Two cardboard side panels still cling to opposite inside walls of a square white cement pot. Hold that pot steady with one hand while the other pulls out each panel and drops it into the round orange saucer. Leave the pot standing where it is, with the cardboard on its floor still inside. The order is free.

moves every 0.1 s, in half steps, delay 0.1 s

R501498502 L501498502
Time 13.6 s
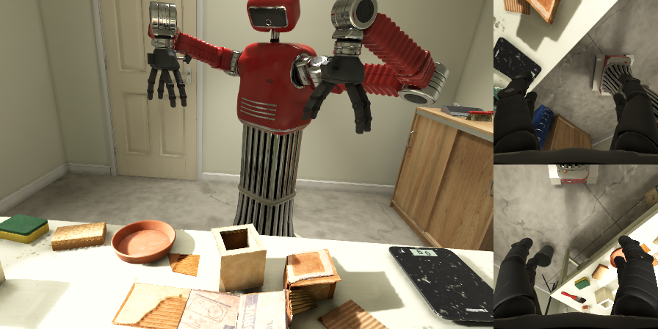C521 R436538487500600500569500428126t518426647i518574647m482574647r482426647e417490566 L554535429500600500431500573126t518574647i518426647m482426647r482574647e621511462

R503498497499502498500 L498498501t500496500i500504500m500504500r500496500
R508498492498506494500e503502497 L495498495t500493500i500508500m500508500r500492500e495498495
R511498487498510492500e504506493 L492496492500502500500t500490500i500510500m500510500r500490500
R511498487497510490500 L492494494t500490500i500510500m500510500r500490500
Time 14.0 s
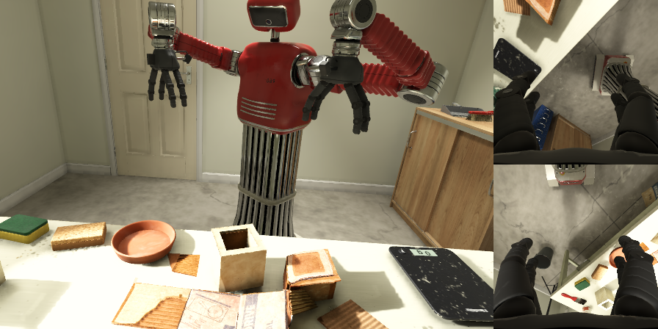C521 R437538485503600499567498425126t518426647i518574647m482574647r482426647e417490565 L553535428500600500431500573120t518568647i518432647m482432647r482568647e620511461

R511500487497508490500 L492496494t500491500i500510500m500510500r500490500
R509498487497510490500 L492494494498502501500t500494500i500510500m500510500r500490500
R511500487497510490500 L492496494t500495500i500511500m500511500r500489500
R516502477496514487500 L484494488500502500500t500494500i500511500m500511500r500489500
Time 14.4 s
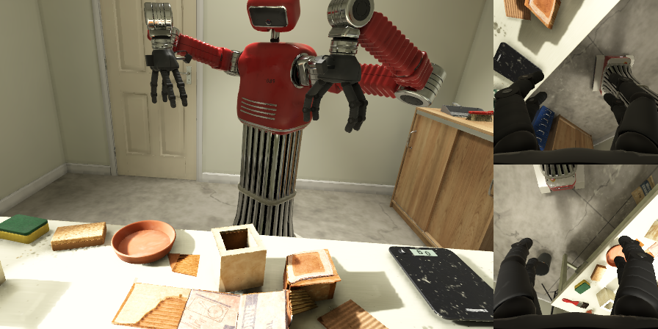C521 R439538482510599497560492421126t518426647i518574647m482574647r482426647e418492563 L551535427500600500432500574096t518557647i518445647m482445647r482555647e617512459

R529504457493528475500 L468490476499506498500t500493500i500511500m500511500r500489500
R540506441490538465500 L455488465498508499500t500492500i500511500m500511500r500489500
R541508437489540461500 L448488461498508499500t500492500i500511500m500511500r500489500
R542508441489540461500e505534486 L448490461498508499500t500492500i500512500m500512500r500488500e449482473
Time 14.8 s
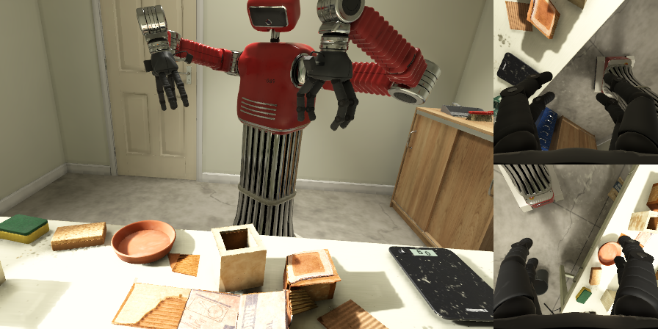C521 R446540471528595488539477411126t518426647i518574647m482574647r482426647e420497560 L543533420501600499436501577074t518548647i518458647m482458647r482542647e610510455

R544506440489540461500e504534491 L448488461498508501500t500492500i500512500m500512500r500488500e449480473
R543506438489542460500e503540489 L448486461496508501500t500492500i500512500m500512500r500488500
R543508438489540460500 L448488461498508499500t500491500i500512500m500512500r500488500
R544508440487542462500 L448490461498508499500t500490500i500506500m500506500r500494500
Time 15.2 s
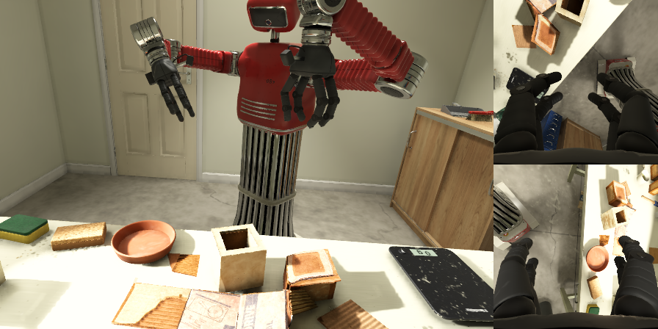C521 R456541457548582469501464407126t518426647i518574647m482574647r482426647e422505556 L532531411501600498440502580050t518538647i518472647m482472647r482528647e598506449

R544508440487542462500e495528505 L448490461498508501500t500489500i500505500m500505500r500495500e447464490
R546508442489540461500e503546497 L450488462496508501500t500489500e450456493
R548506441489540461500e509558493 L449484460496508499500t500497499i500505499m500505499r500495499e442462493
R547510439489542460500e510554493 L448488461498508499500t500491497i500515495m500515495r500485495e436470495
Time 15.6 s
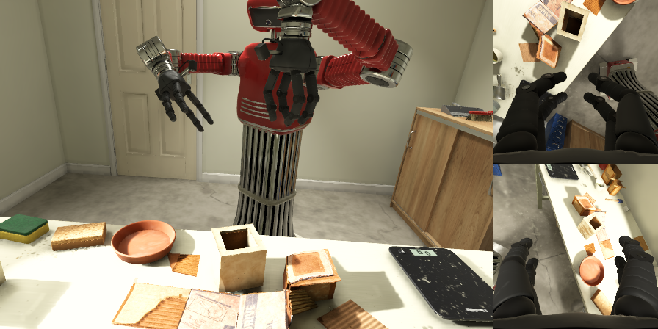C521 R466543443557563447462463415126t518426647i518574647m482574647r482426647e422514555 L520529403502600497445504584030t518525647i518479647m482479647r482521647e585500446

R545506438487542462500e512540492 L448488461496508501500t500497500i500499500m500499500r500501500e436474493
R546508442487540462500e519534486 L450488462496508501500t500496499i500502499m500502499r500498499
R550508441487540462500e526526482 L449486460498508499500t500501501i500492502m500492502r500508502
R541508447491536467500 L455490465498508499500
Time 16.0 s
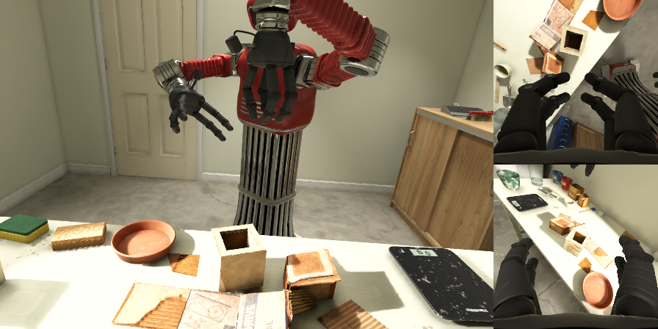C521 R475545429552542426429473435126t518426647i518574647m482574647r482426647e426523553 L509527393502600496451505587021t518520646i518484645m482484645r482516645e570494445

R528504467494524479500 L471494479i500496501m500496501r500504501
R518500483495514489500 L489494491498502501500
R517498487495510491500 L492492494498502501500
R513500486497510490500 L490494492498502501500
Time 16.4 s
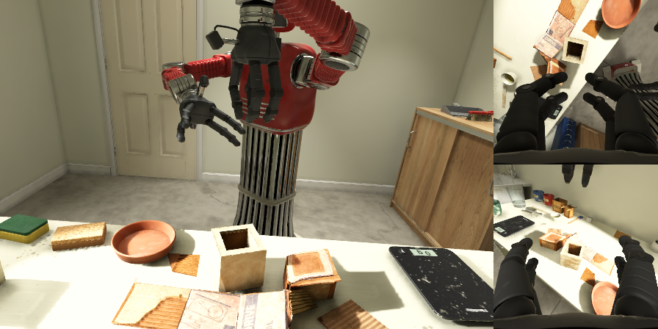C521 R481546421545531416416483448126t518426647i518574647m482574647r482426647e431524549 L503526389503600495453505588026t518521646i518479646m482479646r482520646e558492446

R513500486497510490500e511472489 L487496491498502501500
R512500484495512491500e515464486 L490496492498502501500
R510500485496512493500e517470485 L490494492
R522500488497508490500e519502486 L490494492500502500500
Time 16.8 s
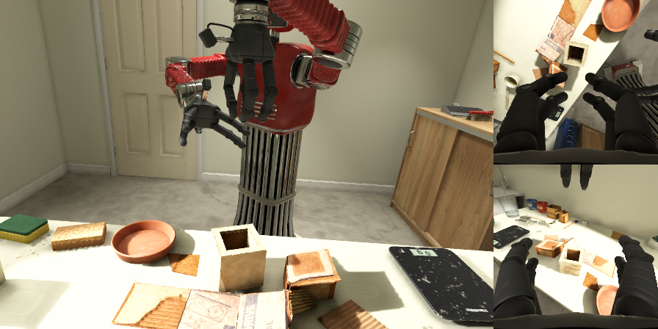C521 R483547417540526412411488456126t518426647i518574647m482574647r482426647e433520547 L500526387502600494455506589026t518521646i518479646m482479646r482520646e553491447

R521498486499508488500e521548492 L487496491
R514500482499512488500e524576497 L490494492498502499500
R510500483497514490500e531576498 L490494494498502499500
R510500483495514491500 L492494492500502500500
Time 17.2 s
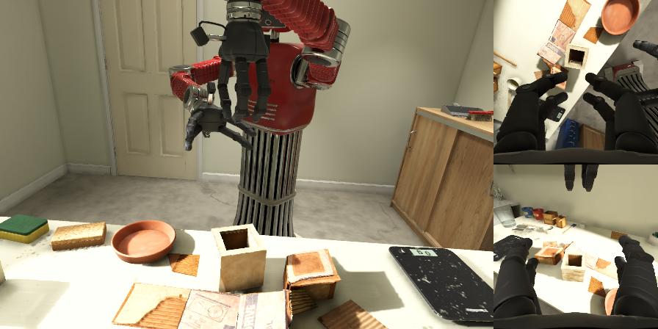C521 R486547414535522409407495463126t518426647i518574647m482574647r482426647e438527545 L497525385503600494456507590026t518521646i518479646m482479646r482520646e547490449

R512500482495512489500 L490496492500502500500
R508500490497508490500 L493496496
R503498497
R502496501500502500500
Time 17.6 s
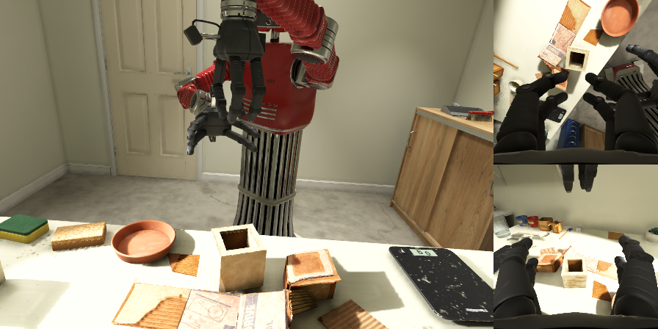C521 R488547411530518406405500470126t518426647i518574647m482574647r482426647e445538544 L495525383503600494457507590026t518521646i518479646m482479646r482520646e540489451

R502496501
hold
hold
hold
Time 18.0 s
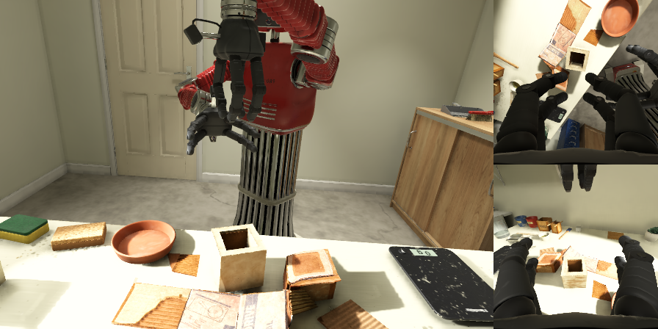C521 R488547411529518406405500470126t518426647i518574647m482574647r482426647e445539544 L495525383503600494457507590026t518521646i518479646m482479646r482520646e540489451

hold
R503494503 L503494503
hold
hold
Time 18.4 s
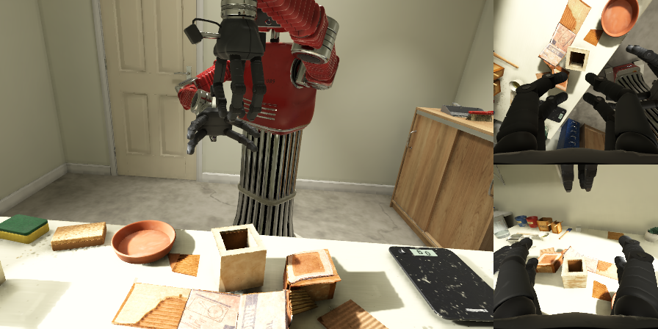C521 R488547411530518406405500470126t518426647i518574647m482574647r482426647e445539544 L496525383503600494457507590026t518521646i518479646m482479646r482520646e540489451

hold
L501498502
R501504502e500508500 L501504502e501510498
R501516502e498522499 L501516502e503522495
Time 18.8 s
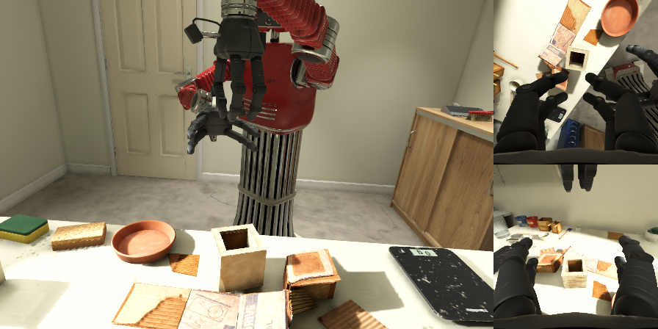C521 R488547411530518406405500470126t518426647i518574647m482574647r482426647e445539544 L496525383503600494457507590026t518521646i518479646m482479646r482520646e540489451

R500528500e495538497 L500530500e506534492
R500538500e495550497 L502540499e509544489
R502546499e495556497 L502546499e513550488
R502554501e498562499 L502552501500500500500e517556485
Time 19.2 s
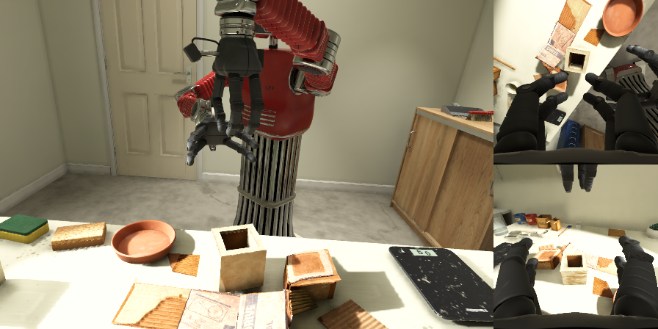C521 R488555411529518406405500470126t518426647i518574647m482574647r482426647e444546544 L495533383503600494457507590026t518521646i518479646m482479646r482520646e542496449

R502550501e498560499 L501550502e515554486
R501544502e496556499 L501544502e511548489
R501540502e495552497 L501538502e509546489
R501534502e495550497 L502534501e508544490
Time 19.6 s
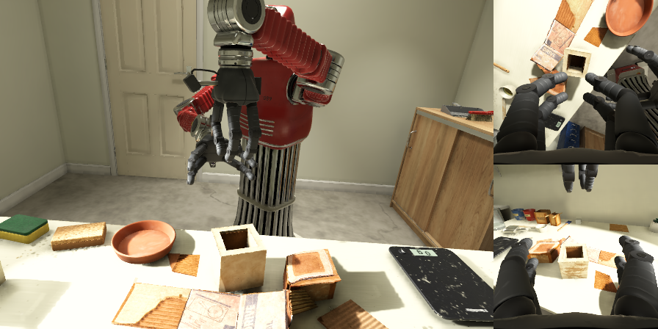C521 R488567411529518406405500470126t518426647i518574647m482574647r482426647e444559543 L495544383504600494457507590026t518521646i518479646m482479646r482520646e545507446

R502538501e495550497 L502538501e508546490
R501538502e495550497 L502538501e508544490
R501534502e495548497 L502536501e506542490
R502532501501500498500e495546495 L501532502e504540491
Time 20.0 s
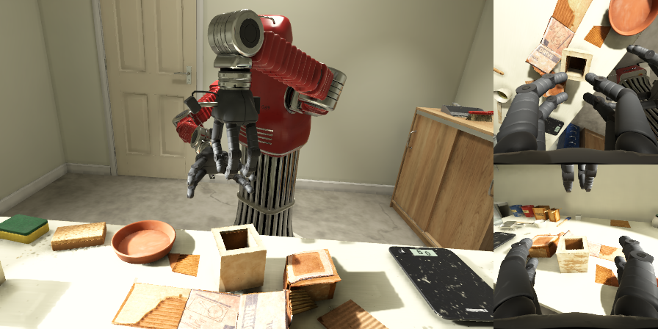C521 R488575411529518406405500470126t518426647i518574647m482574647r482426647e443570543 L495553383504600494457507590026t518521646i518479646m482479646r482520646e547517444

R500532500e495548495 L501532502500500500500e504542491
R501536502500500500500e495552495 L502536501e506546490
R502534501e493550496 L502534501e508544490
R502536501e495554495 L501538504e507548488
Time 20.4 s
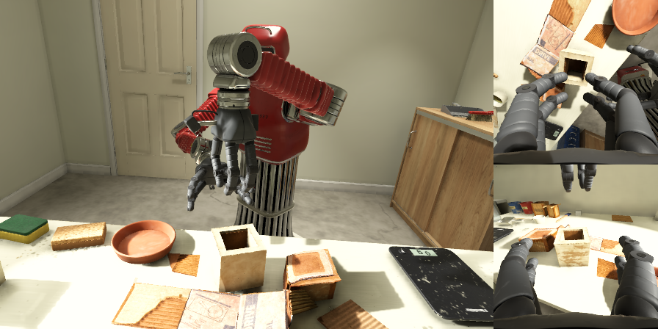C521 R488583411530518406405501470126t518426647i518574647m482574647r482426647e441581542 L495561383504600494457507590026t518521646i518479646m482479646r482520646e549526441

R501538502e495554495 L501538502e507550488
R502536501e495552495 L502534499e508546490
R502530501498500501500e492550494 L503528503e508544490
R502520501e490546492 L503522503e504544491
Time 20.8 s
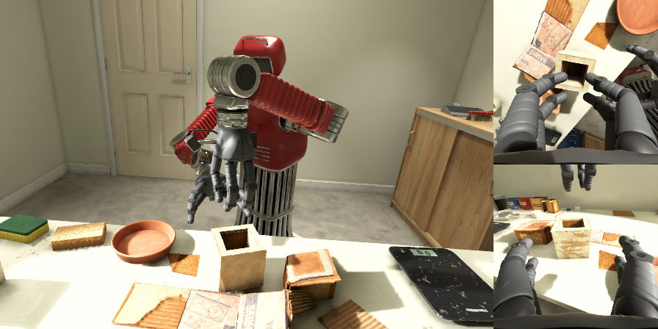C521 R488592411530518406405501470126t518426647i518574647m482574647r482426647e440592541 L495570383504600494457507590026t518521646i518479646m482479646r482520646e550537439

R501512502e493530496 L502510501e502530493
R501498502e498510499
R503492503 L504492505499500502500
hold
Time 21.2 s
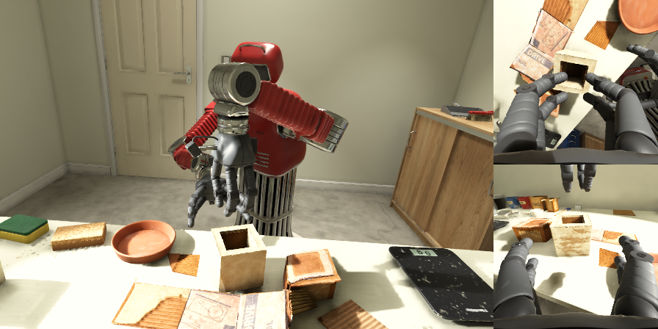C521 R488594411530517406405500470126t518426647i518574647m482574647r482426647e438599540 L496571383503600494457507590026t518521646i518479646m482479646r482520646e551543437

hold
hold
R509514493t500502500i500498500m500498500r500502500 L502510506509504502500
R517530485499500502500t500506500i500495500m500495500r500505500 L505524509516506506500e503504497
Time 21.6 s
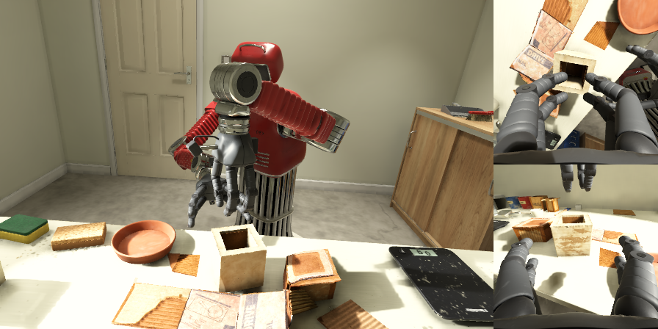C521 R488594411530517406405500470126t518426647i518574647m482574647r482426647e438599540 L496572384502600494457506590026t518521646i518479646m482479646r482520646e552543437

R519536478t500505500 L505536511524510510500e505508496
R518530476t500504500i500496500m500496500r500504500 L508540514528512511500
R516518475t500503500i500496500m500496500r500504500 L507542519530512512500
R514512475t500503500i500496500m500496500r500504500 L507546517530510510500
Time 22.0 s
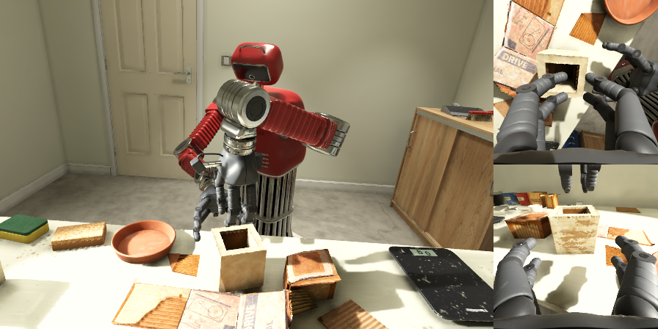C521 R492602406530517406405499470119t518432647i518568647m482568647r482432647e444600538 L496580387496599513465487593026t518521646i518479646m482479646r482521646e552545437

R506502484t500503500 L504544513525508510500
Rt500501501i500496501m500496501r500504501 L499538513519506507500
Rt500508502i500486502m500486502r500514502 L499536513
Rt500501499i500500499m500500499r500500499 L499532511504502501500
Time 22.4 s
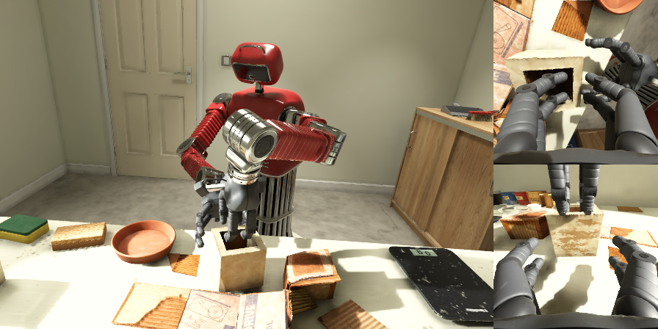C521 R493603403529517406405499470111t518436647i518563647m482563647r482437647e448598535 L497590390491595530471469591026t518521646i518479646m482479646r482521646e551551436

Rt500503500i500496500m500496500r500504500 L497522513
Rt500496498i500507498m500507498r500493498 L497512518
Rt500497499i500505499m500505499r500495499 L496502522
L494498524502500501500
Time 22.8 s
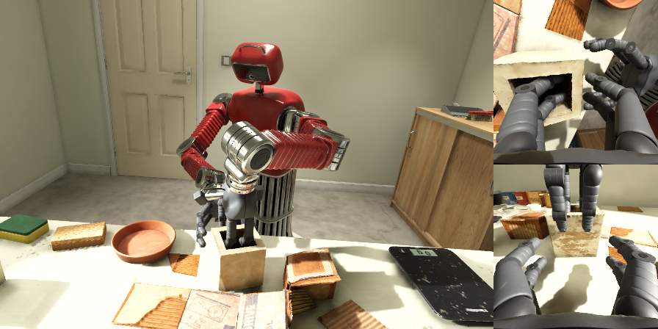C521 R493603403529517406405499470107t518438647i518560647m482560647r482440647e448598535 L496594393491595531472468590028t518521646i518477647m482477647r482521646e554555436

L492496525
L492494525504500501500i500503500m500503500
L493494527i500504500m500504500
L492494525502500501500
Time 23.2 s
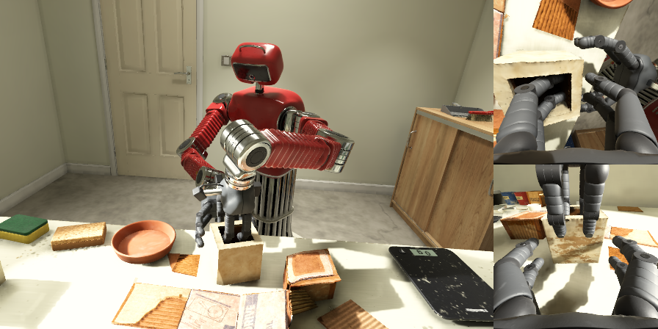C521 R493603403529517406405499470112t518436646i518564647m482564647r482436647e448598535 L495594397491594532472466590029t518521646i518476647m482476647r482521646e557556435

L492492525502500501500i500506499m500506499
L492492525504500501500
Li500506498m500506498
Li500506498m500506498
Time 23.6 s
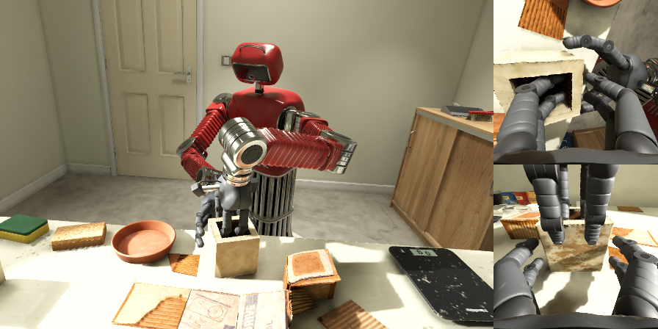C521 R493603403529517406405499470112t518436646i518564647m482564647r482436647e448598535 L493594402490593534472464589028t518521646i518477647m482477647r482521646e559556435

Li500506498m500506498
Lm500505499
Rt500504500i500498500m500498500r500502500
Rt500507500i500495500m500495500r500505500 L501488498505498503500
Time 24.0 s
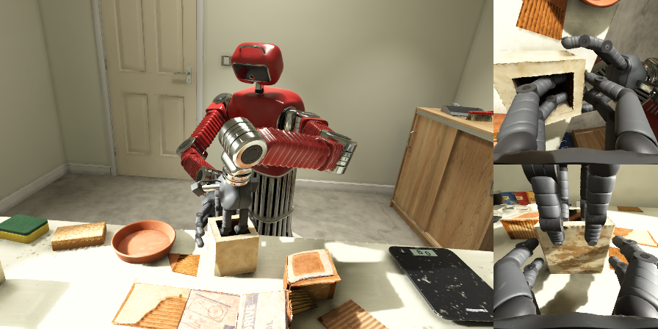C521 R493603403529517406405499470112t518436646i518564647m482564647r482436647e448598535 L493593402490593535472464589026t518521646i518480646m482480646r482521646e559556435

Rt500510500i500492500m500492500r500508500 L504482491509496504500
Rt500510500i500490500m500490500r500510500 L503476489512492505500
R502498501t500507500i500489500m500489500r500511500 L504476491514488506500i500498501m500499500
Rt500495500i500495500m500495500r500505500 L503478489517482508500i500496501m500497500
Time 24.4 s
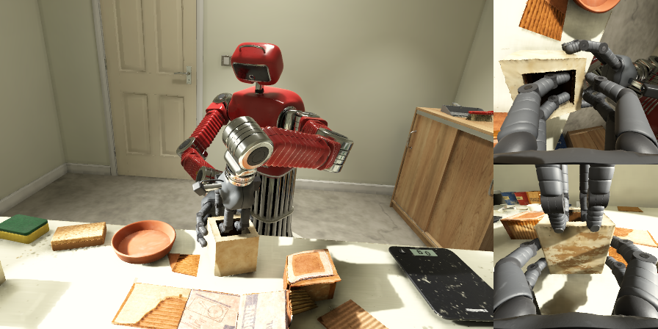C521 R493603403529517406405499470093t518446646i518555646m482555646r482445646e448598535 L493590400486590541469457585022t518521646i518483645m482483646r482521646e556555435

Rt500498501i500493501m500494501r500506501 L503482489517476508500m500496501
Rt500507502i500483501m500483501r500516501 L502486491515476508500
Rt500517501i500472499m500472499r500528499 L503486495512478507500
Rt500516500i500471498m500471498r500530498 L501488498510484506500
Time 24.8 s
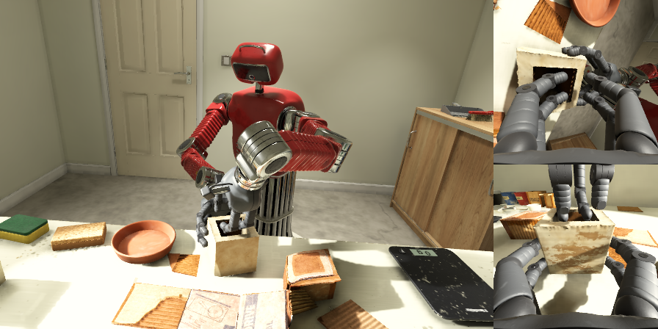C521 R493603403529517406405499470092t518445647i518553647m482553647r482446647e448598535 L493587398473584548459445573026t518521646i518480646m482479647r482521646e555555435

L500490500507488504500
hold
hold
L502496501
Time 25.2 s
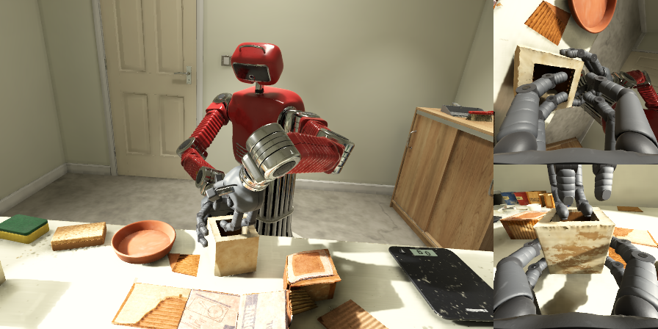C521 R493603403529517406405499470090t518446647i518553647m482552647r482446646e448598535 L493585398468581549455441567026t518521646i518479646m482479647r482521646e557556435

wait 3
L500498508
L500502515
L500502515
L499502511
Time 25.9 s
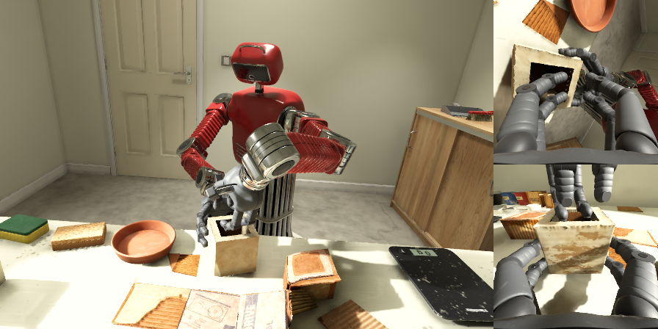C521 R493603403529517406405499470090t518446647i518553647m482552647r482446646e448598535 L493586399468581549455441567026t518521646i518479646m482479647r482521646e558557435

L500502508
L500506506
L499508504
L499508504
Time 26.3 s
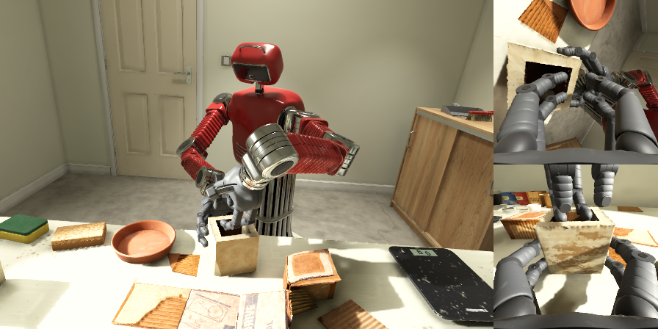C521 R493603403529517406405499470090t518446647i518553647m482552647r482446646e448598535 L493586401468581549455441568026t518521646i518479646m482479646r482521646e560558435

L499508502502504499500
L500506500501506498500
L500506500501508496500m500497502
L500504500499508496500m500495502
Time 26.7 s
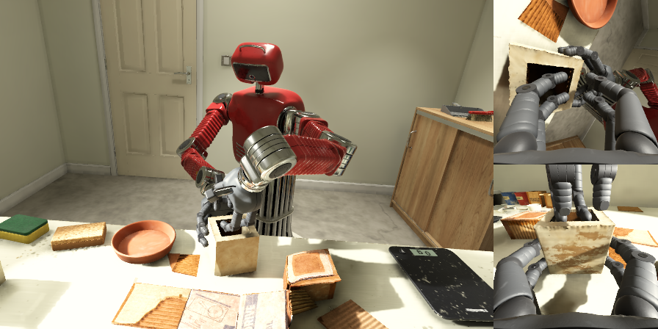C521 R493603403529517406405499470090t518446647i518553647m482552647r482446646e448598535 L493587400470581550456442569026t518521646i518479646m482482645r482521646e558557435

L500504500498508494500m500494503
L500502500498510492500m500492503e471482502
L500500500499514490500m500491503e465466508
L501500502499516488500m500490503e458458507
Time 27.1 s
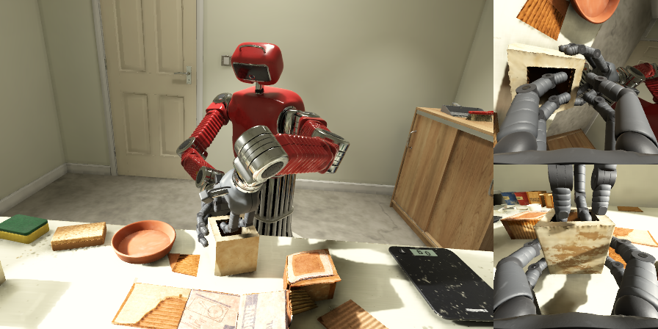C521 R493603403529517406405499470090t518446647i518553647m482552647r482446646e448598535 L493588400478583551459444572026t518521646i518479646m482484645r482521646e553555436

L501500502496516487500m500490503e458460507
L501498502495518489500m500489503e459462509
L502498501496520493500m500489503e462468513
L503500503497520497500m500489503
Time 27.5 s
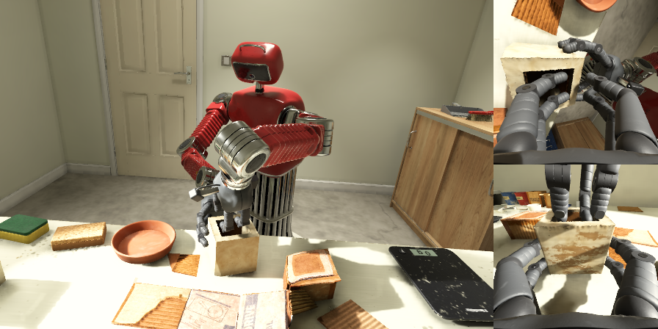C521 R493603403529517406405499470090t518446647i518553647m482552647r482446646e448597535 L493588400492585552463449578026t518521646i518479646m482482646r482521646e544546438

L505500503497520497500e478482510
L505502503493516498500
Re502500499 L502502506484508500500m500496500e538466502
L504506507476500504500m500505498
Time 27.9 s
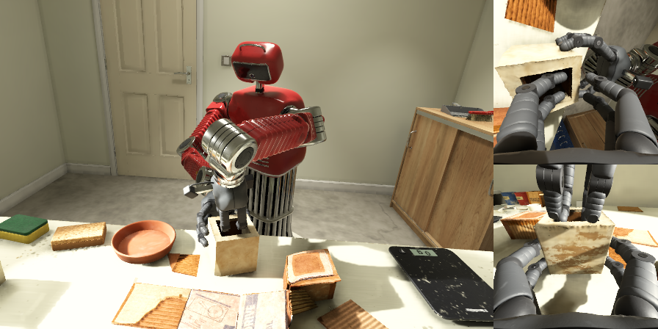C521 R493603403529517406405499470090t518446647i518552647m482552647r482446646e448597536 L494588401501587549473453584027t518521646i518479646m482473649r482521646e540542439

L503510510473494507500m500507498
L502518508474492509500
L502522506480494510500
L501522504488496508500
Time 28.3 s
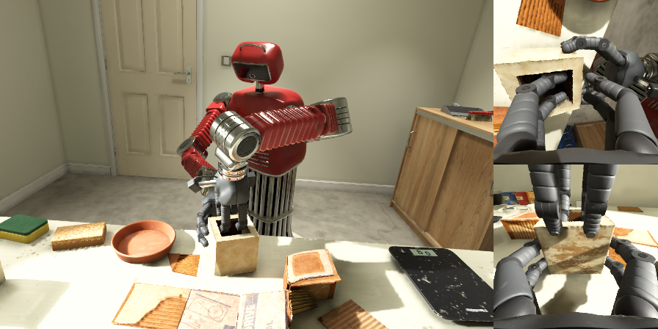C521 R493603403529517406405499470090t518446647i518552647m482552647r482446646e448597535 L494592402496595532473468591027t518521646i518479646m482478647r482521646e556535439

L501516504493496504500
L499508504e512512497
L500500506502500501500e503512497
L500496506504500501500e497508497
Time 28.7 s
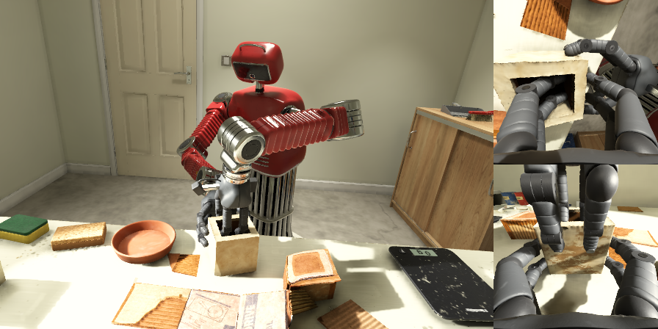C521 R493603403529517406405499470090t518446647i518552647m482552647r482446646e448597535 L493596402492596526471473592027t518521646i518479646m482479647r482521646e562537439

L502488506509500502500
L501482504512500505500
L500478500514502506500
L500478500516502506500m500503499
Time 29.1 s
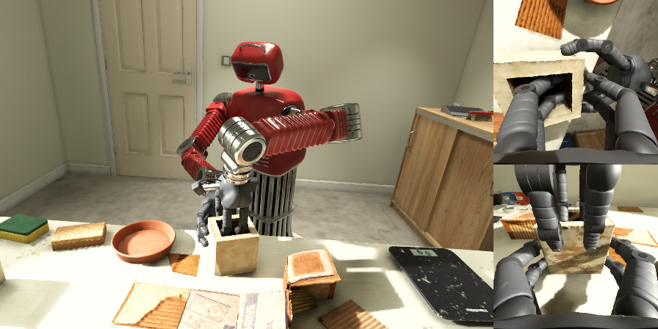C521 R493603403529517406405499470090t518446647i518552647m482552647r482446646e448598536 L493594403490594532472467590029t518521646i518477647m482477647r482521646e561538438

L500478500516500504500i500504499m500504498
L502480499514500505500
L502486501509500504500i500505499m500505499
Li500505499
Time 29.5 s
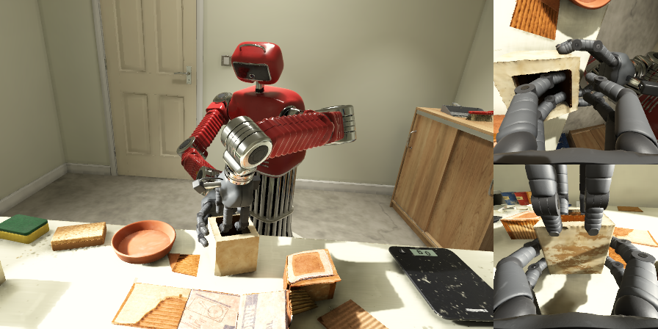C521 R493603403529517406405499470090t518446647i518552647m482552647r482446646e448597536 L493590403487590542474456586029t518521646i518477647m482477646r482521646e557539438

Lm500505499
Li500506499
Lt500499500i500503499m500502499r500499500
L501492502502500499500t500496501i500501500m500501500r500496501
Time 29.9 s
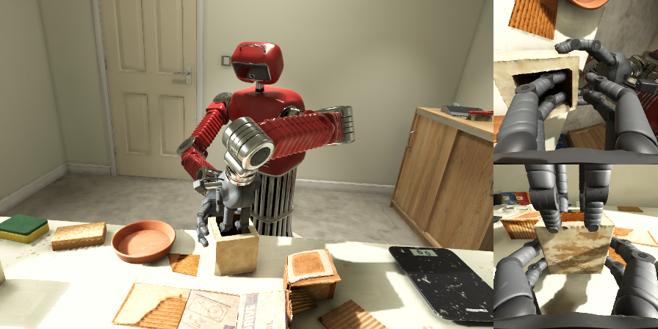C521 R493603403529517406405499470090t518446647i518552647m482552647r482446646e448598536 L493590403486589543474455585028t518521646i518477647m482477647r482521646e557540438

L501488502504500501500t500496500r500496500
L501490502t500495500m500501500r500495500
L501490502504500501500t500494500m500501500r500494500
hold
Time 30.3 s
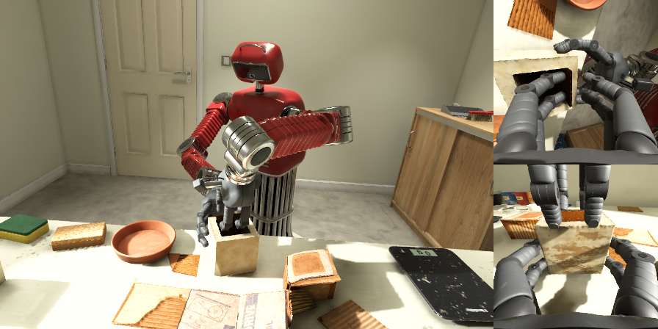C521 R493603403529517406405499470090t518446647i518552647m482552647r482446646e448597536 L493589403486588545474453584025t518517647i518476647m482476647r482517647e556540438

Lt500495500i500502499r500495500
Lt500495500r500494500
L502496501t500495500r500494500
Lt500495500r500494500
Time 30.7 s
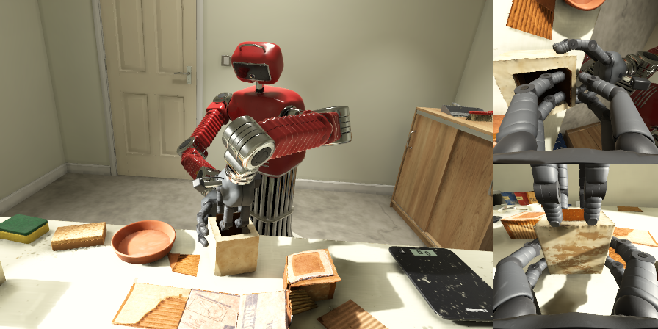C521 R493603403529517406405499470090t518446647i518552647m482552647r482446646e448597536 L493588403486587546474452583019t518510647i518476647m482476647r482511647e555540438

Lt500499499i500503499m500504499r500498499
L502494499t500497497i500509497m500510497r500494496
Lt500496498i500510497m500511497r500494496
Lr500494497
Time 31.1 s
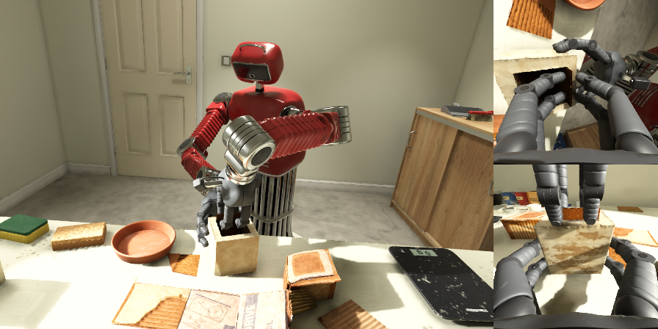C521 R493603403529517406405499470090t518446647i518552647m482552647r482446646e448597536 L494588402486588546474452583013t518506645i518478646m482478647r482505646e555540438

Lr500497499
hold
hold
hold
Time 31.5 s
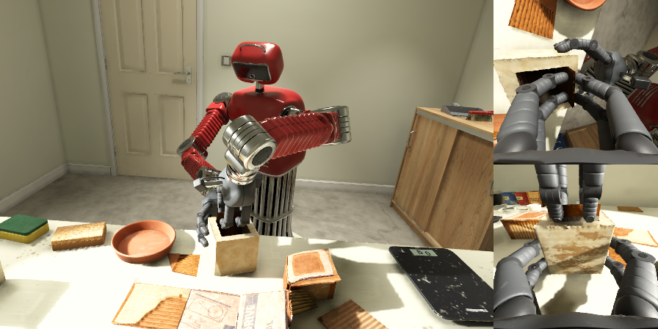C521 R493603403529517406405499470090t518446647i518552647m482552647r482446646e448598536 L494588402486588546474452584006t518503645i518481645m482481646r482501643e555540438

hold
hold
hold
hold
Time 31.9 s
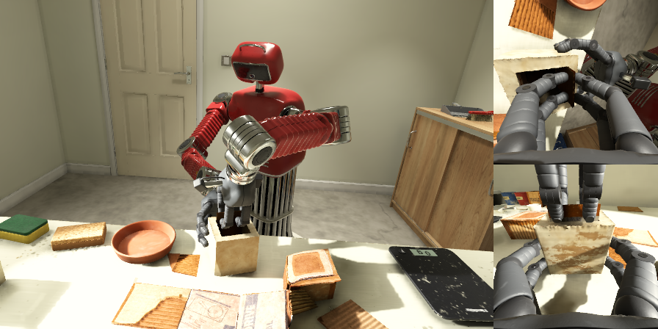C521 R493603403529517406405499470090t518446647i518552647m482552647r482446646e448598536 L494588402486588546474452584006t518503645i518481645m482481646r482501643e555540438

hold
hold
hold
hold
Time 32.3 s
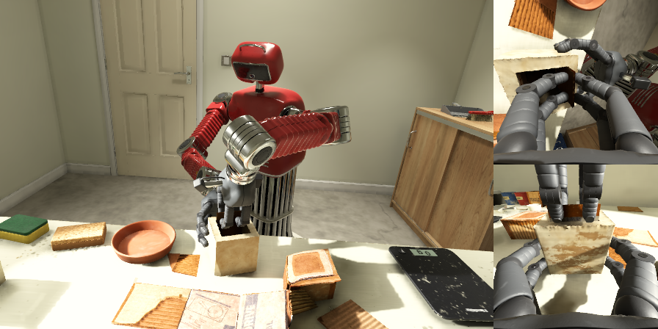C521 R493603403529517406405499470090t518446647i518552647m482552647r482446646e448598536 L494588402486588546474452584006t518503645i518481645m482481646r482501643e555540438

hold
hold
hold
hold
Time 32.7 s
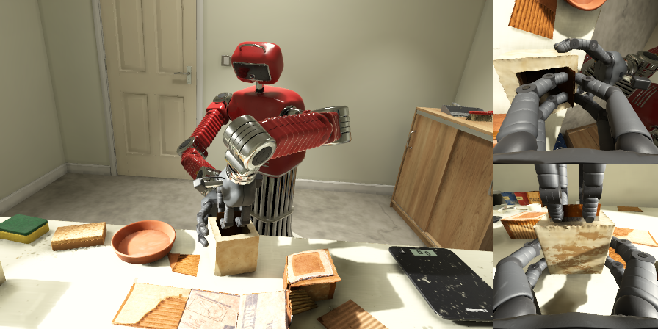C521 R493603403529517406405499470090t518446647i518552647m482552647r482446646e448598536 L494588402486588546474452584006t518503645i518481645m482481646r482501643e555540438

hold
hold
hold
hold
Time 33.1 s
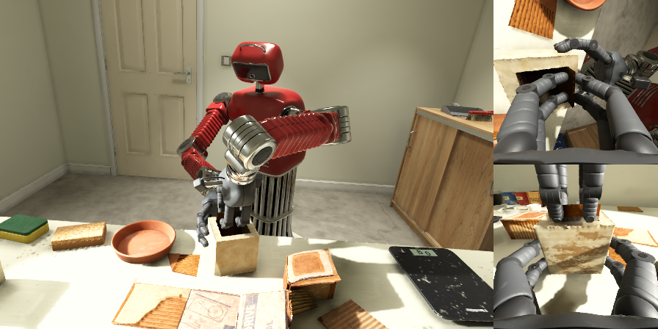C521 R493603403529517406405499470090t518446647i518552647m482552647r482446646e448598536 L494588402486588546474452584006t518503645i518481645m482481646r482501643e555540438

hold
hold
hold
hold
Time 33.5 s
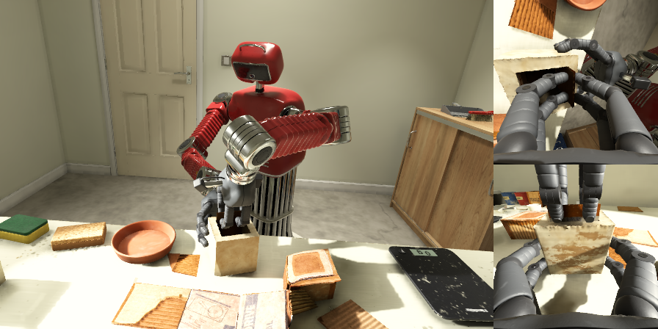C521 R493603403529517406405499470090t518446647i518552647m482552647r482446646e448598536 L494588402486588546474452584006t518503645i518481645m482481646r482501643e555540438

hold
hold
hold
hold
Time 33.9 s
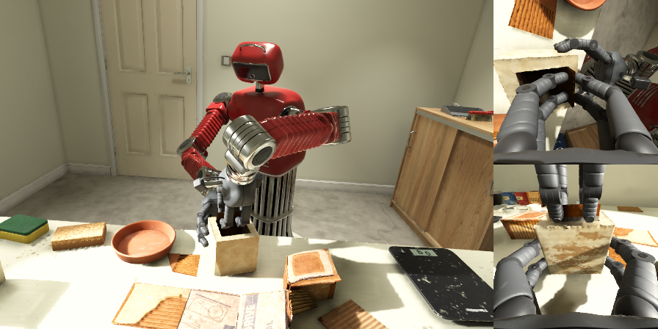C521 R493603403529517406405499470090t518446647i518552647m482552647r482446646e448598536 L494588402486588546474452584006t518503645i518481645m482481646r482501643e555540438

hold
hold
hold
hold
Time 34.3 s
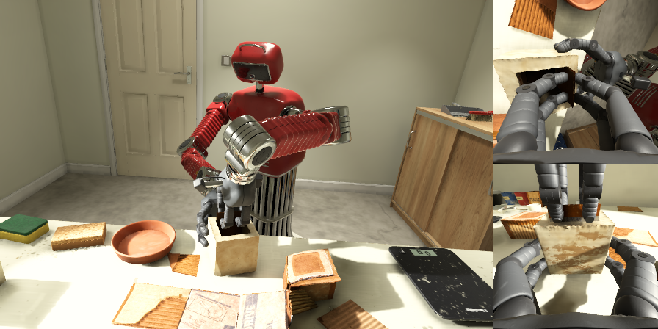C521 R493603403529517406405499470090t518446647i518552647m482552647r482446646e448598536 L494588402486588546474452584006t518503645i518481645m482481646r482501643e555540438

hold
hold
hold
hold
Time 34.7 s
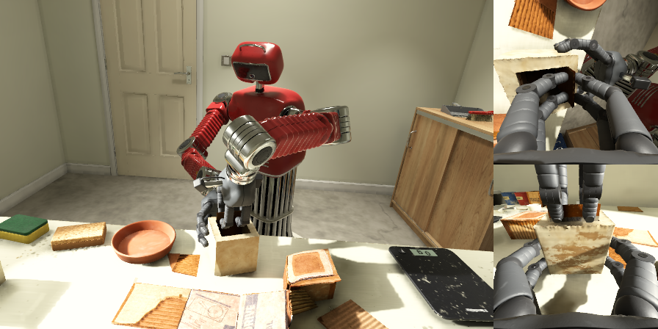C521 R493603403529517406405499470090t518446647i518552647m482552647r482446646e448598536 L494588402486588546474452584006t518503645i518481645m482481646r482501643e555540438

hold
hold
hold
hold
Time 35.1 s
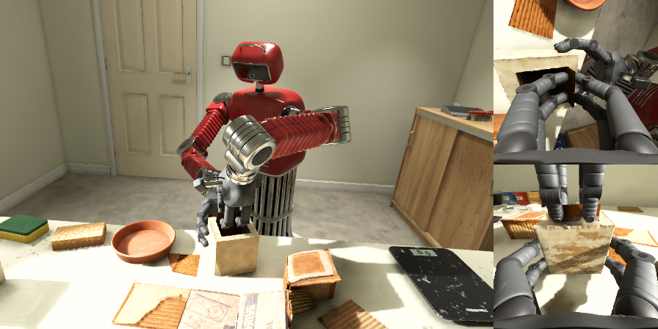C521 R493603403529517406405499470090t518446647i518552647m482552647r482446646e448598536 L494588402486588546474452584006t518503645i518481645m482481646r482501643e555540438

hold
hold
hold
hold
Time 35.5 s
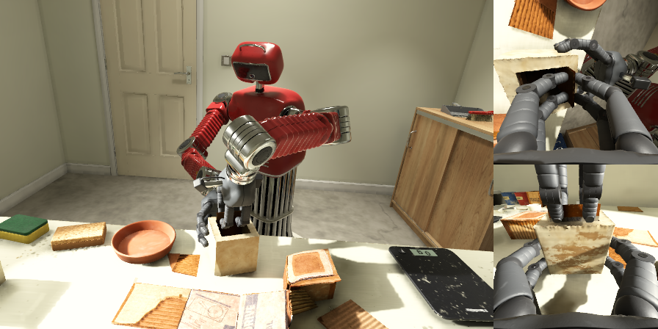C521 R493603403529517406405499470090t518446647i518552647m482552647r482446646e448598536 L494588402486588546474452584006t518503645i518481645m482481646r482501643e555540438

hold
hold
hold
hold
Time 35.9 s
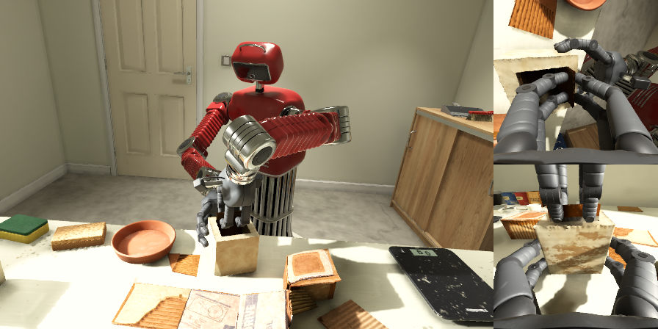C521 R493603403529517406405499470090t518446647i518552647m482552647r482446646e448598536 L494588402486588546474452584006t518503645i518481645m482481646r482501643e555540438

hold
hold
hold
hold
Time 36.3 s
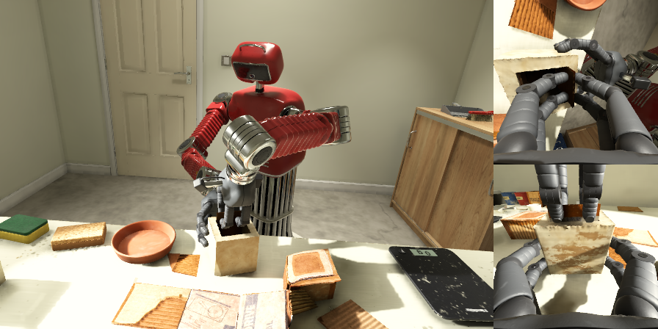C521 R493603403529517406405499470090t518446647i518552647m482552647r482446646e448598536 L494588402486588546474452584006t518503645i518481645m482481646r482501643e555540438

hold
hold
hold
hold
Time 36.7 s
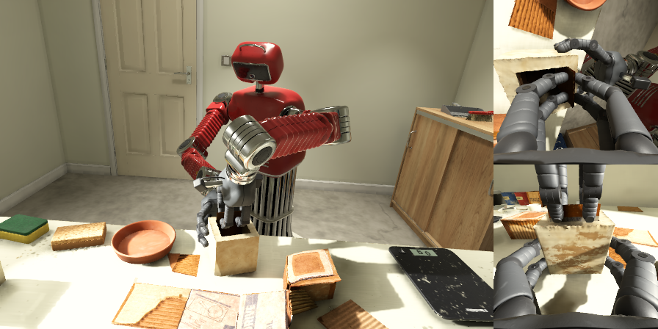C521 R493603403529517406405499470090t518446647i518552647m482552647r482446646e448598536 L494588402486588546474452584006t518503645i518481645m482481646r482501643e555540438

hold
hold
L501494502
L500494500
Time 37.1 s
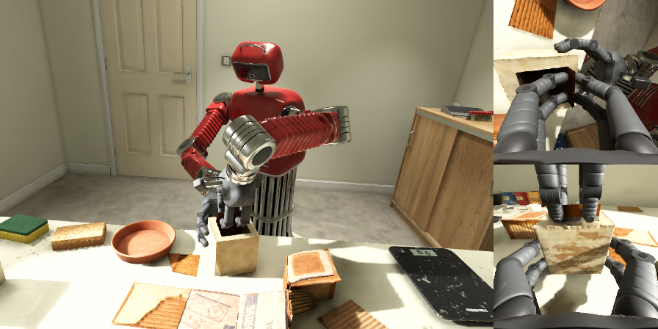C521 R493603403529517406405499470090t518446647i518552647m482552647r482446646e448598536 L494588402486588546474452584006t518503645i518481645m482481646r482501643e555540438

L502494499t500499499i500506498m500507497r500498499
L501496498t500498499i500507498m500508497r500496498
L502496499i500508497m500509497r500494497
Lt500497498r500492496
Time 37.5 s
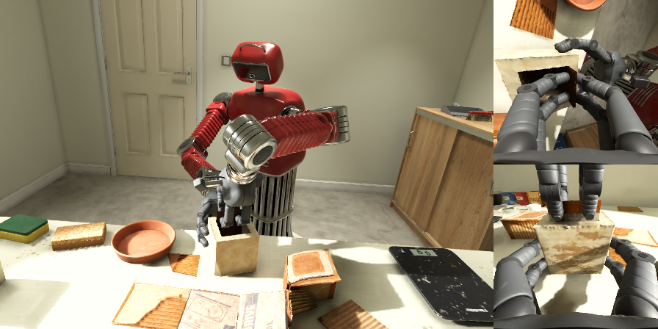C521 R493603403529517406405499470090t518446647i518552647m482552647r482446646e448597536 L494587401486588546474452583003t518502644i518483645m482483645r482502644e554540438

Lt500496497i500508497m500509497r500491495
Lt500495497i500509497m500510497r500490495
L502494499i500510497
L503486495496502499500r500489495
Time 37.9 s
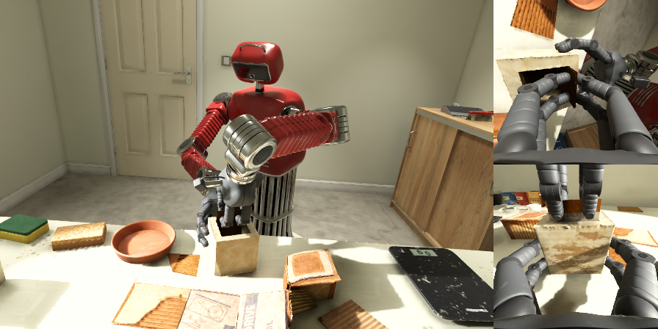C521 R493603403529517406405499470090t518446647i518552647m482552647r482446646e448597535 L494587401486588546474452584002t518502644i518484644m482484645r482501644e554540438

L504474493491502498500i500509497m500510496
L505460488487500497500
L506448484484500496500
L503434487484500496500r500491495
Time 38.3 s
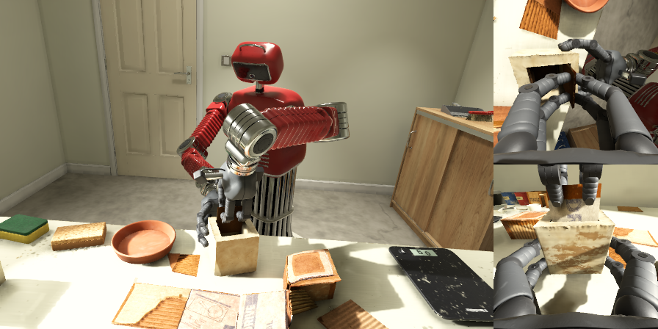C521 R493603403529517406405499470090t518446647i518552647m482552647r482446646e448598536 L495583399488590541473457586000t518501643i518485644m482485645r482500644e553537439

L492428494484500496500m500510496
L457444504479500493500
L423470513475500490500r500493496e448466521
L408492519470500490500e446466521
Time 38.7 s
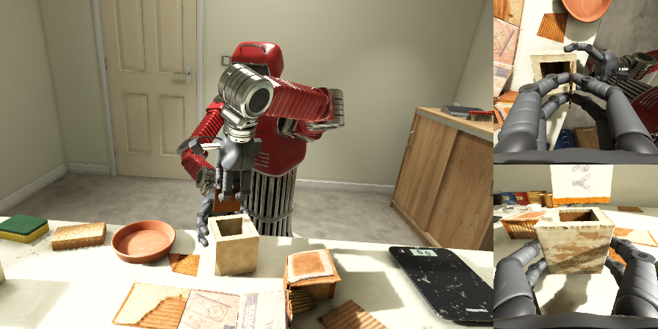C521 R493603403529517406405499470090t518446647i518553647m482552647r482446646e448597536 L491570397491595529472470591000t518501643i518486644m482485645r482499643e548530441

L410500519468500490500
L419510514466500491500
L430518511466500491500t500497499
L441520510466500491500m500511496
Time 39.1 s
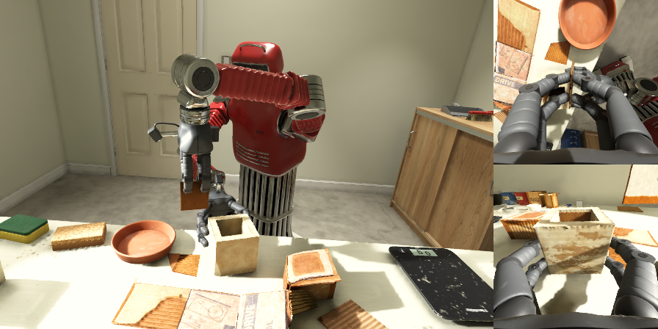C521 R493603403529517406405500470090t518446647i518552647m482552647r482446646e448597535 L472571400499600506471494595000t518501643i518486644m482485645r482499643e537524446

L446524509466500491500r500493497
L450526506466500491500
L454528505466500491500e465508510
L454530506466500491500
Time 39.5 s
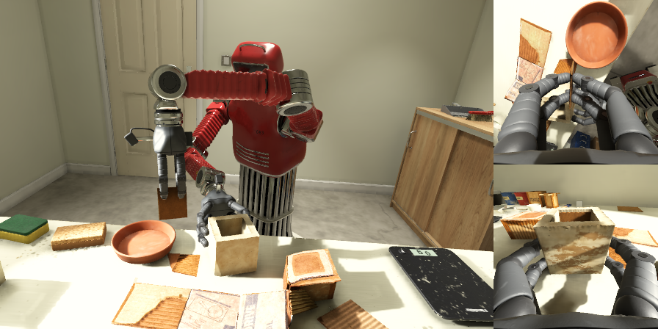C521 R493603403529517406405499470090t518446647i518552647m482552647r482446646e448597535 L460576401507598481471521594000t518501643i518486644m482485645r482499643e529522450

L454534506466500491500e458514514
L454538506469500492500e453524511
L458542505473500493500e455530510
L468544505484500496500e465528508
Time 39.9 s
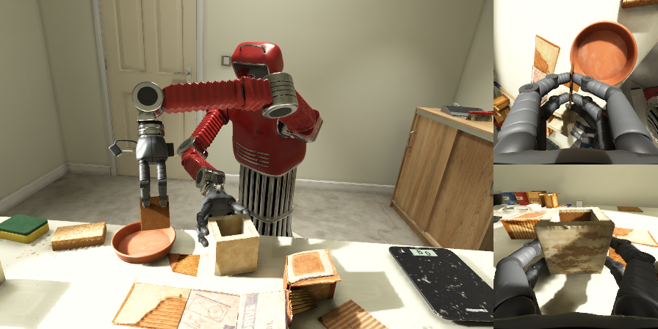C521 R493603403529517406405500470090t518446647i518552647m482552647r482446646e448598535 L449584401514590458474545586000t518501643i518486644m482485645r482499643e519526452

L478548504493500498500e475524507
L486546502i500508497
L488538503
L494520502
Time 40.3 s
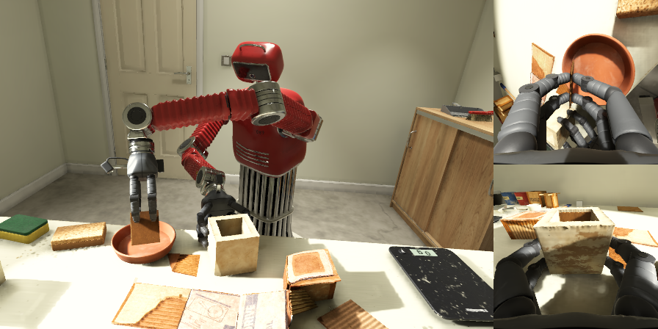C521 R493603403529517406405500470090t518446647i518552647m482552647r482446646e448598535 L444595402516586451475551582000t518501643i518486644m482485645r482499643e512532454

L501502502
hold
hold
Lt500498499i500506498m500508497r500495497
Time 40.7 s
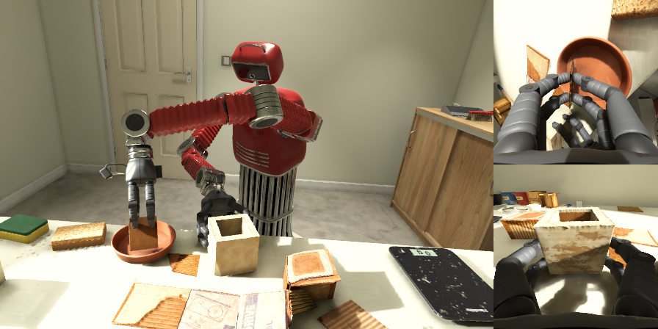C521 R493603403529517406405499470090t518446647i518552647m482552647r482446646e448598535 L443598402516586451475551582000t518501643i518486644m482485645r482499643e512533454

Lt500499499i500502499m500503499r500498499
Lt500501500i500499500m500499500r500501500
hold
Lt500501500i500499500m500499500r500501500
Lt500501500r500501500
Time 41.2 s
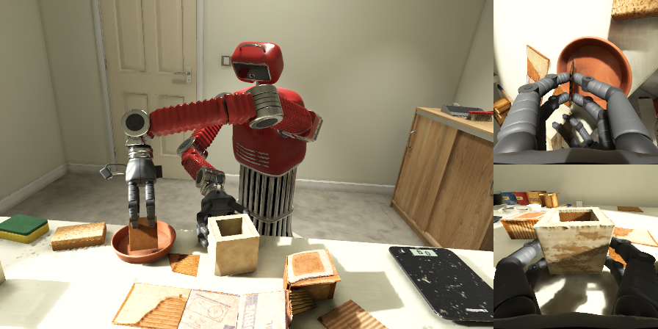C521 R493603403529517406405499470090t518446647i518552647m482552647r482446646e448598535 L443598402516586451475551582002t518502643i518484645m482483645r482501643e512533454

Lt500503500i500497500m500497500r500503500
Lt500510501i500493500m500493500r500510501
Lt500515503i500490502m500491501r500516503
Lt500513503r500515503
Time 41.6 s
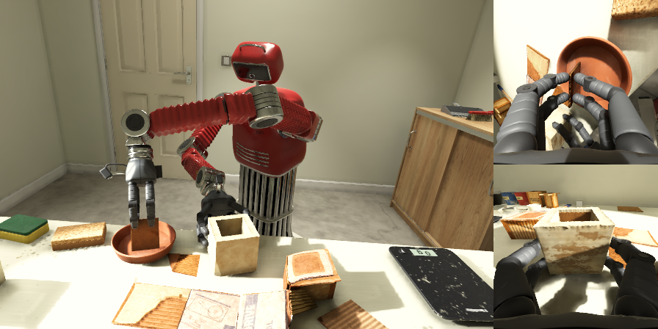C521 R493603403529517406405499470090t518446647i518552647m482552647r482446646e448598535 L443598402516586451475551582009t518506644i518481645m482480645r482504643e512533454

Lt500508502m500497501r500511502
Lt500504500i500499500
L501494502t500502500i500501500m500501500
L498478509i500502500m500502500
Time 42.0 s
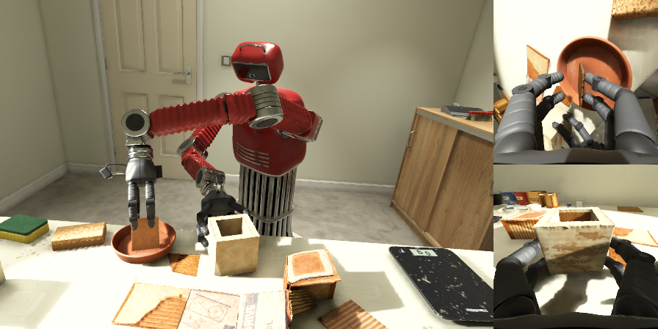C521 R493603403529517406405499470090t518446647i518552647m482552647r482446646e448598535 L443598402516586451475551582030t518520646i518474646m482474646r482519646e512533454

L498460517i500503500m500503500
L509446516500502500500i500503500m500503500
L522442506501504502500i500503500m500503500
L548446485502506501500
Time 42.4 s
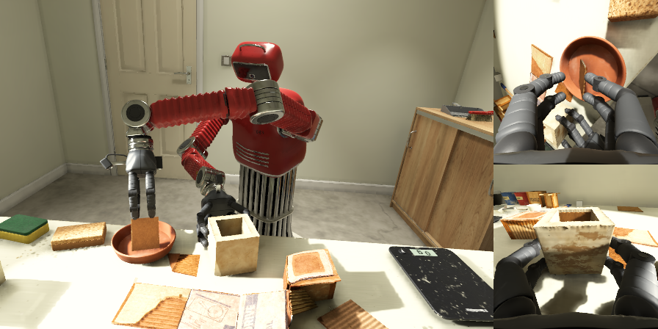C521 R493603403529517406405500470090t518446647i518552647m482552647r482446646e448598535 L443591404515586451475552582028t518520646i518477646m482477646r482520646e513529455

L571450466504508501500
L586456458504510501500
L590462456504512501500
L595470459504510499500
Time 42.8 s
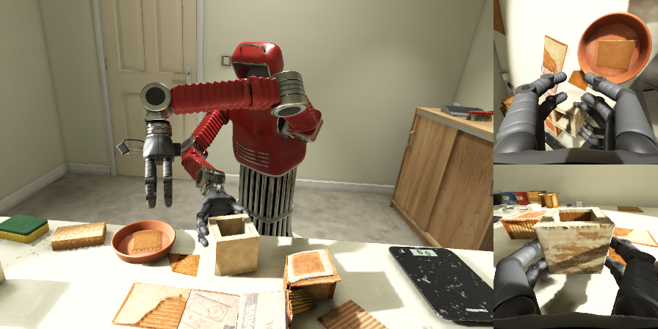C521 R493603403529517406405499470090t518446647i518552647m482552647r482446646e448598536 L456581398511587452480549585026t518520646i518478646m482479646r482520646e529523449

L599478466504510499500e599506475
L602484472502508501500e608512478
L604490477502508501500
L597498483500508500500
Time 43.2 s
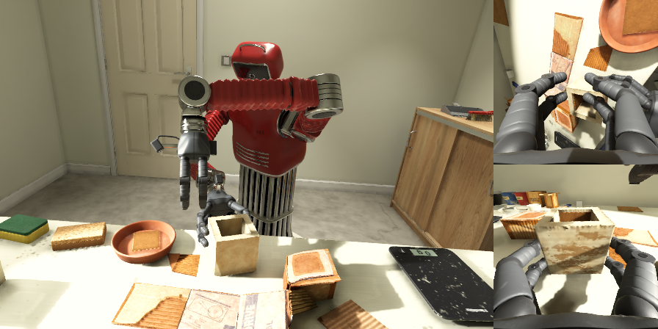C521 R493603403529517406405499470090t518446647i518552647m482552647r482446646e448598535 L478576390507588453486547587026t518520646i518479646m482479646r482520646e552523444

L590508488498508499500e593530493
L562522491491510498500e573540492
L532532495483512498500e550536494
L514534498481510497500
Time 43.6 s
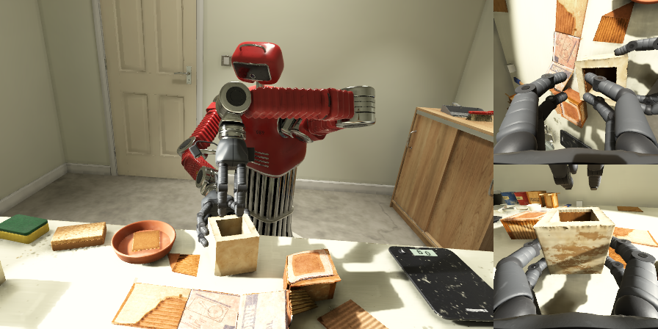C521 R493603403529517406405499470090t518446647i518552647m482552647r482446646e448598535 L496578387504587450493550586026t518520646i518479646m482479646r482520646e571529442

L504526501485508498500
L499514502
L501504502498502501500
hold
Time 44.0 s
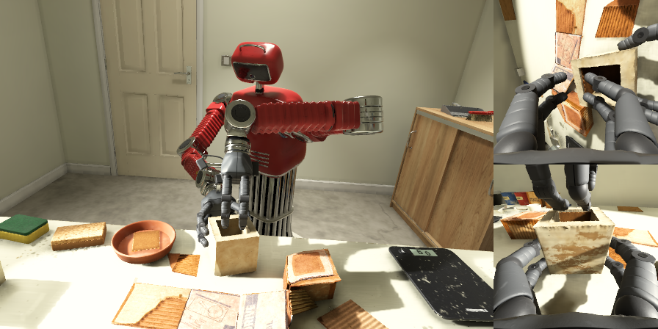C521 R493603403529517406405499470090t518446647i518552647m482552647r482446646e448598535 L497584387501581441498559581026t518520646i518479646m482479646r482520646e576533442

hold
L503500497
L504506493
L506506490
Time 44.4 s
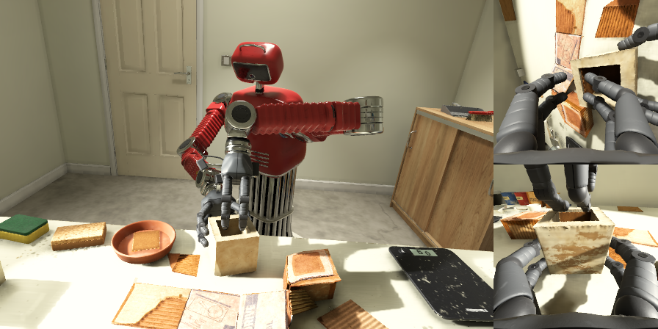C521 R493603403529517406405500470090t518446647i518552647m482552647r482446646e448598535 L497585386501581441499559581026t518520646i518479646m482479646r482520646e576533442

L506504490
L505504495
L503504497
L503506497
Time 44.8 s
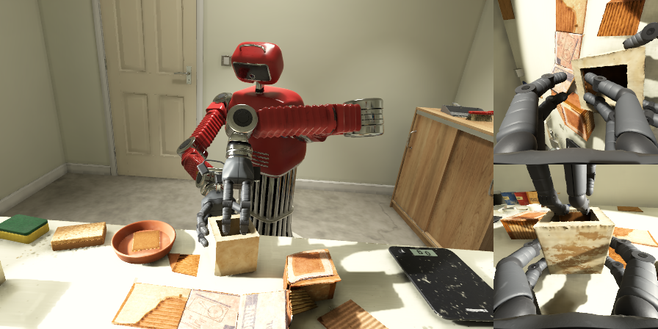C521 R493603403529517406405499470090t518446647i518552647m482552647r482446646e448598535 L498586384501581441498559581026t518520646i518479646m482479646r482521646e576534441

L501508498r500500501
L502508499499498498500
L501506502499494496500
L501506502501492496500
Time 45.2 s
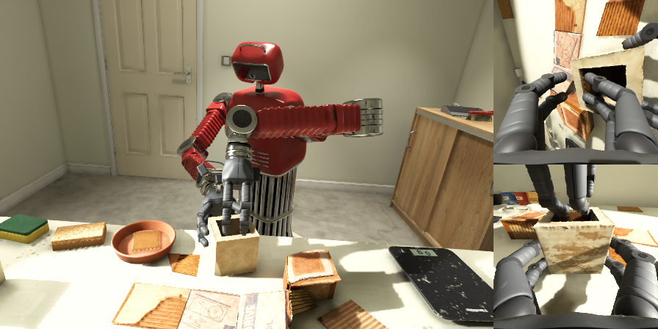C521 R493603403529517406405499470090t518446647i518552647m482552647r482446646e448598535 L498587385502581442498558581026t518520646i518479646m482479646r482519645e576534441

L501504502503492497500r500504502
L501502502505492496500r500506503
L501502502507488494500r500507503
L501498502510480491500r500509503
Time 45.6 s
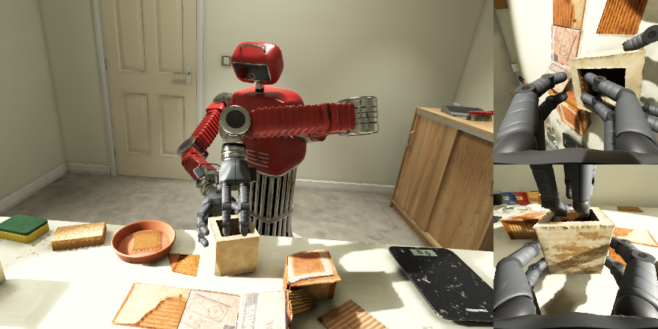C521 R493603403529517406405500470090t518446647i518552647m482552647r482446646e448598535 L498588385508582444495557582026t518520646i518479646m482479646r482516645e572533441

L500496500515474487500r500509503
L502498499512474490500r500509502
L504500499505478496500r500508502
L506500498504478499500r500508502
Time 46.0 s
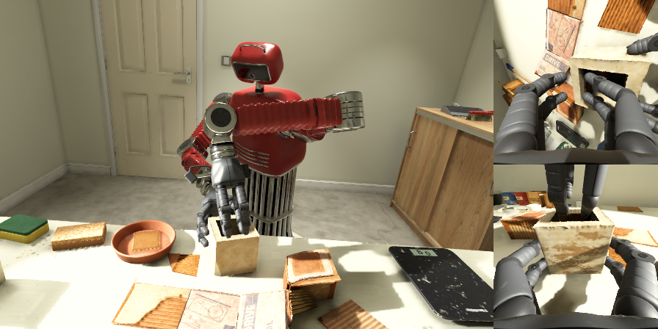C521 R493603403529517406405500470090t518446647i518552647m482552647r482446646e448598535 L498587385523585453485550585026t518521646i518479646m482479646r482520647e562531440

L506502498506480500500
L503502497510490508500r500498499
L505504496517500516500r500495498
L507512494519506522500
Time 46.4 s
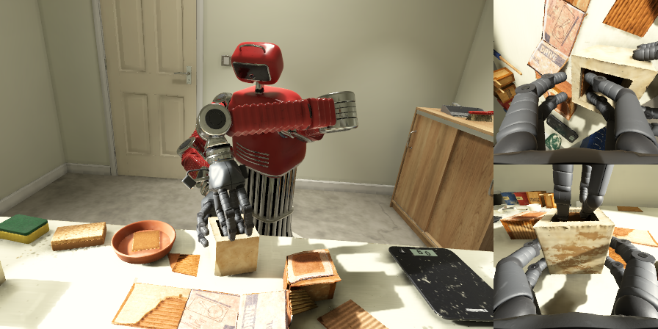C521 R493603403529517406405500470090t518446647i518552647m482552647r482446646e448598535 L499588385527588461473545585026t518521646i518479646m482479646r482526648e559532440

L507520494517508524500r500497499
L505524496514506519500
L504522499508504512500e518508499
L502518499504504507500e510504499
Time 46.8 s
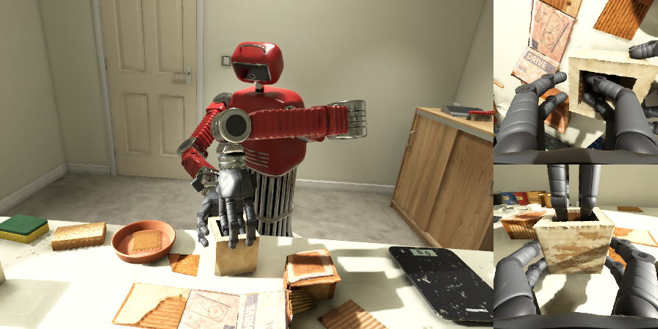C521 R493603403529517406405499470090t518446647i518552647m482552647r482446646e448598535 L500593384511595472471530591026t518521646i518479646m482479646r482521647e565536439

L501508498
L503500495498500501500
L503494495495500497500
L503488497491500496500
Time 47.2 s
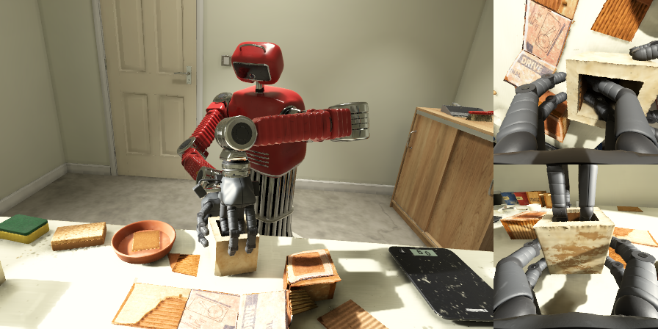C521 R493603403529517406405500470090t518446647i518552647m482552647r482446646e448598535 L500596383508596473472528592026t518521647i518479646m482479646r482521647e567537439

L500484500487500497500t500499500
L501478502485500498500
L501476504484498496500r500497499
L501478504484498494500t500497499
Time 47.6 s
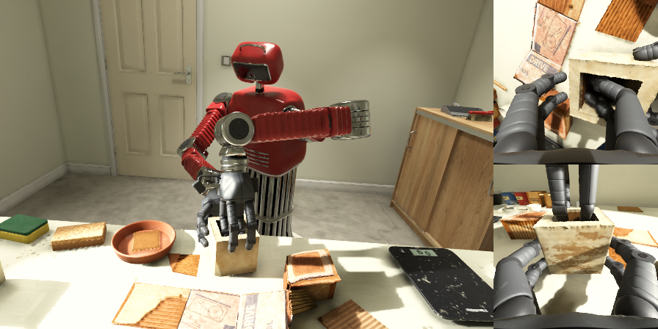C521 R493603403529517406405499470090t518446647i518552647m482552647r482446646e448598535 L500593383510593465473536589028t518523647i518479646m482479646r482523647e567536440

L501480502486500495500r500496499
L501486502491500496500
L502492501t500496499r500496499
Lr500496499
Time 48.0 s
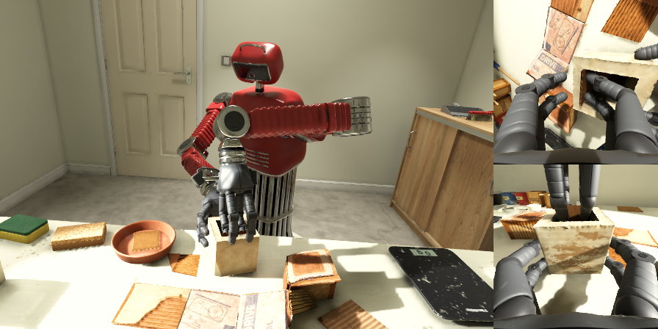C521 R493603403529517406405499470090t518446647i518552647m482552647r482446646e448598535 L499590383513589457474545585028t518522647i518479646m482479646r482523647e568534440

Lr500495499
Lt500498499i500501500m500501500r500498499
L504494499t500499500i500504500m500504500r500499500
L504490499
L504490499i500504500m500504500r500499500
L502492499502500501500i500504500m500505500
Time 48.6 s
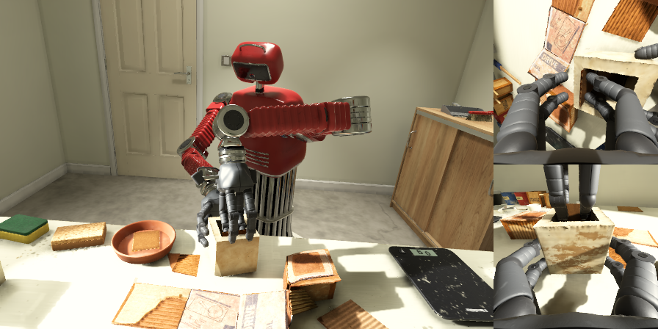C521 R493603403529517406405499470090t518446647i518552647m482552647r482446646e448597535 L500589383514589456474546585026t518523647i518481646m482481646r482523647e568533440

L502492499i500504500
L502494499502500501500t500498499i500504500m500505500
L502494499i500505500m500505500
L502496499502500501500m500505500
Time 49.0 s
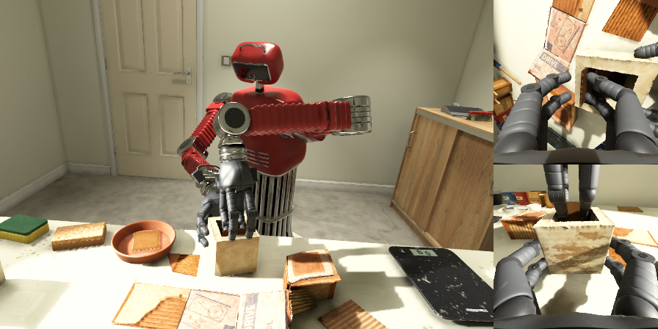C521 R493603403529517406405500470090t518446647i518552647m482552647r482446646e448597535 L500588383513590458474544586021t518523647i518486646m482486646r482523647e568533440

Li500505500m500505500
L500496500502500499500i500505500m500505500
L501496502502500499500i500505500m500505500
Lt500499500i500505500
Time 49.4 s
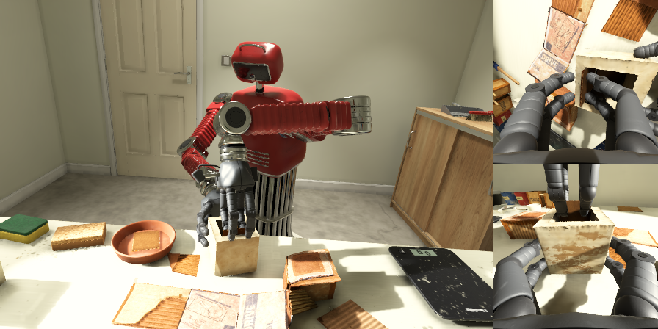C521 R493603403529517406405499470090t518446647i518552647m482552647r482446646e448597535 L500588383513590459474543587016t518523647i518491647m482492647r482523647e567533440

L502496501t500495499i500504498m500504498r500493498
Lt500491497i500509495m500509495r500487496
L501494504t500488496i500512493m500513493r500483494
L501494504t500495498i500503498m500504498r500492498
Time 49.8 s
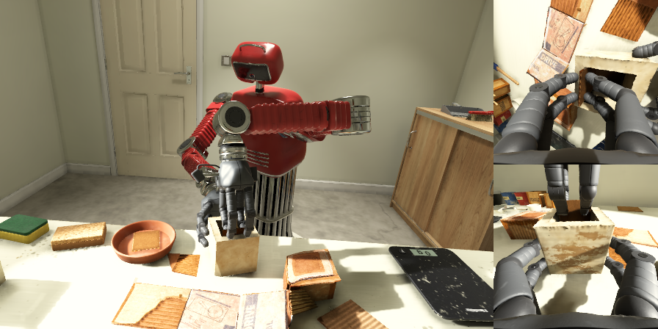C521 R493603403529517406405500470090t518446647i518552647m482552647r482446646e448598535 L499588383513591460474542587007t518520646i518498645m482498645r482520646e567533440

L501494504
L501496504t500497499i500503499m500503499r500493498
Lt500496498i500505497m500506497r500492497
Lt500495499i500507497m500507496r500491497
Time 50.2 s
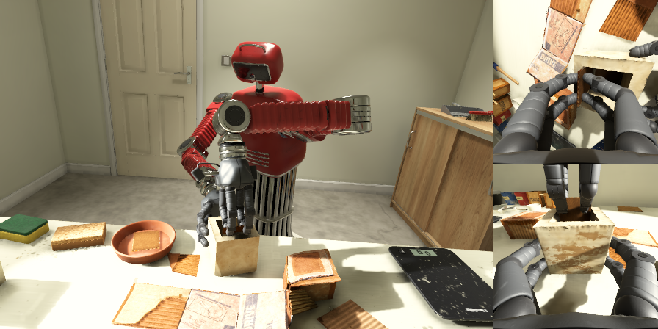C521 R493603403529517406405499470090t518446647i518552647m482552647r482446646e448597535 L499587384513591460474542587003t518517645i518499644m482499644r482517646e567533440

L501496502t500495498i500508496m500508495r500490496
Lt500494498i500509495m500509495r500489496
L501494502m500509495
L500486506496500499500
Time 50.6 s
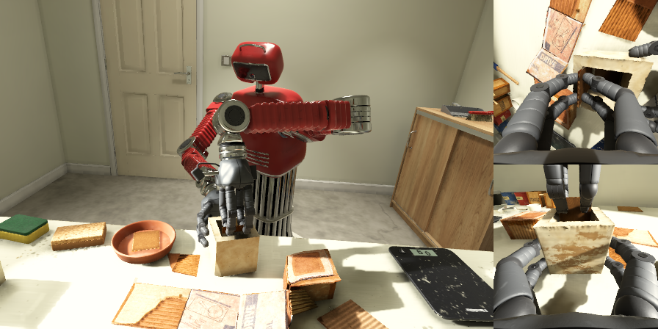C521 R493603403529517406405500470090t518446647i518552647m482552647r482446646e448597535 L499587384513591460474542587001t518517645i518500643m482500643r482517645e567533440

L497476513
L495462520502500501500
L494448522511500503500
L494434516514500505500t500494498
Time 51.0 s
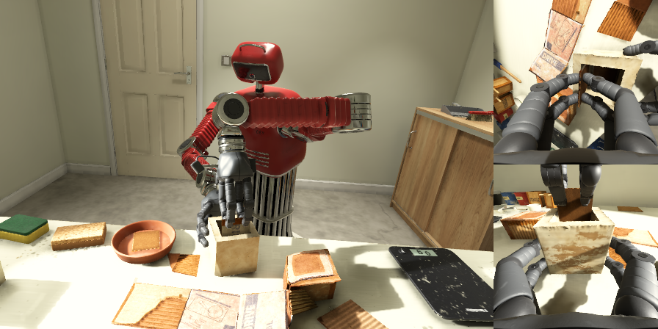C521 R493603403529517406405500470090t518446647i518552647m482552647r482446646e448597535 L498583387512591459473543587000t518517645i518501642m482501643r482517645e568531441

L485426513511500503500i500506497
L454444513507500502500m500507497
L420472512m500506497e419476508
L402492513e403482510
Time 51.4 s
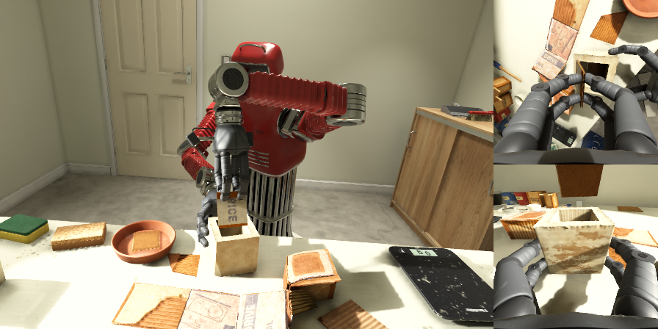C521 R493603403529517406405499470090t518446647i518552647m482552647r482446646e448597535 L493570390510594467472535590000t518516645i518502642m482502642r482516645e562527442

L400502515
L405516516
L403526518
Ri499473498m499473498r499530499 L408536519
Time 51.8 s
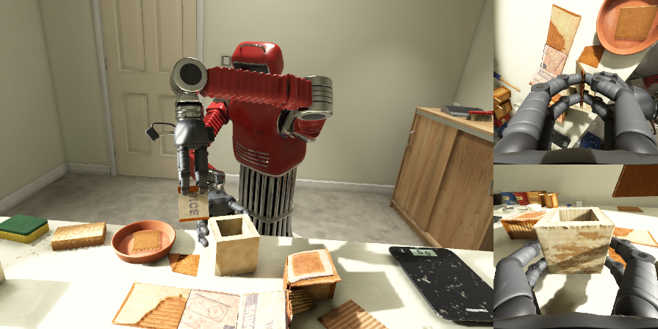C521 R493603403529517406405500470090t518446647i518552647m482552647r482446646e448597535 L472571393511594467472534590000t518516645i518502642m482502642r482516645e540525445

L412542520r500489496
L424546519
L436548518
L459546509i500505498
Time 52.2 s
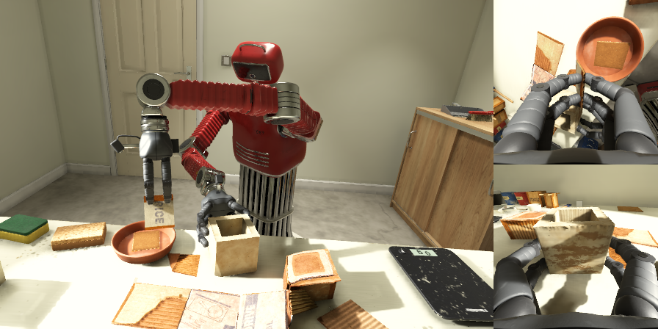C521 R493603403529517406405500470090t518446647i518552647m482552647r482446647e448597535 L452581397511594467472534590000t518516645i518502642m482502642r482516645e521531449

L474546505
L484544502m500505498
L488540503
L494522502
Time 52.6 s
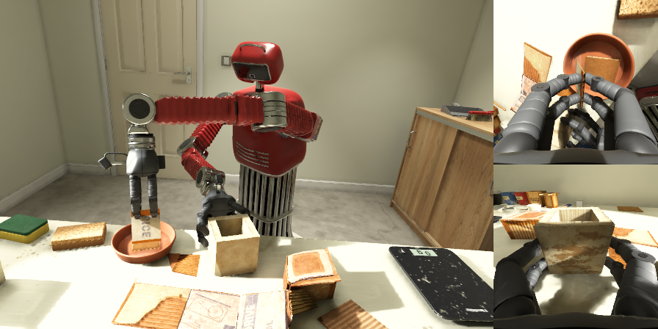C521 R493603403529517406405499470090t518446647i518552647m482552647r482446647e448597535 L445591398511594467472535590000t518516645i518502642m482502642r482516645e515537451

Lm500506497
hold
hold
Rt500507500i500486500m500486500r500516500 Lt500497499i500503499m500503499r500495498
Rt500499500i500500501m500500501r500500501 Lt500499500i500501500m500500501r500499500
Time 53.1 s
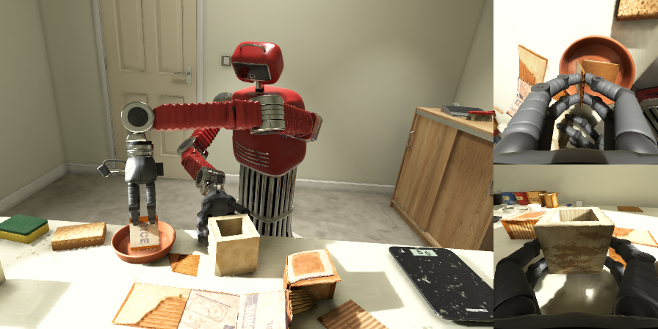C521 R493603403529517406405499470090t518446647i518552647m482552647r482446647e448597535 L445595398510594467472535590000t518516645i518502642m482502642r482516645e514538450

Ri500501500m500501500r500499500 Lt500501500i500499500m500499500r500501500
hold
Rt500499500i500500499m500500499r500499500 Lt500501500i500499500m500499500r500501500
Ri500501500m500501500 Lt500501500i500498500m500498500
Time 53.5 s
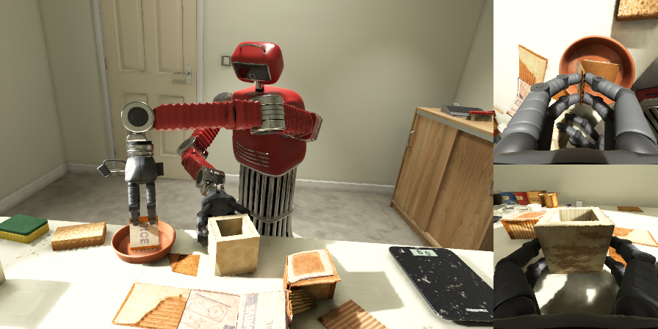C521 R493603403529517406405499470094t518444647i518555647m482554647r482444647e448597535 L445595398510594467472535590001t518518646i518501642m482501643r482518646e514538450

Rt500495500i500505500m500505500r500496500 Lt500504500i500495500m500495500r500504500
Rt500493500i500508500m500509500r500493500 Li500496500m500496500
Rt500491500i500510500m500510500r500490500 Li500492502m500492502
Rt500491500i500511500m500511500r500489500 Li500487504m500488503
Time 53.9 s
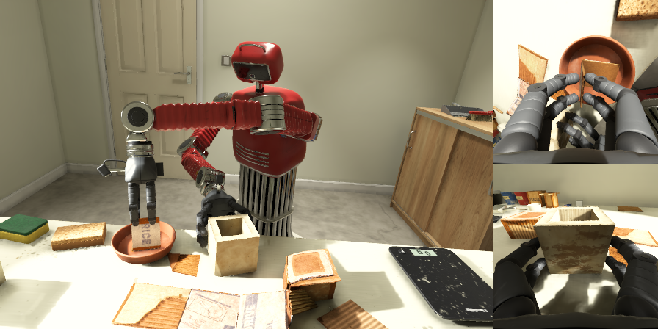C521 R493603403529517406405499470104t518439647i518559647m482559647r482440647e448597535 L445595398510594467472535590008t518521646i518497642m482497643r482521646e514538450

Rt500493500i500508500m500508500 Lt500500501i500485504m500485503
Rr500497500 Lm500488502r500499501
Lt500499501i500493501
hold
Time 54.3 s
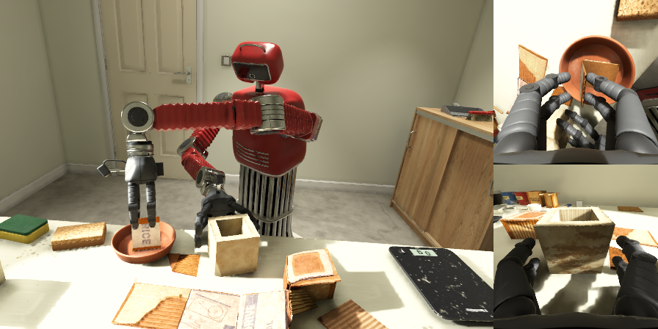C521 R493603403529517406405499470125t518430647i518570646m482571647r482429647e448597535 L445595398510594467472535590023t518522646i518483646m482483646r482522646e514538450

R497496513 L499486504
R492492531 L499468511m500499500
R484484548 L503450512
R483478557e452528536 L517442508
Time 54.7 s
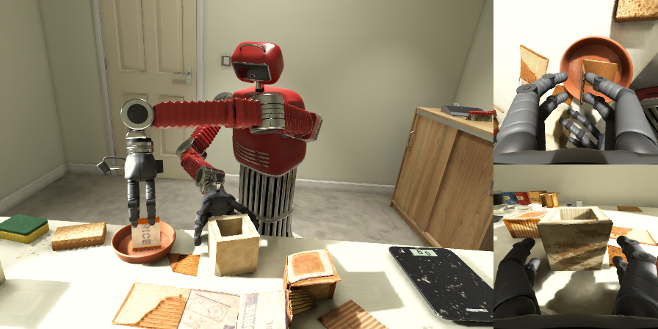C521 R492603406529517406405499470125t518429647i518570647m482571647r482429647e446600538 L444592399510594467472535590026t518521647i518480647m482480646r482521647e514537451

R483468559 L538446494
R486452554 L564458476e557470482
R488446547 L585468462498500499500
R490452538 L595474459
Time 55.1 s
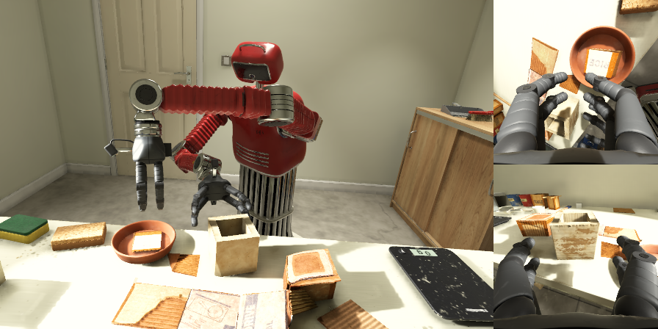C521 R488596418529517406405499470125t518429647i518570647m482571647r482429647e436605545 L452582397510594467472535590026t518521647i518479647m482479646r482521647e522531449

R494468524 L598480465
R497484511 L602484470
L604488479498500501500
L604492486498500499500
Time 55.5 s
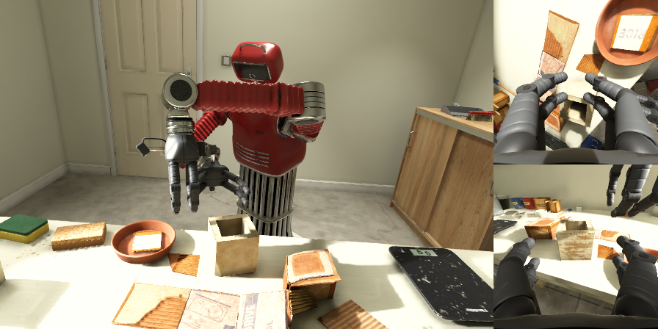C521 R487589423529517406405499470125t518429647i518570647m482571647r482429647e432604547 L473578389510593466473536589026t518521647i518479647m482479646r482521647e541528443

L601500489
L590512489
L570528491
L539542491e532514497
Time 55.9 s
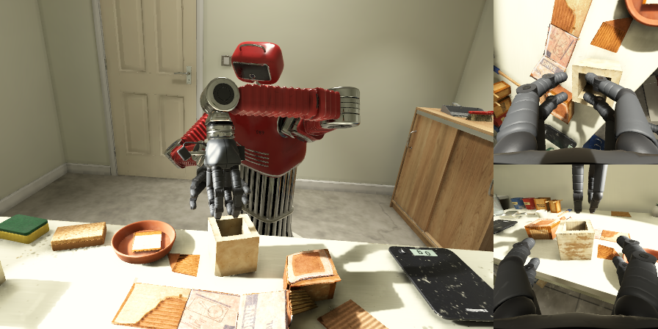C521 R486589423529517406405499470125t518429647i518570647m482571647r482429647e432604547 L494578386511593464473537589026t518521647i518479647m482479646r482521647e562530441

L516546491
L508542490
L508534483498500501500
L509518479
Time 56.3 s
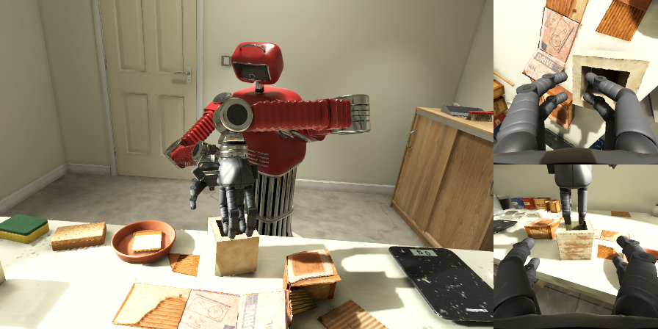C521 R486589423529517406405499470125t518429647i518570647m482571647r482429647e432604547 L499588384511593465473537589026t518521647i518479647m482479646r482521647e567533440

L509506479500500500500
L510500476
L508500477
L508498477t500498499r500498499
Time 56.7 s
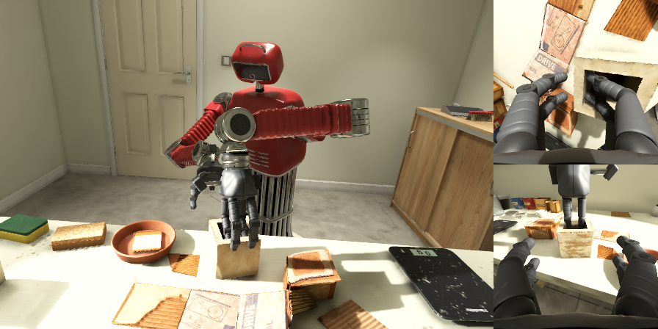C521 R487589423529517406405499470125t518429647i518570647m482571647r482429647e432604547 L501591379511593464473537589027t518522647i518479647m482479646r482523647e567535440

L508496477r500497499
L508498477
L509496479t500498499
L509496479t500497500
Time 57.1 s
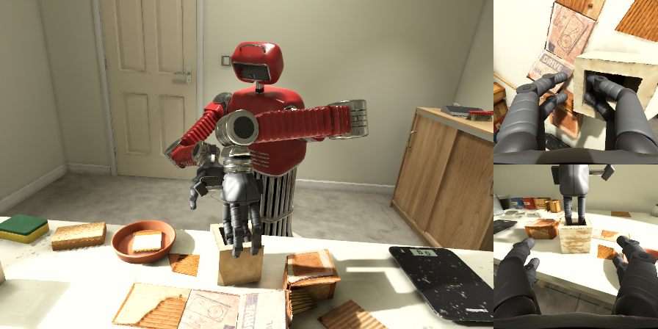C521 R486589423529517406405499470125t518429647i518570647m482571647r482429647e432604547 L502591375511593465473537589027t518522646i518479647m482479646r482522647e565536439

L505492486
L499482502r500497499
L497464513
L499446513r500499500
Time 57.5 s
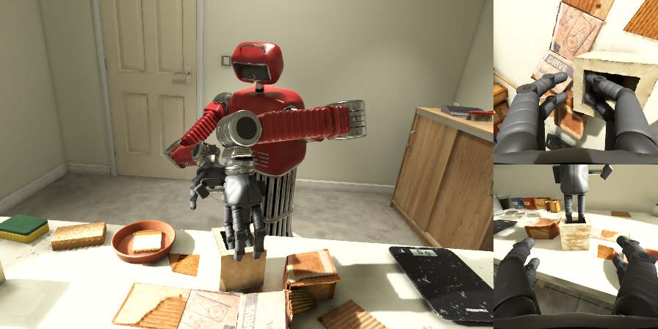C521 R486589423529517406405499470125t518429647i518570647m482571647r482429647e432604547 L503590372511593464473537589025t518520647i518479647m482479646r482521646e564536439

L499436513t500501500r500501501
L498434521
L499436534t500502500
L498442546t500501500e510470512
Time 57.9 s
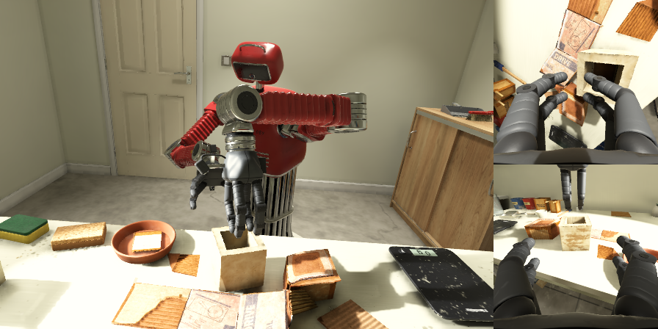C521 R486589423529517406405499470125t518429647i518570647m482571647r482429647e432604547 L502578375511593464473537589025t518520647i518479647m482479646r482521647e565531441

L497446555
L498452559
L500460552
L500466544
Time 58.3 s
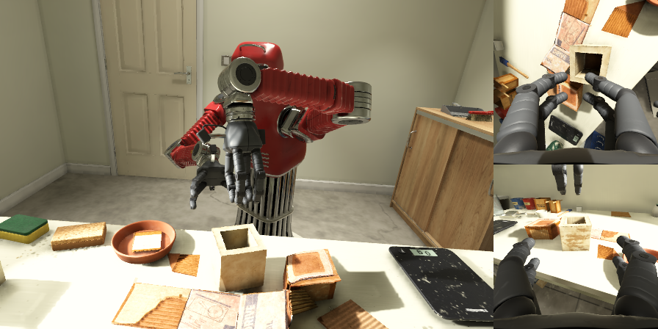C521 R486589423529517406405499470125t518429647i518570647m482571647r482429647e432604547 L502566386511593464473538589026t518521647i518479647m482479646r482521647e568526443

L497476528
L499488513
L501496504
hold
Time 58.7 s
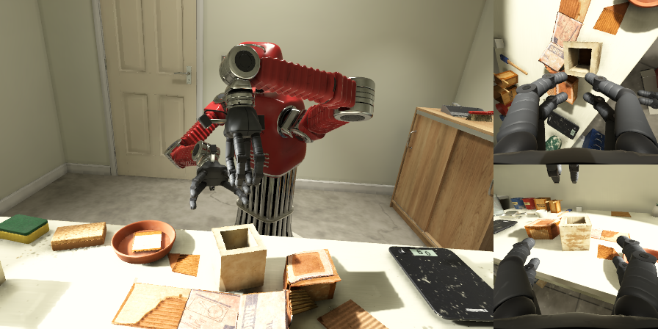C521 R486589423529517406405499470125t518429647i518570647m482571647r482429647e432604547 L501562392511593464473538589026t518521647i518479647m482479646r482521647e569524444

hold
hold
hold
hold
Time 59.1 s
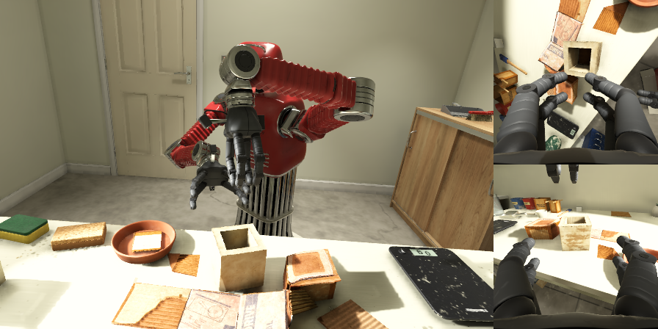C521 R486589423529517406405499470125t518429647i518570647m482571647r482429647e432604547 L501562393511593464473537589026t518521647i518479647m482479646r482521647e569524444

hold
hold
hold
hold
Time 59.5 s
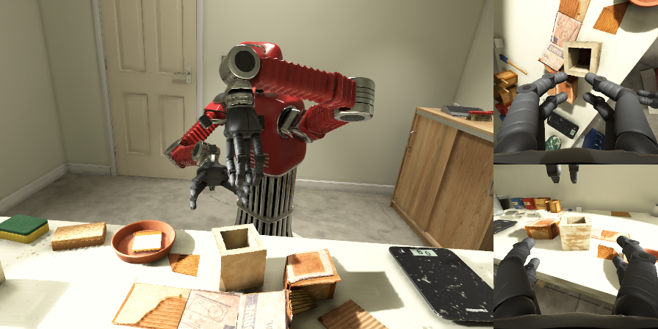C521 R486589423529517406405499470125t518429647i518570647m482571647r482429647e432604547 L501562393511593464473537589026t518521647i518479647m482479646r482521647e569524444

done
